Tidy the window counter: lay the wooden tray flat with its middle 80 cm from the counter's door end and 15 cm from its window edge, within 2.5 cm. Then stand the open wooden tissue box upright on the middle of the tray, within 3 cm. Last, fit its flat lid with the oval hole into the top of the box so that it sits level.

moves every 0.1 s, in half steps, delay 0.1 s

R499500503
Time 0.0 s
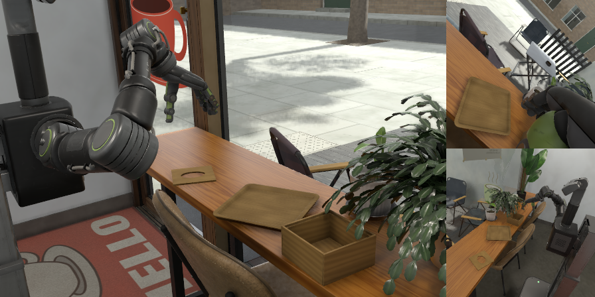C519 R478573531500600500585500552084t516498613i525600610m507602614r489602610l471598591e456564447

R506514506499498498500t500506500i500495502m500494500r500494501l501496502
R517536509498496497500t500512500i500490503m500488500r500489501l501492504
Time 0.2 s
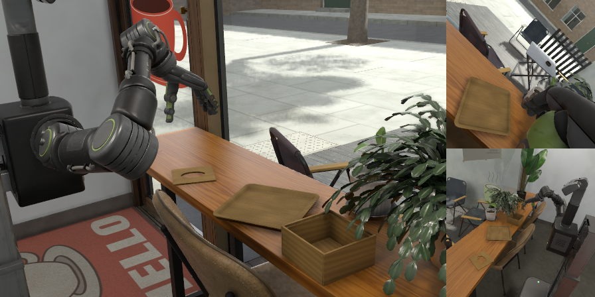C519 R479574531500600500585500553084t516499613i525599610m507601614r489601610l471597591e456565447

R531562514500494496500i500490503m500488500r500489501
R542580520500492493500t500511500i500490502m500488500r500488500l500493503
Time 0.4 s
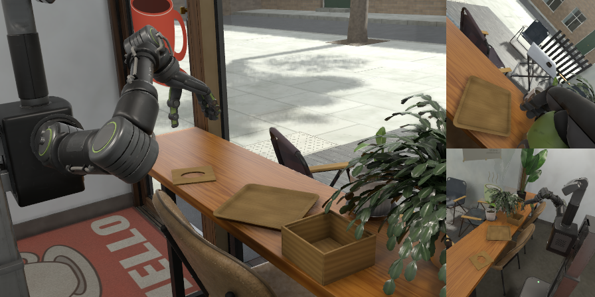C519 R482580532502600500584499555069t516507614i525592612m506592614r489592611l472591594e456567447

R545592522499492491500t500510500i500489502m500488500r500488500l500492503
R548596523499490491500t500511500i500490501m500488500r500489500l500492503
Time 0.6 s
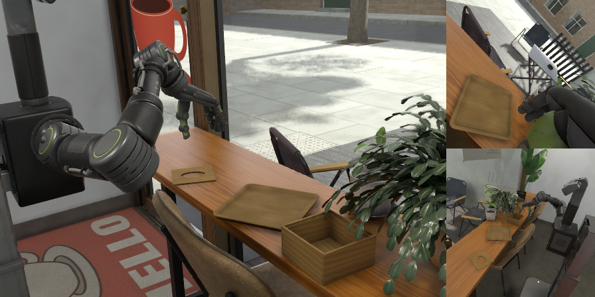C519 R487589534504600499582497557058t516513614i525587613m506586614r489585611l471587596e456571446

R548596523499490491500t500510500i500491501m500495500r500495500l501493502
R548598523499490491500t500502500i500497500m500496500r500497500l501498501
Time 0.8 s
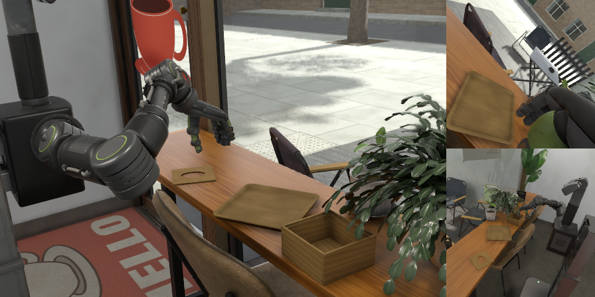C519 R492599537507600499580495560045t516519614i525581614m506580614r489580611l472583597e456573445

R547598521499490491500t500503500i500498500l500497501
R547596521499490491500t500503499m500497500
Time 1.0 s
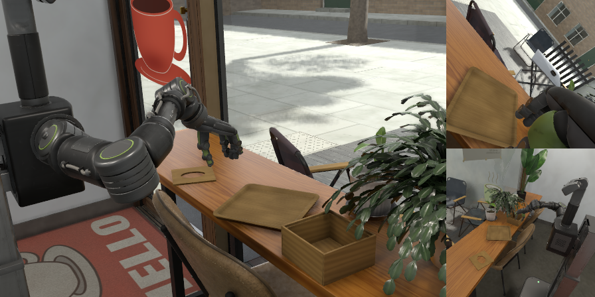C519 R497609539510600499577493563042t516520614i525578614m506579614r489579611l472582597e457575446

R547598521498492489500t501513497i500496500m500496499l500497501
R547600521498492489500t500502500i500501500m500499500
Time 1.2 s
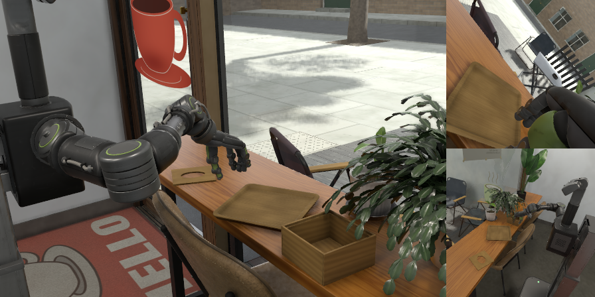C519 R502619541513599499575491565036t516524613i525575614m506577614r489579611l472580598e459574447

R542600520499492491500i500503500m500501500
R538600517500492493500i500504500
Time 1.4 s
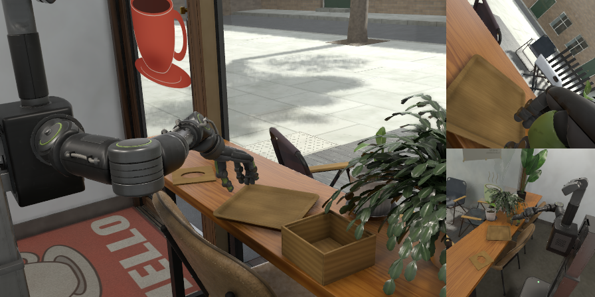C519 R506629543516599499573489567035t516525613i525575614m506577614r489579611l472579598e462574450

R529592513500492493500
R517578509501494495500
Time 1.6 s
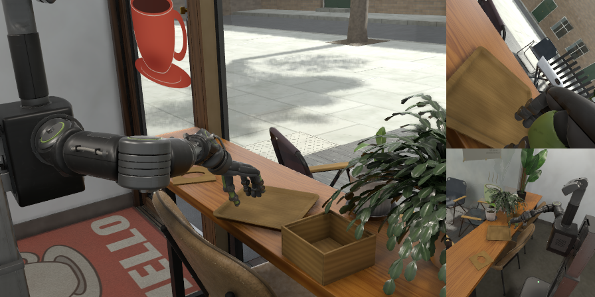C519 R510639544518598499571488570038t516523613i525577614m506578614r489579611l472579598e465573454

R507550505t500499500
R501522502501500497500
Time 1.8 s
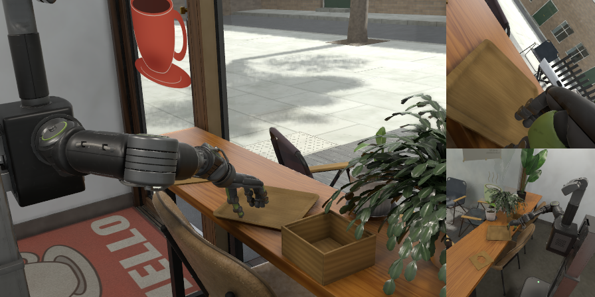C519 R511646544519598500570487570038t516523613i525577614m506578614r489579611l472579598e466574456

hold
hold
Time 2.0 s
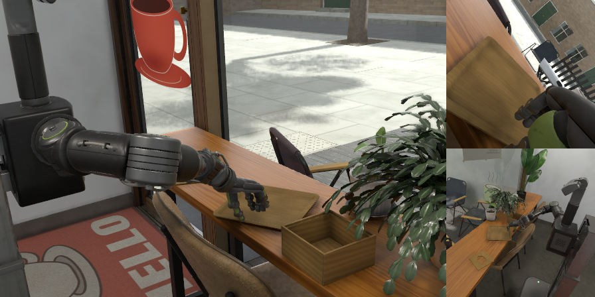C519 R511646544520598500570486570038t516523613i525577614m506578614r489579611l472579598e466574456

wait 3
R499498503
R499496503
hold
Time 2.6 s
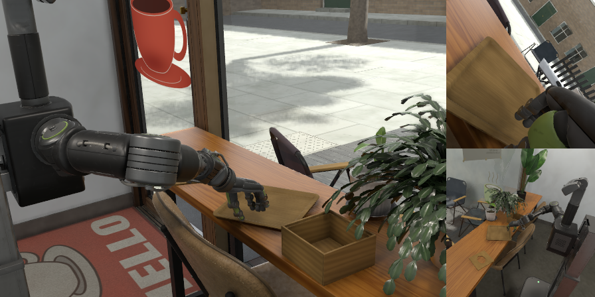C519 R511646545520598500570486570038t516523613i525577614m506578614r489579611l472579598e467574456

hold
hold
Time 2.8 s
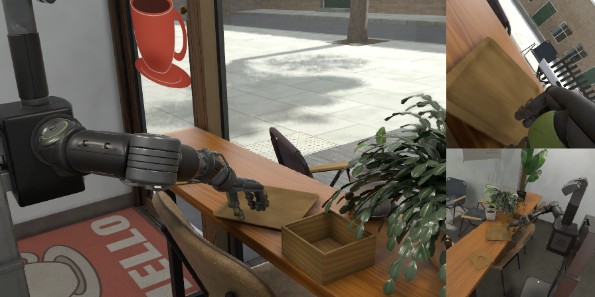C519 R511646545520598500570486570038t516523613i525577614m506578614r489579611l472579598e467574456

R499518498
R501534497
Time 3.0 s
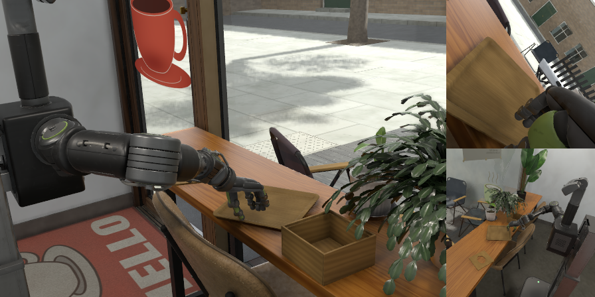C519 R511647545520598500570486570038t516523613i525577614m506578614r489579611l472579598e467574456

R501540497
R500532500
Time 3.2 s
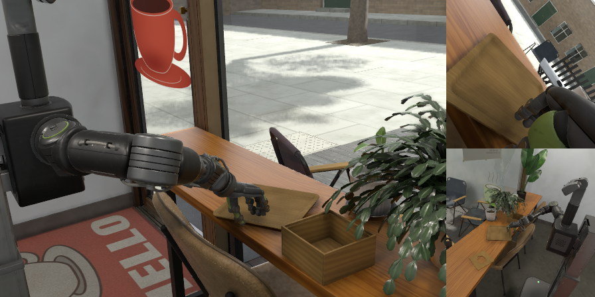C519 R511651544520598500570486570038t516523613i525577614m506578614r489579611l472579598e468575458

R498518501
hold
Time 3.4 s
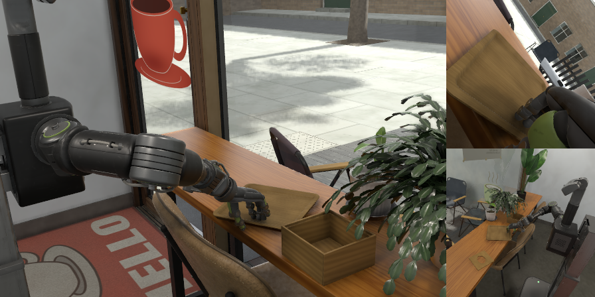C519 R511653544520598500570486570039t515523613i525577614m506578614r489579611l472579598e468575458

hold
Rt501502500i500497500m500497500r500497500l500497500
Rt501508500i500491499m500492500r500492500l500492501
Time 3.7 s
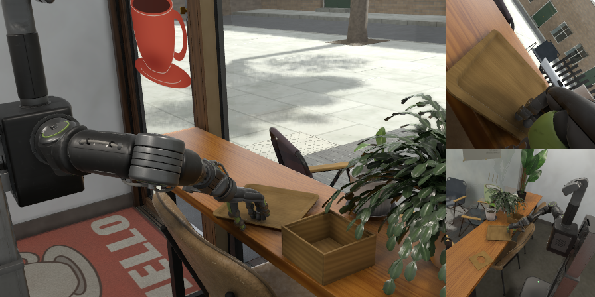C519 R511653544520598500570486570038t515523613i525577614m506578614r489578611l472579598e468575458

Rt501512500i500488499m500488500r500488500l500490501
Ri500490499m500488500r500488500l500493501
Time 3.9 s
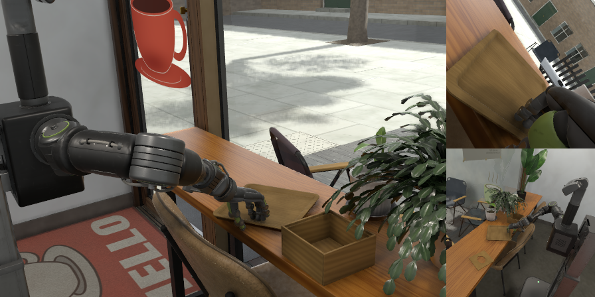C519 R511653544519598500570486570032t515524613i525571614m506573614r489574611l472574599e468575458

Rt501511500m500495500r500494500l501493500
Rt501504500i500498500m500495500r500499500l501498500
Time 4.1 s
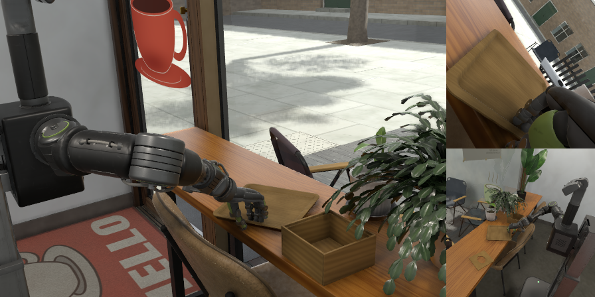C519 R511653544520598500570486570017t516532613i525565613m506566615r489567612l472569599e468575458

Rt500502500i500501500m500499500r500499500l500497500
Rt501507497i500498499m500497499r500498499l500495500
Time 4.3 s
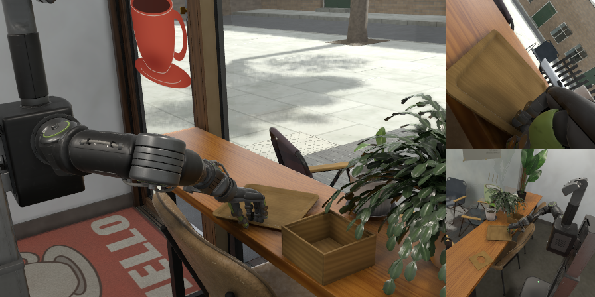C519 R511653544520598500570486570015t516534614i525564613m506566615r489567612l472567599e468575458

R498506501t501508497i500497500
R499506519t502511496i500495499m500495499l500494500
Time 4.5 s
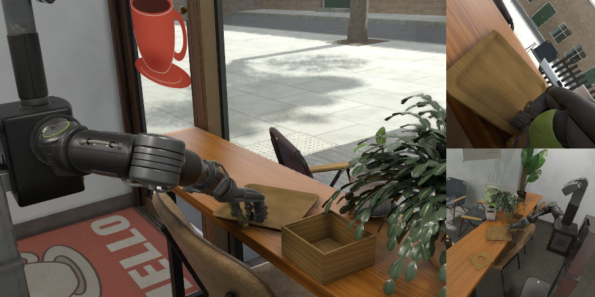C519 R511653544520598500570486570013t516535613i524562612m506565614r489566611l472564599e468575458

R504508542498502501500t502512496
R505508569498504501500t502513496i500497499m500495499e537496567
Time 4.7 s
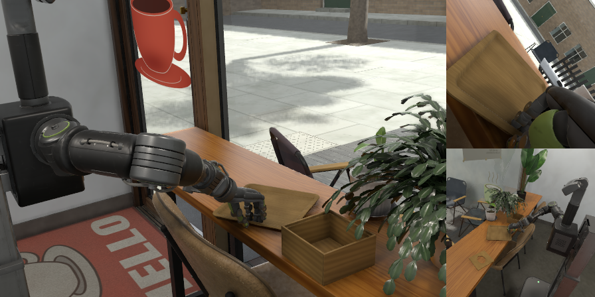C519 R512653546520598500570485570011t516535613i525560612m506564614r489565611l472561599e471574462

R505508585499506503500t502515495
R506508594499506503500t502516495i499497499l500499500
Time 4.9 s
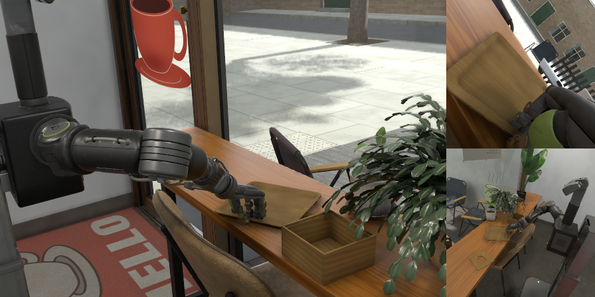C519 R512653553521598499571485569011t516535613i525560612m506563614r489565611l472560599e474574470

R507508595498506501500t502517494i499496499m500496499
R507508591498506501500t503517494i500495499
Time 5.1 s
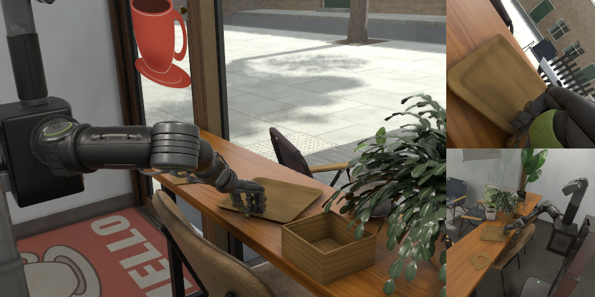C519 R513653563520598499573486567010t515536613i524560612m506563614r489565611l472559599e477574480

R505508585498506501500
R504508570501506502500t502514495i500496499
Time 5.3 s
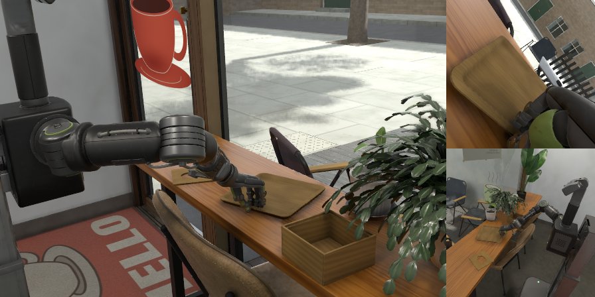C519 R514653571520598498574486566009t516536613i524560612m506563614r489565611l472559599e479574488

R501508553t502511496i500498499m500497499r500501500
R498508529t501508498i500499500m500499500
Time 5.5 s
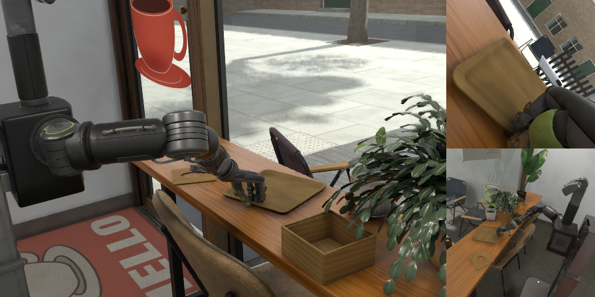C519 R515653578520598498576486564009t516536613i525560612m506562614r489565611l472559599e479574494

Rt501506498i500501500
R498508504t501505499m500500501r500502501
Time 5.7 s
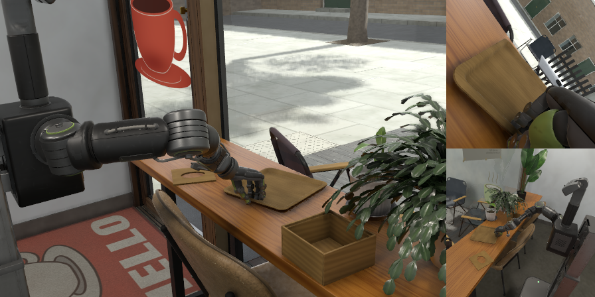C519 R515653580520598498576486564010t516535613i525560612m506562614r489565611l472559599e479575495

Rt501504499m500501501
R498508504498500501500t501504499i500502501
Rt501504499i500503501r500499500
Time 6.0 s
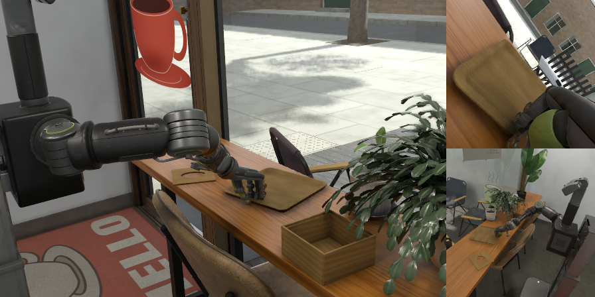C519 R515653580520598498576486564010t515534613i524559612m506561614r489567612l472559599e479575495

Rt501503499
R497506502t501502499i500501500m500501500r500499500
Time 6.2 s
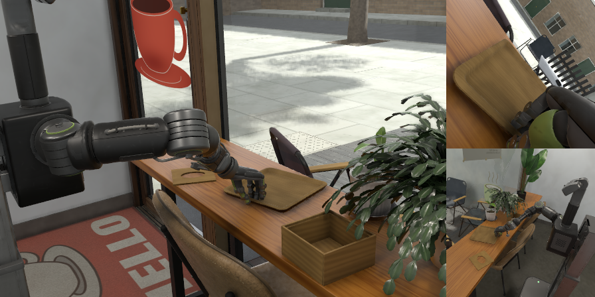C519 R515653580520598498576486564012t515534613i525562613m506561614r489566611l472559599e479575495

R498500501t500501500i500498500m500499500r500501500
R499486498t500499500i500499500m500501500r500502500l500501500
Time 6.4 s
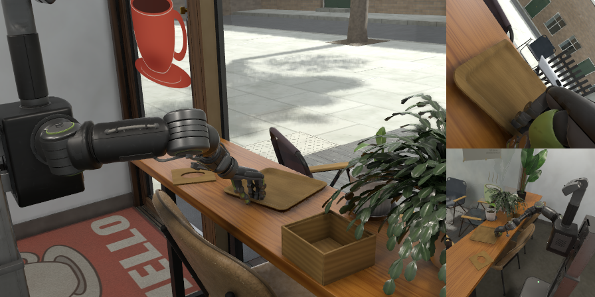C519 R515653580520598498576486564012t515533613i524560612m506562614r489566611l472559599e479574495

R499466494t500498500i500502500m500502500r500503500l500502500
R504450475501502502500t500498500i500503501m500503500r500504500l500503500
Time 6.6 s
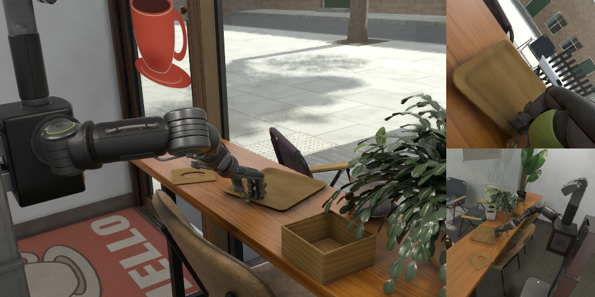C519 R515650580519598498576486564013t515533613i524561612m506562614r489568611l472559599e479573494

R512446445501504502500t501494500i500510501m500507500r500507500l500512500e494482434
R520448419504506502500i500512502m500509501e487484410
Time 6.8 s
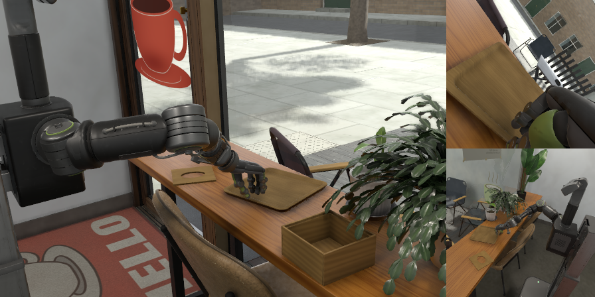C519 R516645575519598498577487563017t515531613i524563613m506565614r489571612l473560599e478570488

R523450405504506502500r500503500l500511500e478488399
R524454403504504502500t500499500
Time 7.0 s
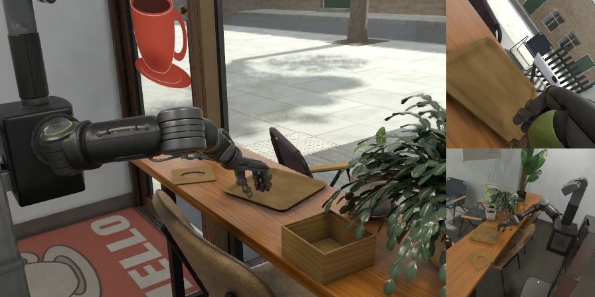C519 R519640565518598500578486561027t516528613i524571614m506571614r489574612l473567599e476569478

R524458403502504503500r500499500l500506500
R524460403502506503500l499506500
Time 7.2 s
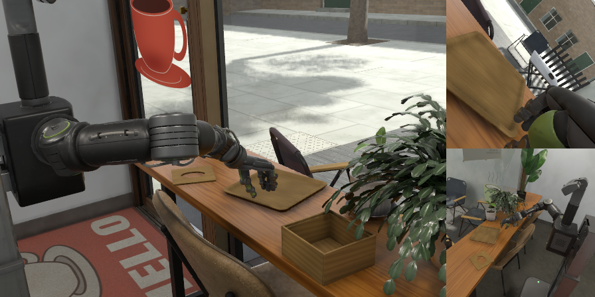C519 R521635555517599501579486560028t516527613i524572614m506572615r489574612l473568599e473569467

R525466400502506503500l499506500
R524474398502506503500
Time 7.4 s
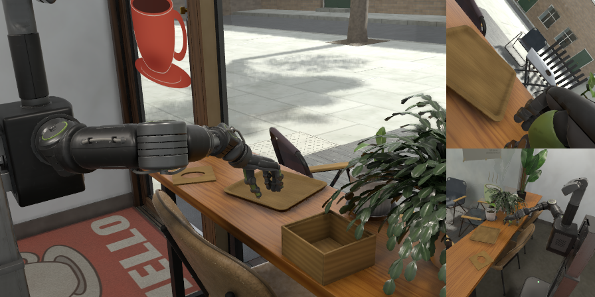C519 R524632545516599501580486558028t516528613i524572614m506572615r489573611l472573599e468570458

R526480397502506503500
R526486394502506503500
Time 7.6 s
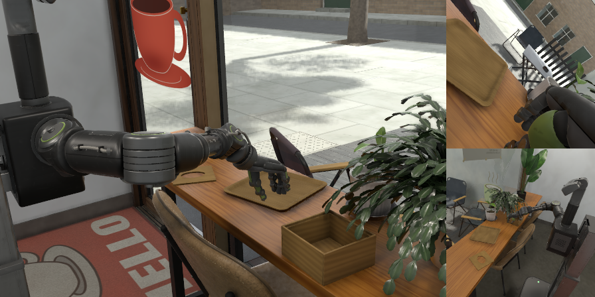C519 R527630534515599502582487556028t516528613i524572614m506572615r489573611l472574599e462574451

R526494394502506503500
R526500397502508503500
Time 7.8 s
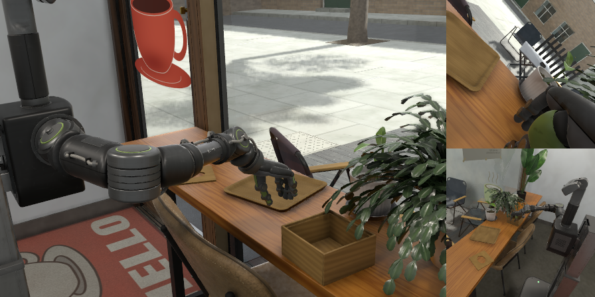C519 R529629523514599503583487554028t516528613i524572614m506572615r489573611l472574599e456579445

R527502396502508503500
R527502396504506502500
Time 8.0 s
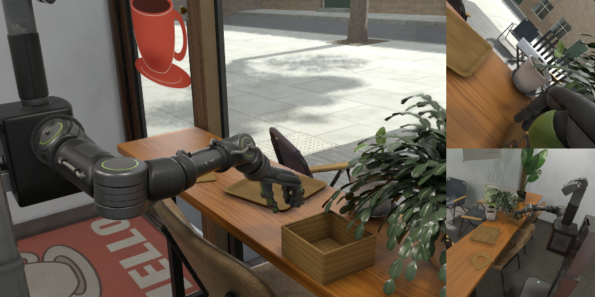C519 R532629513512599504585487552028t516528613i524572614m506572615r489573611l472574599e451583441

R526502394504506502500
R523502405501506502500
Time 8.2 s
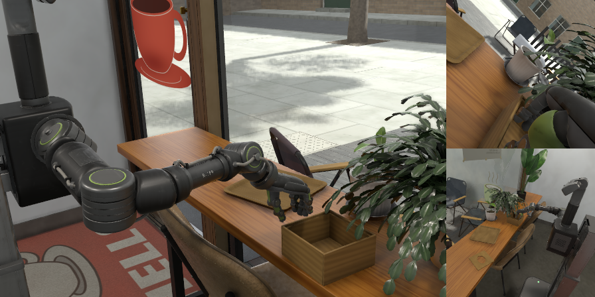C519 R535630502512599505586487550028t516528613i524572614m506572615r489573611l472574599e447586439

R520502423501504502500
R511500452
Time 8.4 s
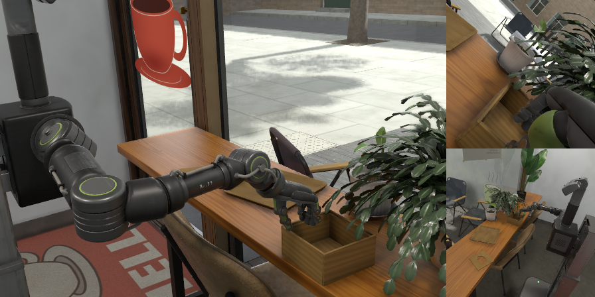C519 R537630493511599506587488548028t516528613i524572614m506572615r489573611l472574599e444588438

R506498478
hold
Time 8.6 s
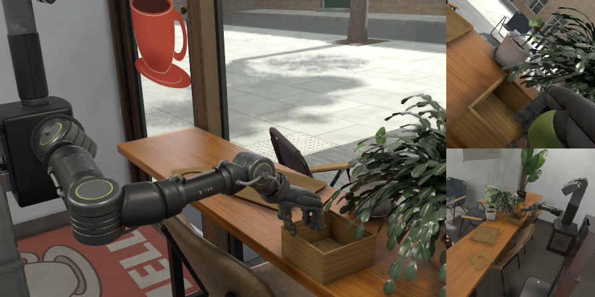C519 R538630490511599506587488548028t516528613i524572614m506572615r489573611l472574599e443589438

hold
hold
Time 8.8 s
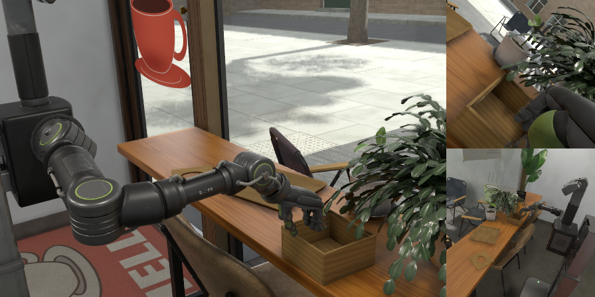C519 R538630490511599506587488548028t516528613i524572614m506572615r489573611l472574599e444589438

R499520503
R500540504
R499554503
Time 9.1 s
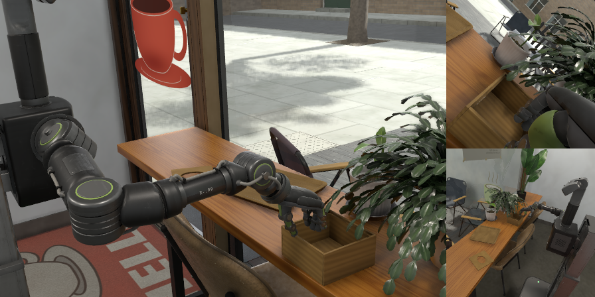C519 R538633491511599506587488548028t516528613i524572614m506572615r489573611l472574599e444588438

R499554503
R498550501
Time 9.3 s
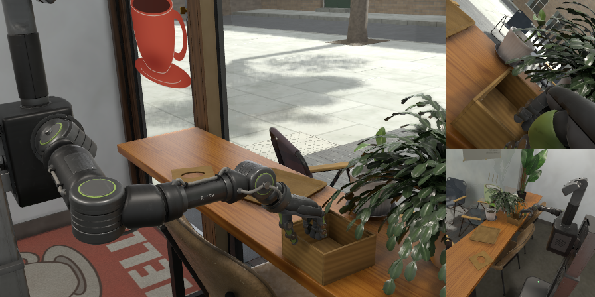C519 R538638491511599506587488548028t516528613i524572614m506572615r489573611l472574599e444588438

R498538501500502500500
R498524501
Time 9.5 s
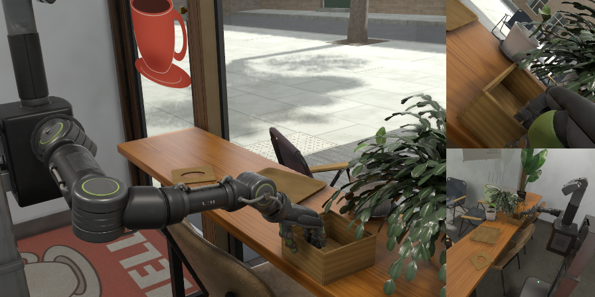C519 R538643491511599506587488548028t516528613i524572614m506572615r489573611l472574599e445588438

R499508503500500500500
hold
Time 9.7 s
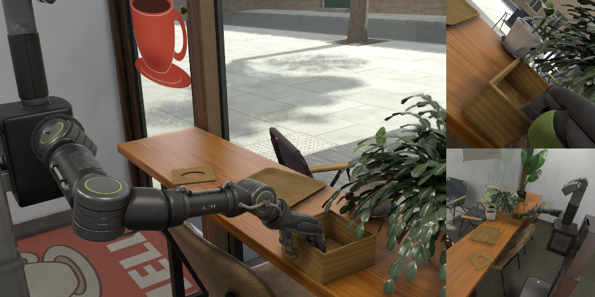C519 R538645491511599506587488548028t516528613i524572614m506572615r489573611l472574599e445588439

hold
Rt500504500i501499500m500496500r500496500l500497500
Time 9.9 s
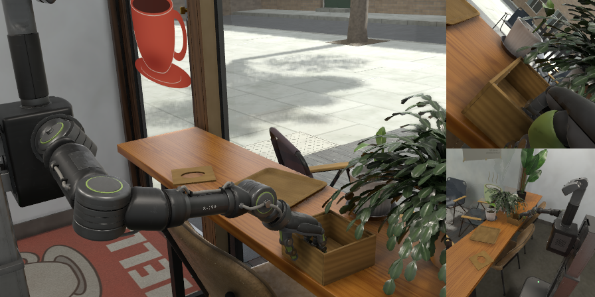C519 R538645491511599506587488548028t516528613i524572614m506572615r489573611l472574599e446587439

Rt500506500i501497500m500494500r500494500l500495500
Rr500494500l500495500
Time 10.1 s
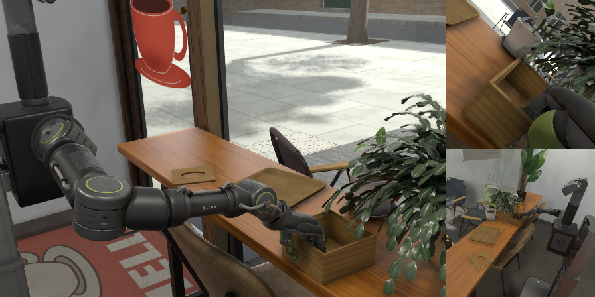C519 R538645491511599506587488548024t516530614i525571614m506569615r489570612l472570599e446587439

Rt500506500i500496500m500494500r500494500l500494500
Rt500505500i500495500m500494500r500494500l500494500
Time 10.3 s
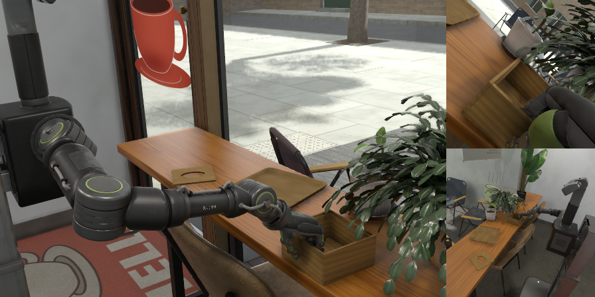C519 R538645491511599506587488548018t516533614i525569614m506566615r489567612l473565599e446587439

R498498501t500505500m500494500r500494500l499500500
Rt500506500i500495500m500494500r500494500l500502500
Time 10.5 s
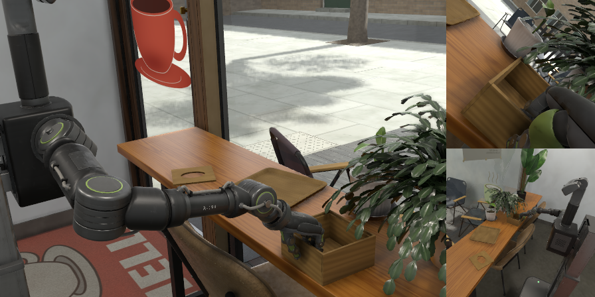C519 R538645491510599506587488548012t516536614i525565613m506562615r489563612l472562599e446587439

Rt500506500i500494499m500494500r500494500
Rt500501499m500494499r500494500
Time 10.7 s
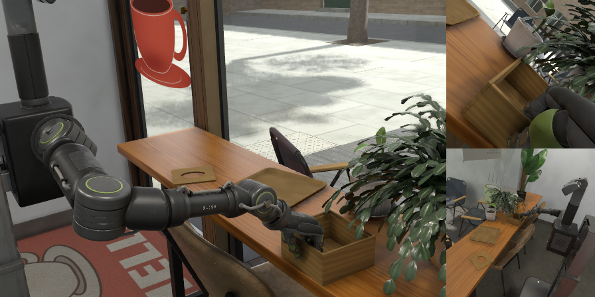C519 R538645491510599506587488548008t516538614i525563613m506560615r489560612l473563599e445587439

Rm500499499r500497499
Ri500496499r500499499
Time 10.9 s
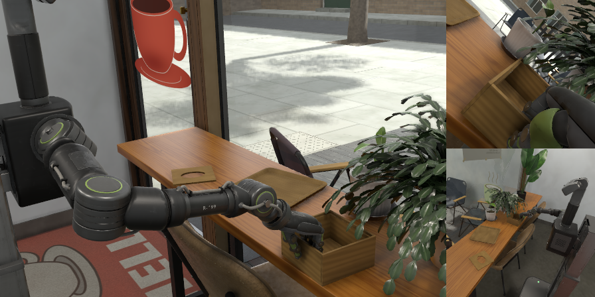C519 R538645491511599506587488548007t516536614i525560612m506559615r489558612l473563599e445588439

Ri500495499
Rt501510497i499497499m500496499r500498499l499500500
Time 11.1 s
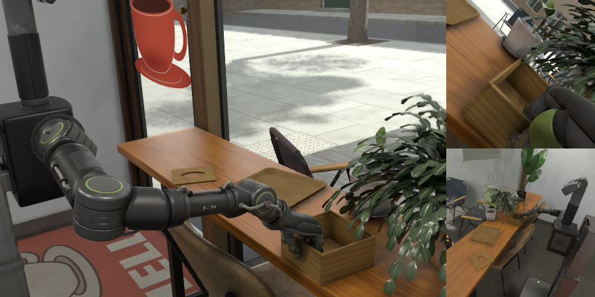C519 R538645491510599506587488548007t516536614i525559612m506559615r489559611l473564599e445588439

Rt503525490i498491497m500492497r500497499l499499500
Rt506537480i497485494m500489495r500496499l499498500
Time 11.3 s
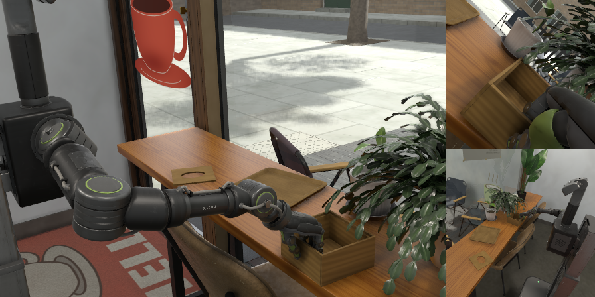C519 R538645491510599506587488548005t515537613i525558612m506557614r489558611l473562599e445588439

Rt507539477i498483493m499489495r500495498l500498500
R497496502t508539477l500498500
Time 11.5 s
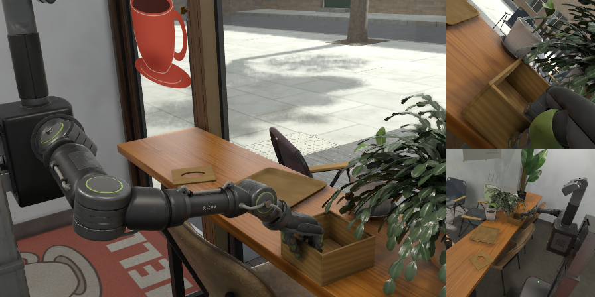C519 R538645491510599506587488548003t514538613i521557611m507557614r489558611l472561599e446587439

R481488504i501484493l500498500
R462478511
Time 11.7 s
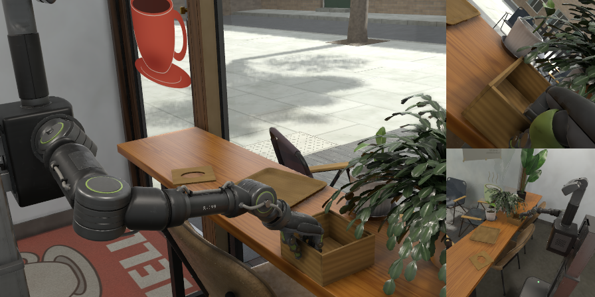C519 R537645491510599505587489548003t514538613i522557611m505557614r489557611l472560599e444588438

R436478528501496497500l500498500
R416486551500492500500
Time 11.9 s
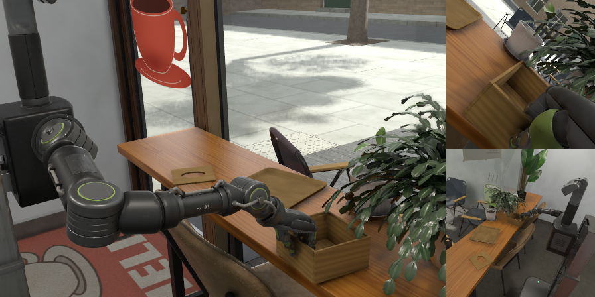C519 R531643493510599506587488548003t515539612i524559612m505558615r489557611l472559599e440591436

R416494574500490500500t508536479i498480492m500488494
R425494590500488500500
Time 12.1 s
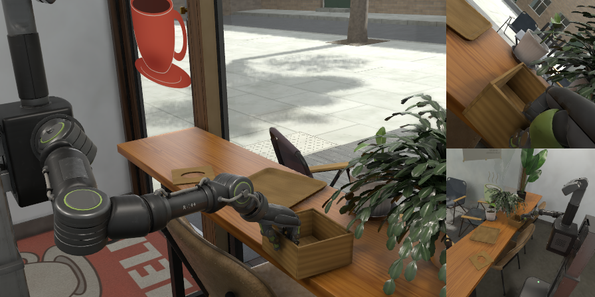C519 R523642500510599506585488551003t515539612i524560612m505558615r489557611l472558599e436592436

R434484597500488500500
R438470596502488499500
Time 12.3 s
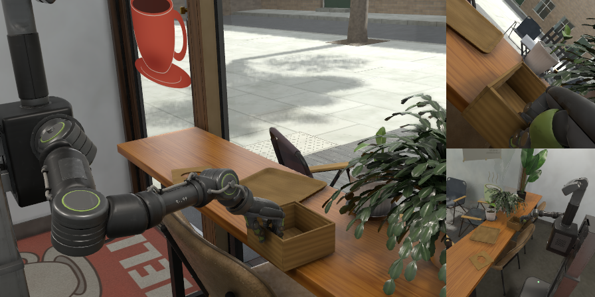C519 R516641509509599506583489555003t514539612i524559612m503557615r489557611l472558599e437592436

R441462597502490499500
R443468596500490500500t509537479i498482492m502487494l499498500
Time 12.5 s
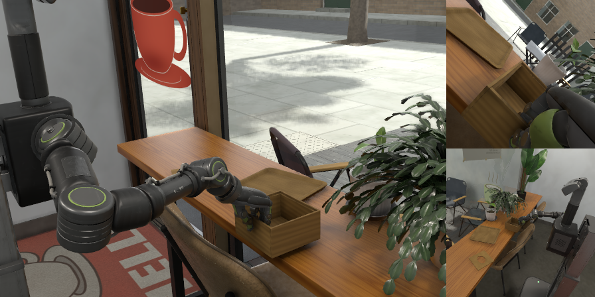C519 R510638519510599507581488558003t514539612i524559612m503557615r489557611l472558599e441590437

R452480604500488500500
R466492608502488499500
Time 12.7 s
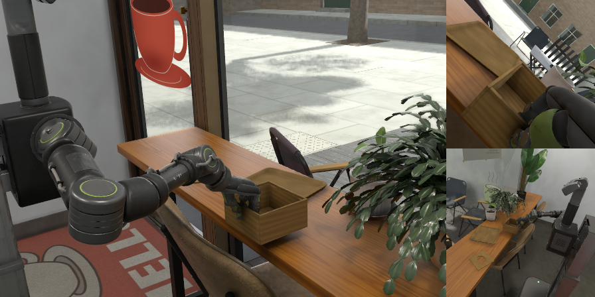C519 R504635529509599507579489561003t515539612i524560612m502557615r489556610l472557599e448586440

R488500611502488499500i498480491m503487493r500497499l501497499
R508502613502490499500
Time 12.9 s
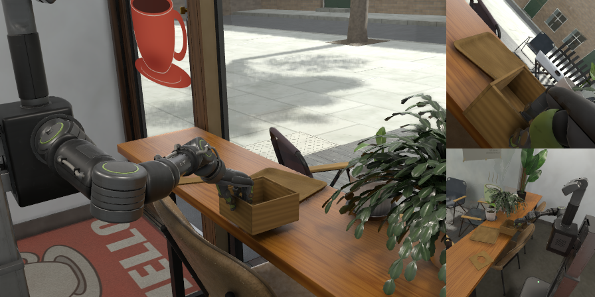C519 R503636540509599507576489564003t515539612i524560612m504557615r489556611l472556599e458578446

R528502616500490500500
R539500614502492499500t507536479i497480492m498488494l499500500
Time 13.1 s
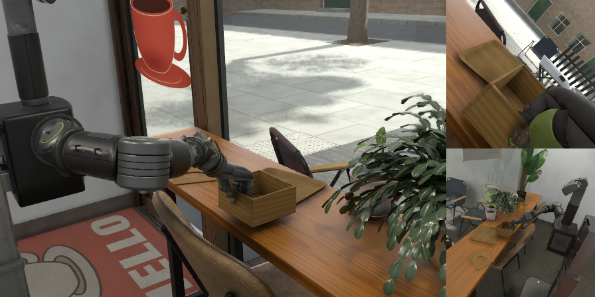C519 R505637552508599507574489567003t516539613i526559612m509557615r489557611l472556598e467569458

R546498610502492499500e553472610
R549498608503494498500
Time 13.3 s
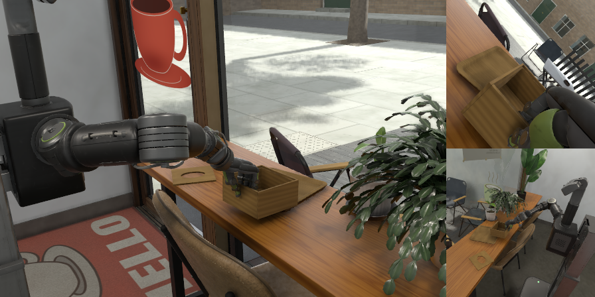C519 R509637563508599507572490569003t516539613i525559612m509557615r489557611l471557599e473566470

R553498603503494498500
R554498596503494498500i497482492l501498500
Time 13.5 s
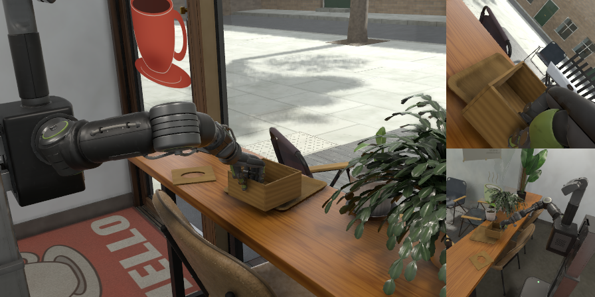C519 R514637574507599507570490570003t516539613i525558612m509557615r489557611l471557599e476565481

R547496581502494496500
R534496559
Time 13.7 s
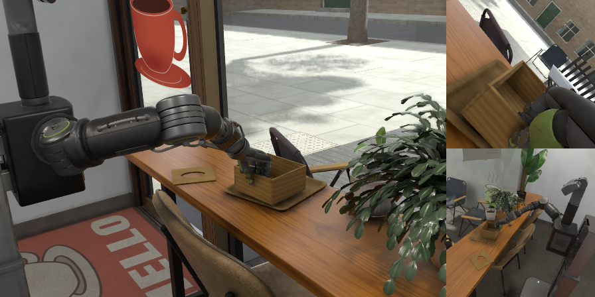C519 R519638583507599508568490572003t516539613i527559612m509557615r489557611l472557599e477565491

R520494530m496487493l501497499
R508492509502500499500
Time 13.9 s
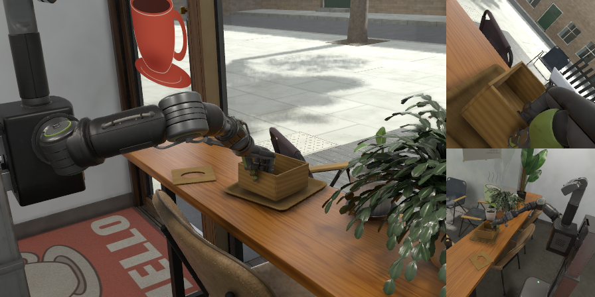C519 R521638587508599508568489572003t516539613i527558612m509557615r489557611l472557599e478566495

R502494499502500499500
Rl501499500
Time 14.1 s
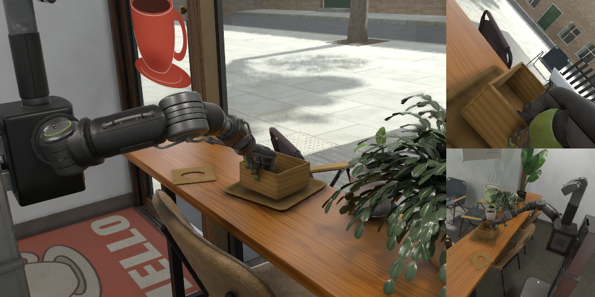C519 R522637587507599508568489572003t516539613i527558612m509557615r489557611l472556599e478566495

hold
R501498502502498496500
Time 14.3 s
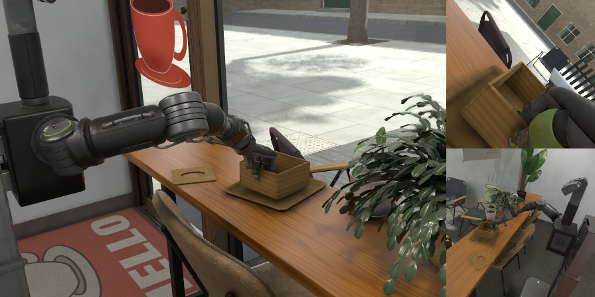C519 R522637587508599508568489572003t516539613i527558612m509557615r489557611l472557599e478566495

R503502501501494495500
R504506500503490494500
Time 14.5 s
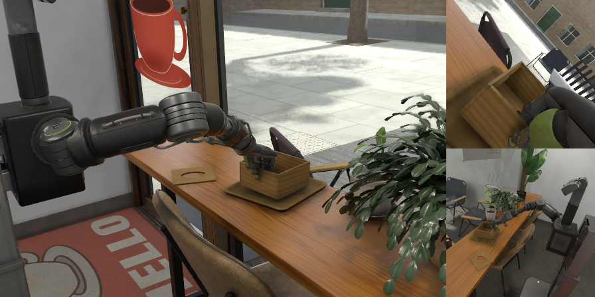C519 R522638587509599509567488574003t516539613i527558612m509557615r489557611l473557599e478566495

R504508500503490494500t507536479m496486492
R503510501502492496500
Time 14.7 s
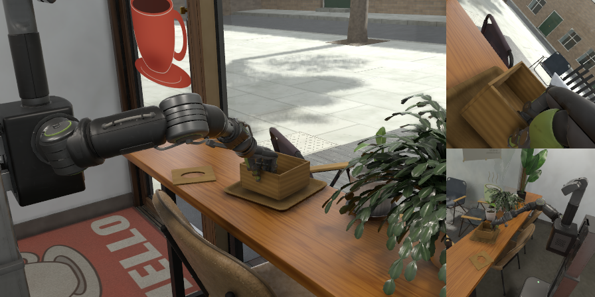C519 R523639587510599510563486576003t516539613i527558612m509557614r489557611l473557599e478567495

R501512502501496497500
R498510501
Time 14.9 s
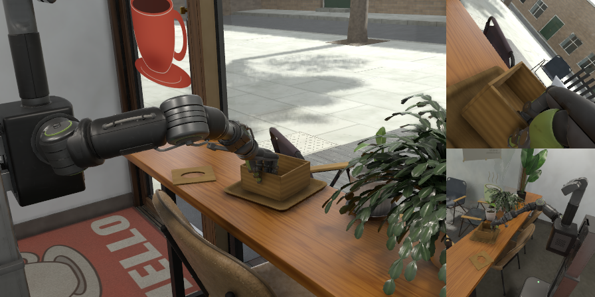C519 R523641587511599510562485577003t516539613i527558612m508557614r489557611l473557599e478568495

R497504502
hold
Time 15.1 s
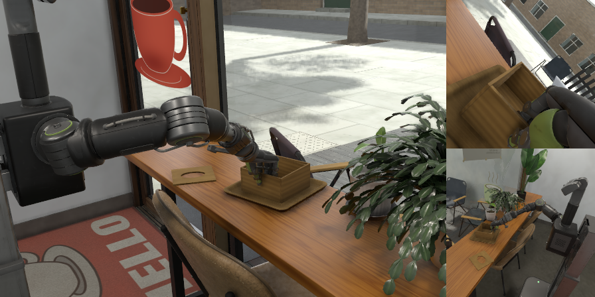C519 R523642587511599510562485577003t516539613i527558612m507557614r489557611l473557599e478568496

hold
hold
hold
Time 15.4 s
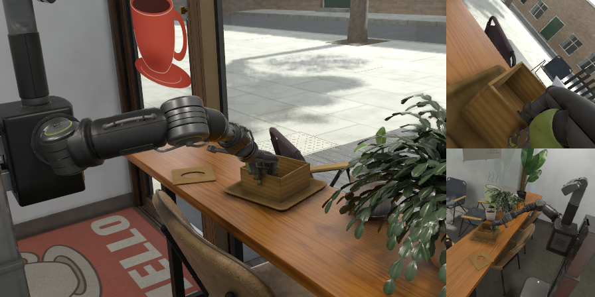C519 R523642587511599510562485577003t516539613i527558612m507557614r489557611l473557599e478568496

Rt506530486i496486495m498489495r500497499l500499500
Rt502510497i498495499m499496499r500499500
R499496498t500499500i500501500m500501500r500501500l500501500
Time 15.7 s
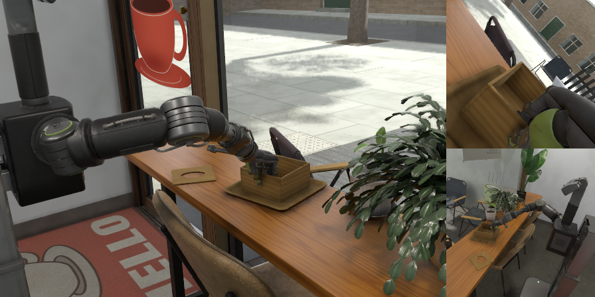C519 R523641587511599510562485577004t517538613i527559612m506557615r489557611l473557599e478568496

R499496498t500499499r500502500l500502500
R498492501t500499499i500502501m501502500r500503500l500503500
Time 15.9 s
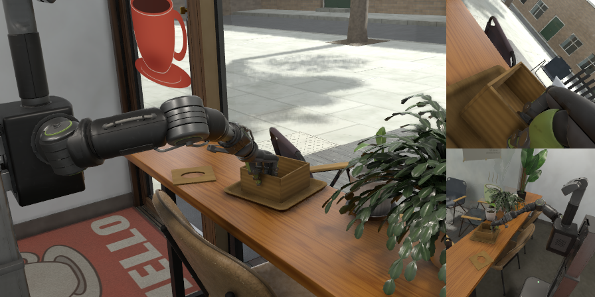C519 R523641587511599510562485577007t516535613i527559612m507558614r489558611l473557599e478568496

R498488501t500500499i500503501m501503500r500503500
R498476501t500498499i501507501m500506500r500506500l500505501
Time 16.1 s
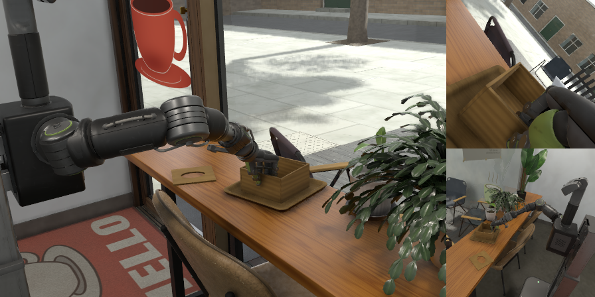C519 R523640587511599511562485577009t516534613i527560612m507559615r489560611l473557599e478568495

R497464499t500492500i499512502m500511500r500507500l499515501
R496448500t500485500i499515502m499511500r500512500l499517500e496484486
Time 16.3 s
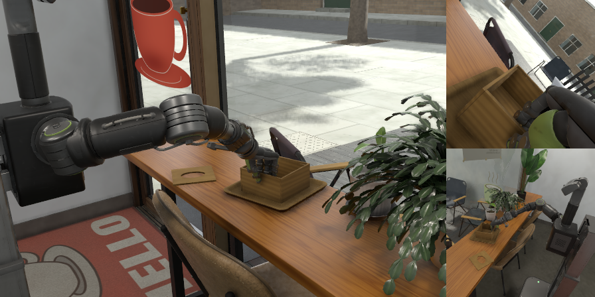C519 R523637587511599511562485577015t516532612i527564613m507564614r489563611l473561599e478566495

R498438501t500483501i498518501m499514500r500516501l500517499
R498446501i499514500m499514500l500515498
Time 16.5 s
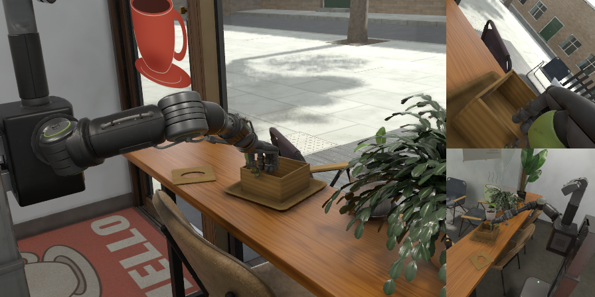C519 R523631587511599511562485577034t516523613i526575614m507571614r489571611l473573599e477564493

R497460502t500494501m500512500r500512500
R496480500t500498500i499504500l499507498
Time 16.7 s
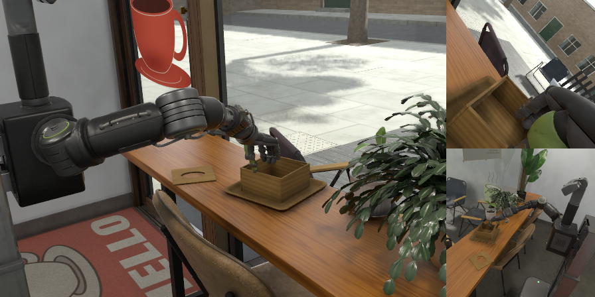C519 R523627587511599511562485577048t516517613i526582614m507580614r489579612l473581598e477563492

R498492501
hold
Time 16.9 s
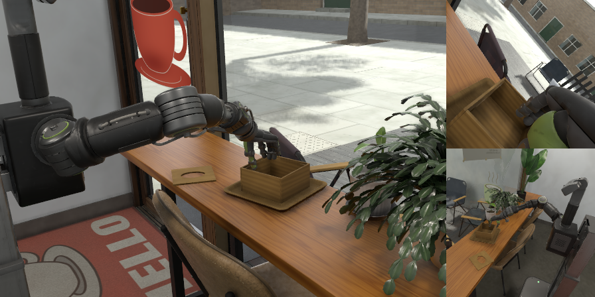C519 R523626587511599511562485577050t516517613i525583614m507583614r489583611l472582597e477562492

R498498501
hold
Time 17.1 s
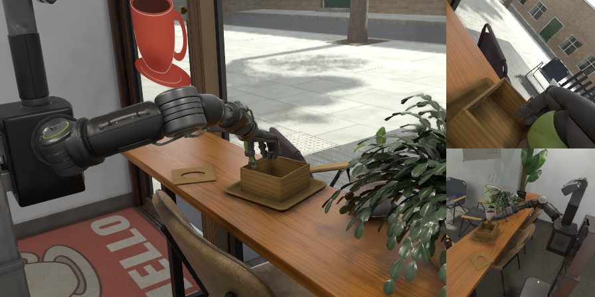C519 R523626587511599511562485577050t516517613i525582614m507583614r489583611l472581598e477562492

Ri500502500
Rt500496501i499506499m499489496r499495499l500501500
Rt500489501i496512498m498477484r498479492l500488501
Rt500484500i494515496m499470468r499464472l502468491
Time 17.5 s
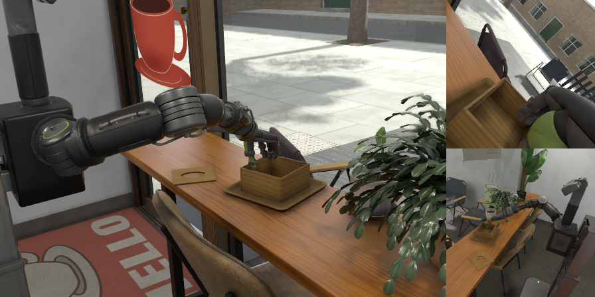C519 R523626587511599511562485577050t516515614i524585613m506577612r488580611l472581598e477562492

Rt500485499i495514496m500479465r500469458l502462472
Ri496509497m501489475r501485465l501475462
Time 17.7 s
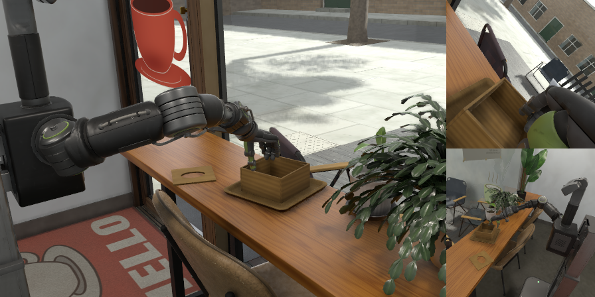C519 R523626587511599511562485577053t516505614i520593612m505556592r487554595l474559595e477562492

Rm501497486r501497480l500493469
Rm501499493r500499493l500500486
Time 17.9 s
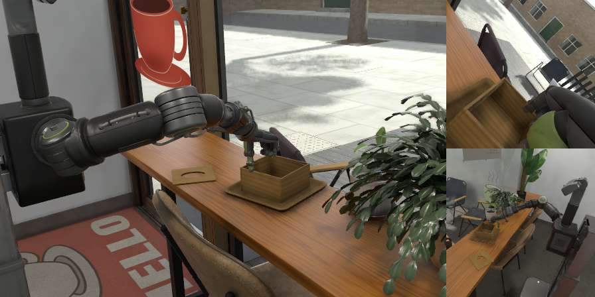C519 R523626587511599511562485577059t516499613i518599610m506551576r488546570l474542567e477562492

Rr500500495l501500496
R488498507498494501500t500506500i499495501l500501498
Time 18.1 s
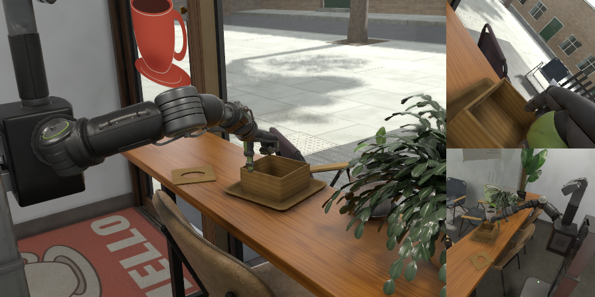C519 R523626587511599511562485577061t516498613i517600609m506550572r488545566l474543560e477562492

R471500522498486504500t500511498i499491500
R450502538497476506500t501513493i500491497
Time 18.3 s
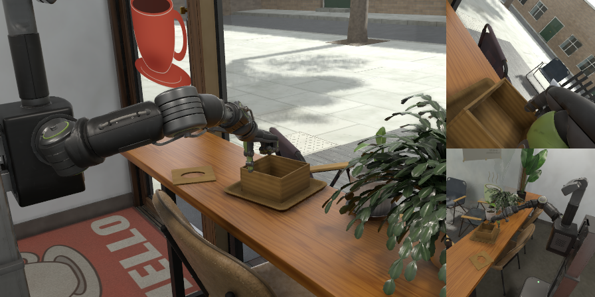C519 R522626588510599510560486579057t516501613i517597610m507550571r488546564l474543559e477562493

R434504550496468509500t502513487i500493494
R425504558497464511500t501505493i501496494
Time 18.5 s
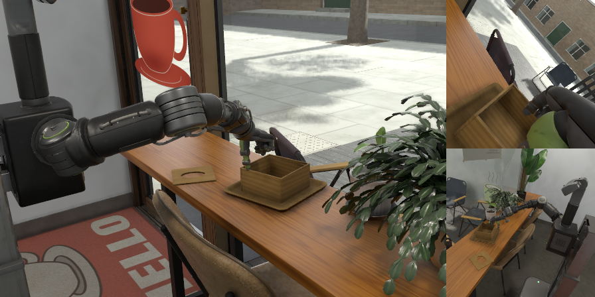C519 R517627592507599510553488584044t517510610i517589608m507550571r488546564l474544558e477563496

R423504559497462511500t501503493i501497494e505528536
R421506560495460512500t500501497i501497495e503534540
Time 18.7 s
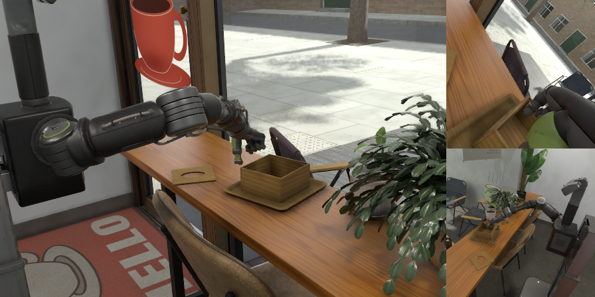C519 R509627598501600509542491590038t518514603i517587604m507550571r488546564l474544558e477565500

R421506560495460512500t500506498i500495500m500500499r500500499l500500499e499536547
R421510562496462509500t500501498i500499498m499500500r500499500l500499500e496538556
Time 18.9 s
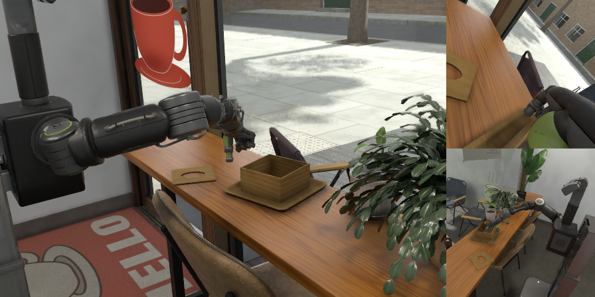C519 R501628604496600507529494596036t518515601i518585601m507550571r488546564l474544558e477569504

R421520562496462509500t500504499i500496499m500500499r500500499e489536564
R418536562496464509500t501508498i501492498m500500497r500500498l500500498e483542570
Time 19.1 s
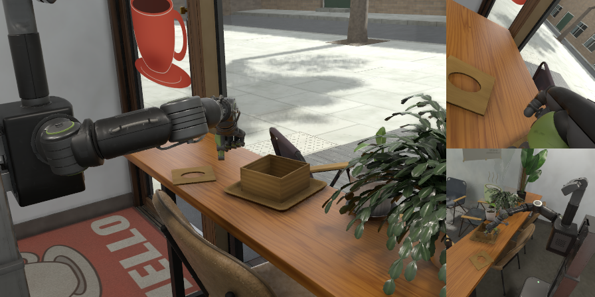C519 R493629611492600505516497599033t518518601i518583601m506550570r488546563l474544558e476573511

R420552561496466509500t500500499i500501500m500500501r500501500l500501500
R427568557498472508500t500497500i500504499m500500501r500500501
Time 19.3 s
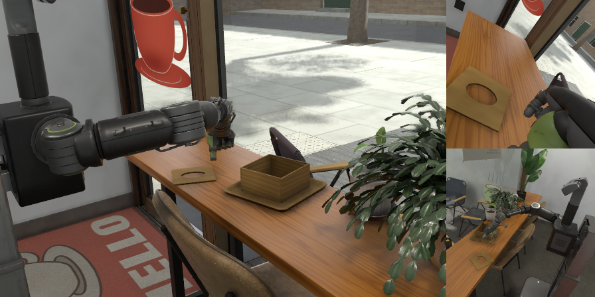C519 R485634617488599502503499600027t518521600i519579600m506550569r488546562l474544557e474578518

R432578551499478505500l500500501
R444580539499484505500
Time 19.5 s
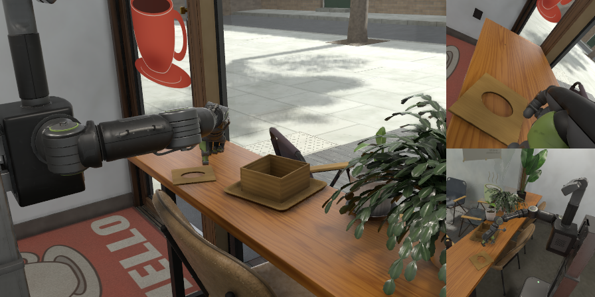C519 R477641622484599499494500600032t518519600i519583600m506550570r488546563l474544558e470583526

R459576529499488503500
R478562518
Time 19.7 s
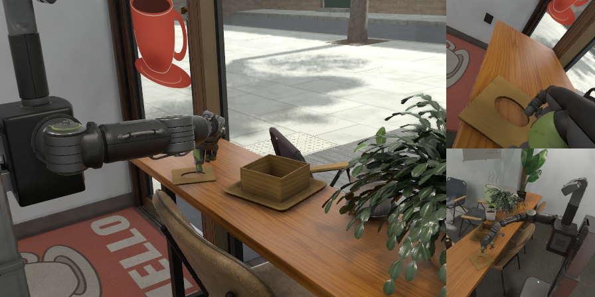C519 R472649626483598498488500599034t518517600i519584600m506550570r488546563l474544558e466589531

R491546508502498499500
R498528501
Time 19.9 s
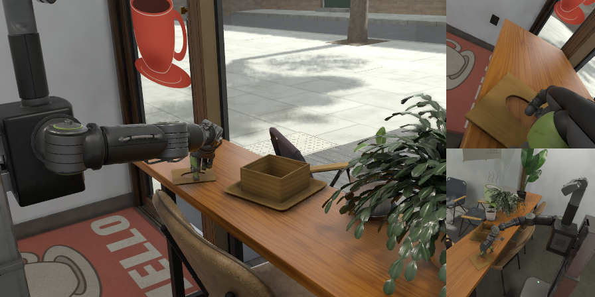C519 R470656628482598497486500599034t518517600i519584599m506550570r488546563l474544558e463592533

R497512499
hold
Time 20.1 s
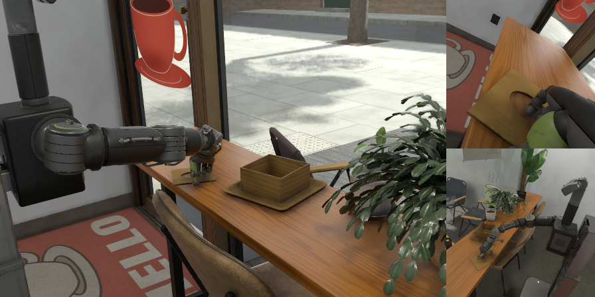C519 R470658628483598498486500599034t518517599i519584599m506550570r488546563l474544558e463592533

hold
Rt500503498i500497498
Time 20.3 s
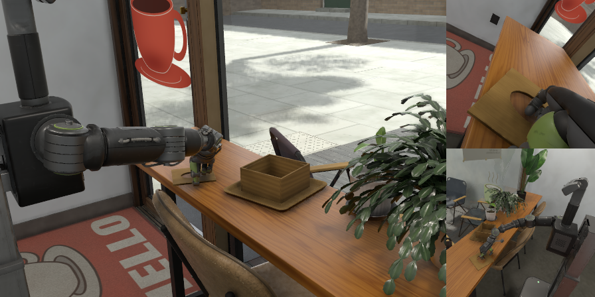C519 R470658628483598498486500599034t518517599i519584599m506550570r488546563l474544558e463592533

Rt500505498i500495498
hold
Rt500505500i500496500
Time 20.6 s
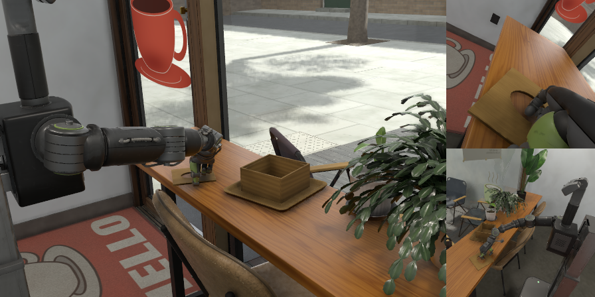C519 R470658628483598498486500599030t518520598i519581598m506550570r488546563l474544558e463593533

Rt500505500i501495500
Ri501495500
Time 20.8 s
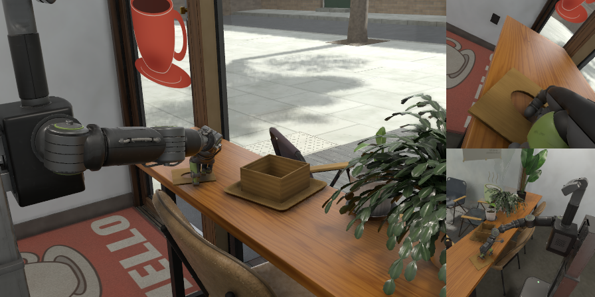C519 R470658628483598498486500599027t518521597i519579598m506550570r488546563l474544558e463593533

Ri501495500
Rt500502499i500497499
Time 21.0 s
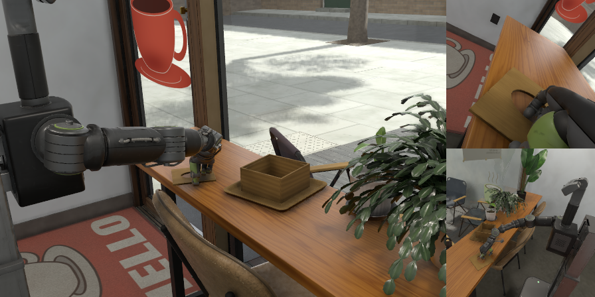C519 R470658628483598498486500599025t518523598i520577598m506550570r488546563l474544558e463593533

Rt501509497i501491497m500500498r500500498l501500498
Rt502516495i502486495m500500497
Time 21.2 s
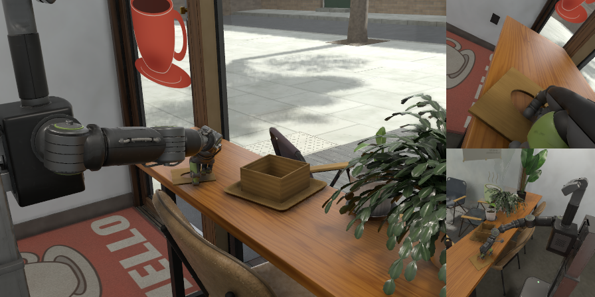C519 R470658628483598498486500599025t518522597i520576598m506550570r488546563l474544558e463593533

Rt502517494i503485495r500500498
R499492498t502519493i503484494m500500497r500500498l501500498
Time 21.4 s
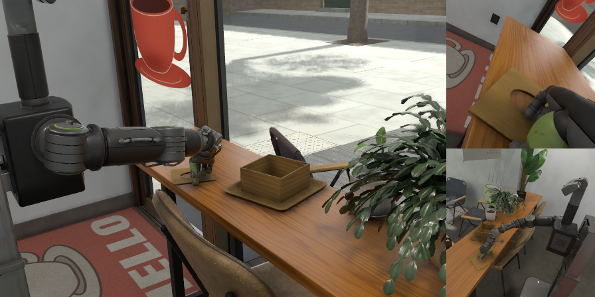C519 R470658628483598498486500599024t518523597i520576597m506550568r488546562l474544556e463593533

R499482498i503483494r500500498
R503468498500502500500m500500497r500500498l500500498
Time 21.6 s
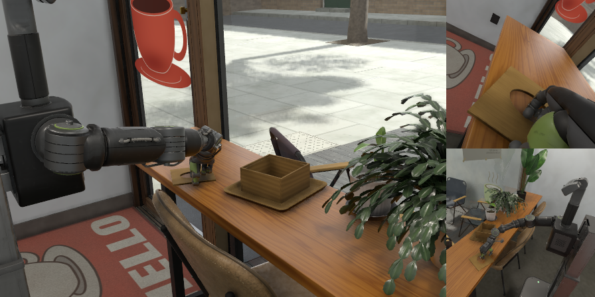C519 R470657628483598498486500599024t518523598i521576598m506550567r488546561l475544555e463592533

R502456496498506501500r500500498l500500498
R508432493497512499500e524460474
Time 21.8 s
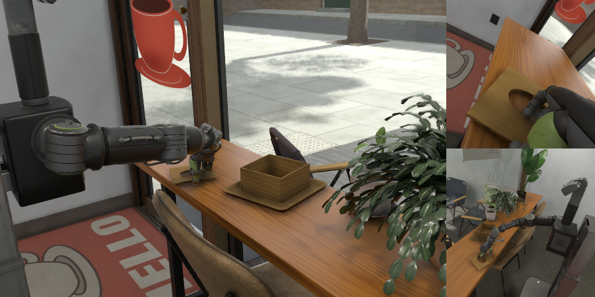C519 R470654628483598498487500599023t518523598i521575598m506550565r488546560l475544554e465589532

R513412490497518499500m500500498r500500498l500500498
R523400484497524499500
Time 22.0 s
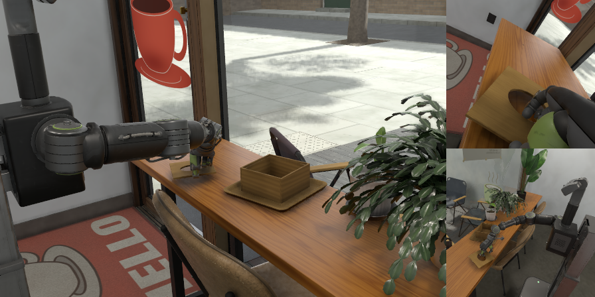C519 R471647627483598498492501600023t518523598i521575598m506550565r488546559l475544553e468584529

R534400475497528499500
R552416463496534500500t504519491m500500498r500500498l500501499
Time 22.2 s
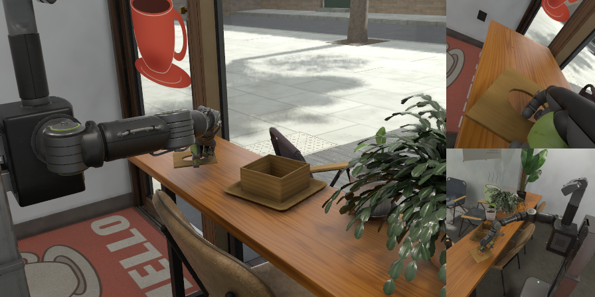C519 R474637625483599498501502600023t518523598i521575598m506550563r488546558l475544552e470576525

R568438453495536499500
R581466444495536499500e518470452
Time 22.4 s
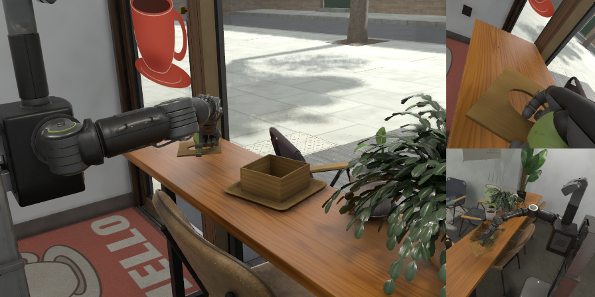C519 R480629621483599499514504599023t518523598i521575598m506550562r488546557l475545552e472570520

R588488440495536499500e518486455
R591500438496536500500
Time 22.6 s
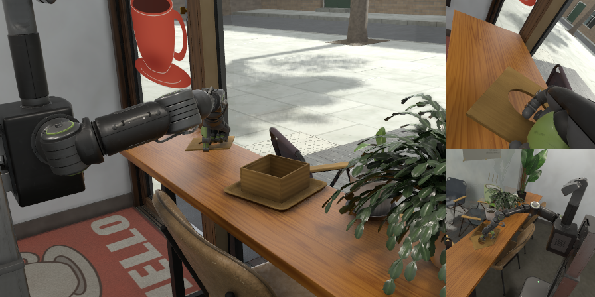C519 R489626615483599499527505596023t518524598i521576598m506550562r488546556l475545551e474568515

R589502439495534499500
R591504438495534499500
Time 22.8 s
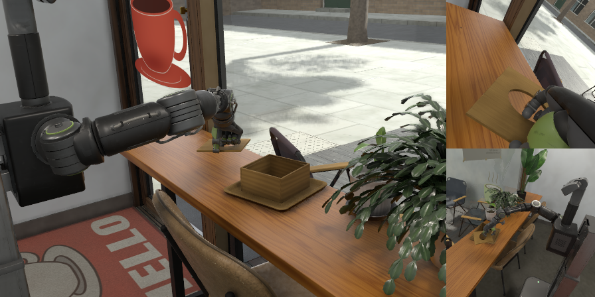C519 R499626609483599500539507592023t518524598i521576598m506550562r488546556l475545551e475567511

R591504438495534499500
R589504439495534499500
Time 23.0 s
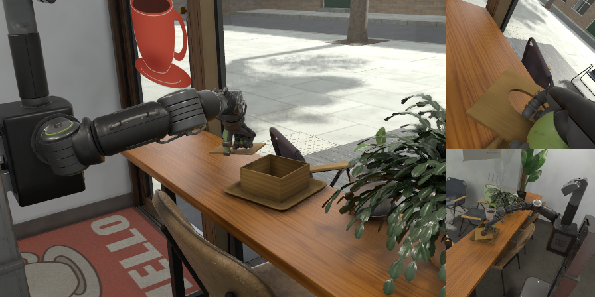C519 R508627603483599500549508586023t518524598i521576598m506550562r488546556l475545551e476566508

R585504443495532499500e503502485
R568502453496526498500e505508488
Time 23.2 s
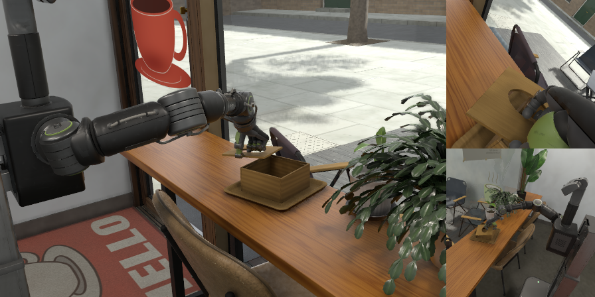C519 R517628596483599500560510580023t518524598i521576598m506550562r488546556l475545551e476566506

R550500466496520498500
R524500481499512498500
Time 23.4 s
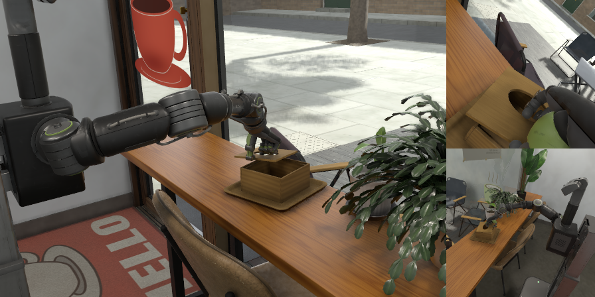C519 R524628592484599500566511574023t518524598i521576598m506550562r488546556l475545551e477567505

hold
hold
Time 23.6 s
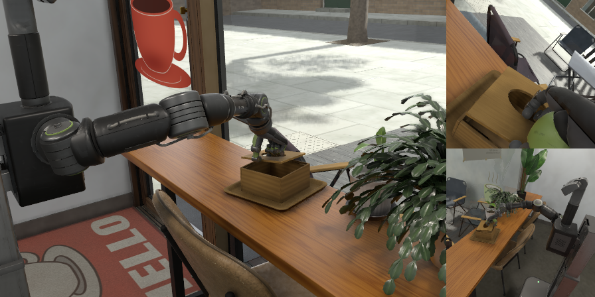C519 R527628590484599501569511571023t518524598i521576598m506550562r488546556l475545551e477567505

R497496502
hold
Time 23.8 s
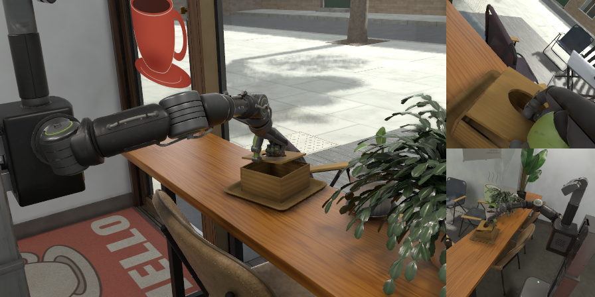C519 R527628590484599501569510572023t518524598i521576598m506550562r488546556l475545551e477567505

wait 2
R496498500t505518491i501483493r500501499
hold
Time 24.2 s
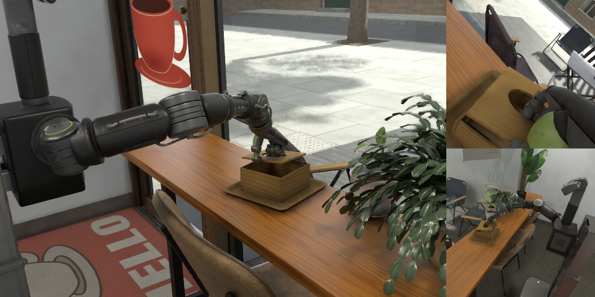C519 R527628590484599501569510572023t518524598i521576598m506550562r488546556l475545551e477567505

hold
hold
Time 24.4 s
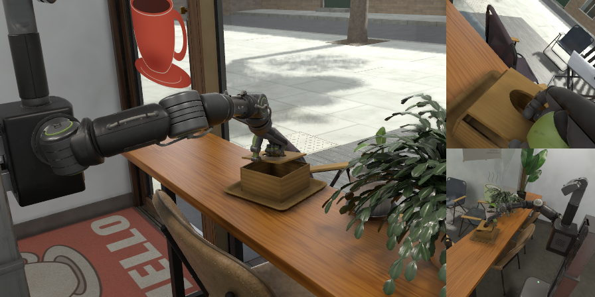C519 R526628590484599501569510572024t520523598i520576598m506550562r488547556l475545551e477567505

R498506501496502498500
R497514499495502499500
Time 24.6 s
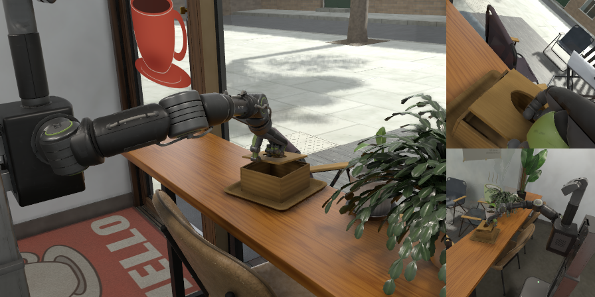C519 R526628590484599501569510571024t521523598i520576598m506550562r488547556l475545551e477567505

R496516500495502499500
R497516499
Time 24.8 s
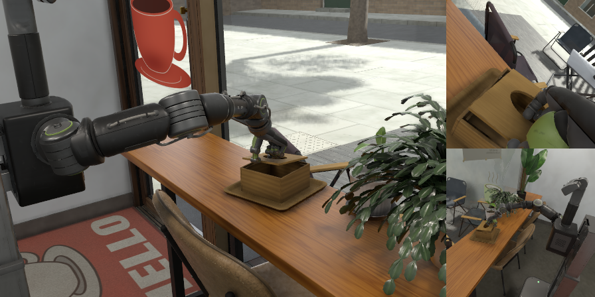C519 R526630590485599499570512571024t521523598i520576598m506550562r488547556l475545551e477567506

R499508503499498498500t501519492r500501499l500501500
R499502503502494499500
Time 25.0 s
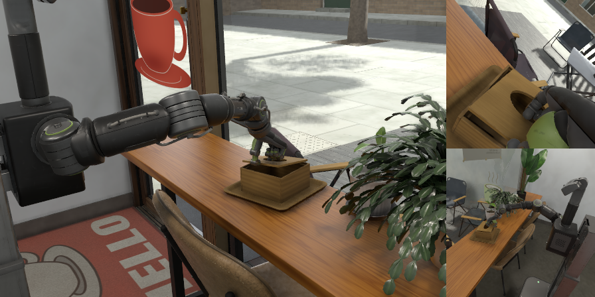C519 R526632590485599498570512570024t521523598i520576598m506550562r488547556l474545551e477568507

R499500505503492501500
R499502503505492504500
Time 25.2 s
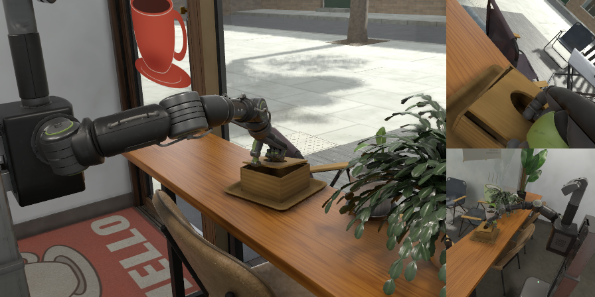C519 R526632591485599498568512572024t520523598i520576598m506550562r488548555l474546551e477569507

R500504500506496506500
R499506498508500507500
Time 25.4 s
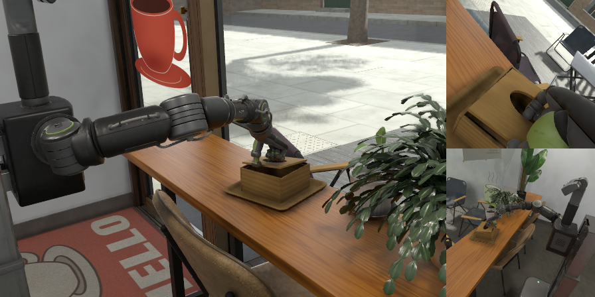C519 R526633591483599499566512574024t520523598i520576598m506550562r488548555l474546551e477570507

R499508498508502507500
R497510499510502506500
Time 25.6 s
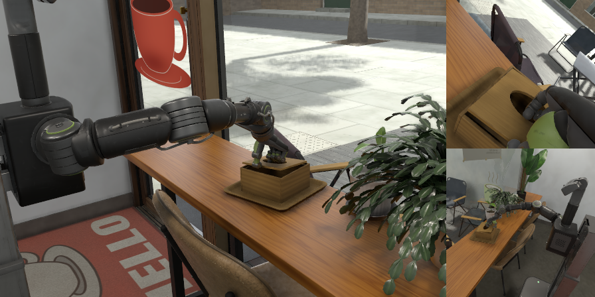C519 R527633591481598502566511574024t520523598i520576598m506550562r488548555l474546551e477571506

R498508501508504502500
R498508501507502496500
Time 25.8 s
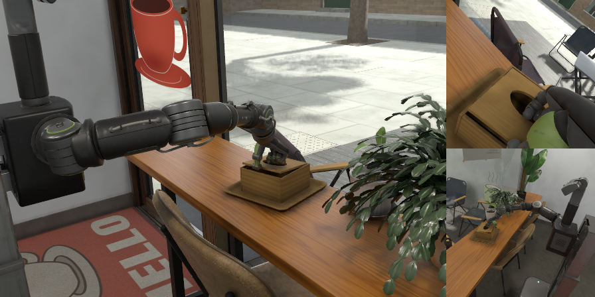C519 R527635591479598506566510574024t520523598i520576598m506550562r488548555l474546551e478572505

R498506501506500494500
R497506502506500494500
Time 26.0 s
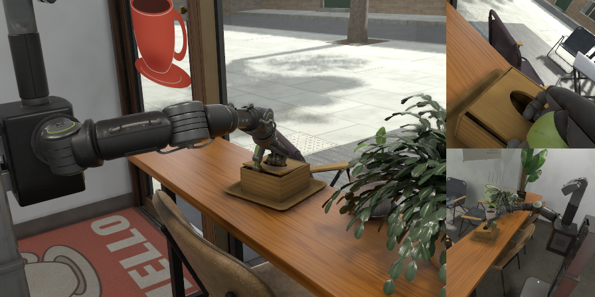C519 R527636591481598508567507574024t520523599i520576598m506550562r488548555l474546551e478572504

hold
hold
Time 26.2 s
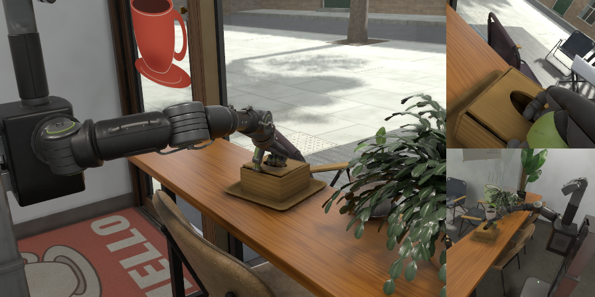C519 R527636591482598510567504574024t520523599i520576598m506550562r488548555l474546551e478572503

hold
Rt501515494i502487495
Rt500505498i500495499
R498496501t500499500i500501500
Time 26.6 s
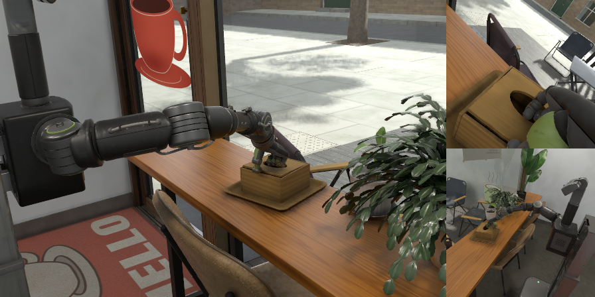C519 R527636591483598510567504574024t520523599i520576598m506550562r488548555l474546551e478572503

R498494501t500498500
R498490501t500497500i500503500
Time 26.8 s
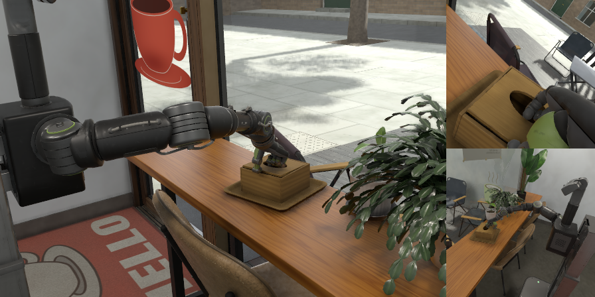C519 R527636591483598510567504574024t520523598i520576598m506550562r488548555l474546551e478572503

R497484499t500496500i499505500m500500502r500500501l500500501
R497468499t498491505i498510504m500500505r500499504l500498502
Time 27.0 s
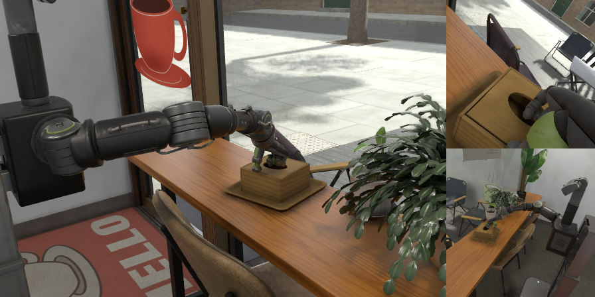C519 R527635591483598510567504574027t520521598i519578598m506550562r488548555l474546551e478572503

R495450496t497488511i497513510m500499506r500497504l500497503
R482432485t497490511i498508509m500500506r500499504l500499503e498468469
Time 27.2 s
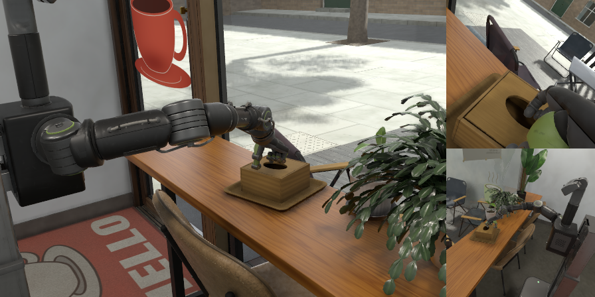C519 R527630591483598510567504574037t519515603i518586603m506550566r488547558l474544553e478569502

R468420470m500500504l500500503e497460446
R458418455i500501502m500500503r500500502l500500502
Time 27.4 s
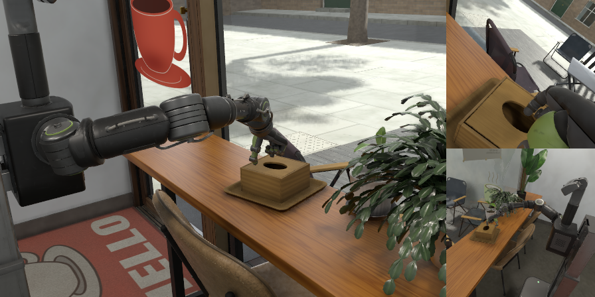C519 R524623588483598510567504574045t517509610i517590608m506550569r488546560l474544555e477565496

R451424448m500500502r500500504l500500503
R455440455
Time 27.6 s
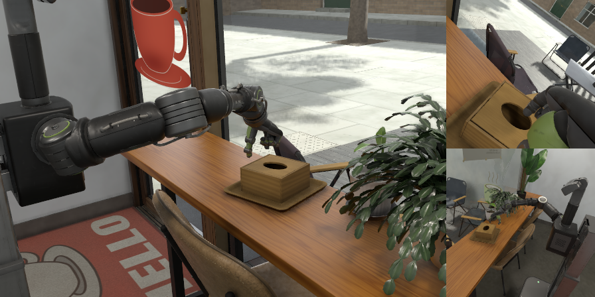C519 R519615583483598510568504574045t517509610i517591609m506550570r488546561l474544556e476561489

R465456467l500500502
R481476483
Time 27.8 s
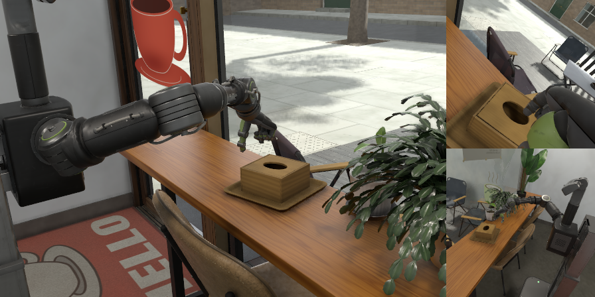C519 R516610579483598511568504574045t517509610i517591609m506550571r488546563l474544557e475558484

R493492495
hold
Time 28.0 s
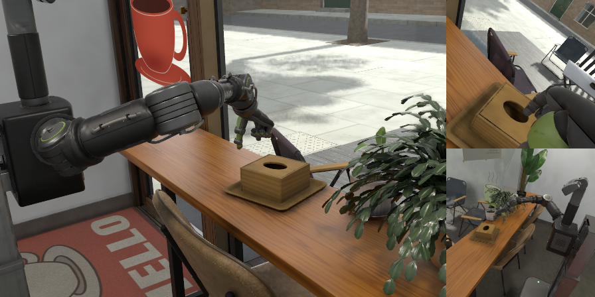C519 R515609578483598510567504574046t517509610i517591609m506550571r488546563l474544558e474558483

hold
hold
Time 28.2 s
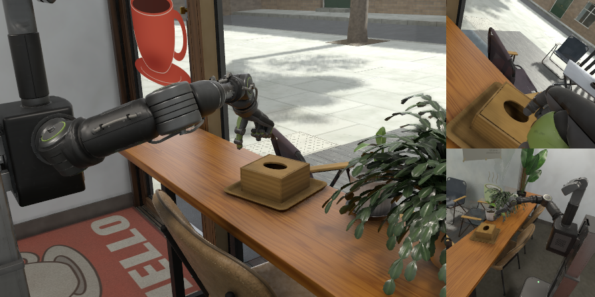C519 R515609578483598510567504574046t517509610i517591609m506550571r488546563l474544558e474558483

hold
hold
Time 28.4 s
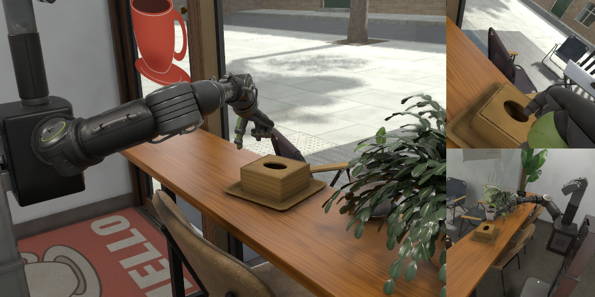C519 R515609578483598510567504574046t517509610i517591609m506550571r488546563l474544558e474558483

hold
hold
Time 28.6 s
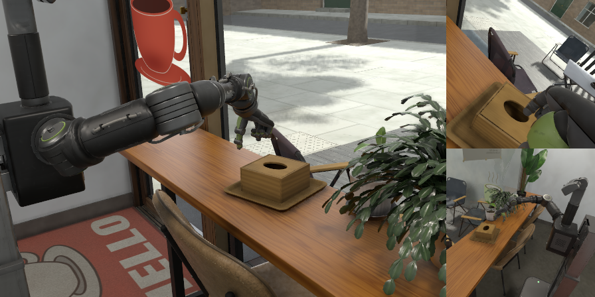C519 R515609578483598510567504574046t517509610i517591609m506550571r488546563l474544558e474558483

hold
hold
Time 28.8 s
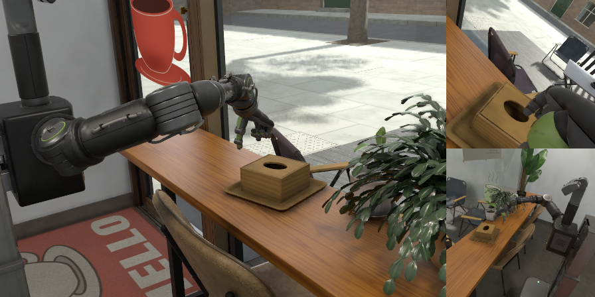C519 R515609578483598510567504574046t517509610i517591609m506550571r488546563l474544558e474558483

done
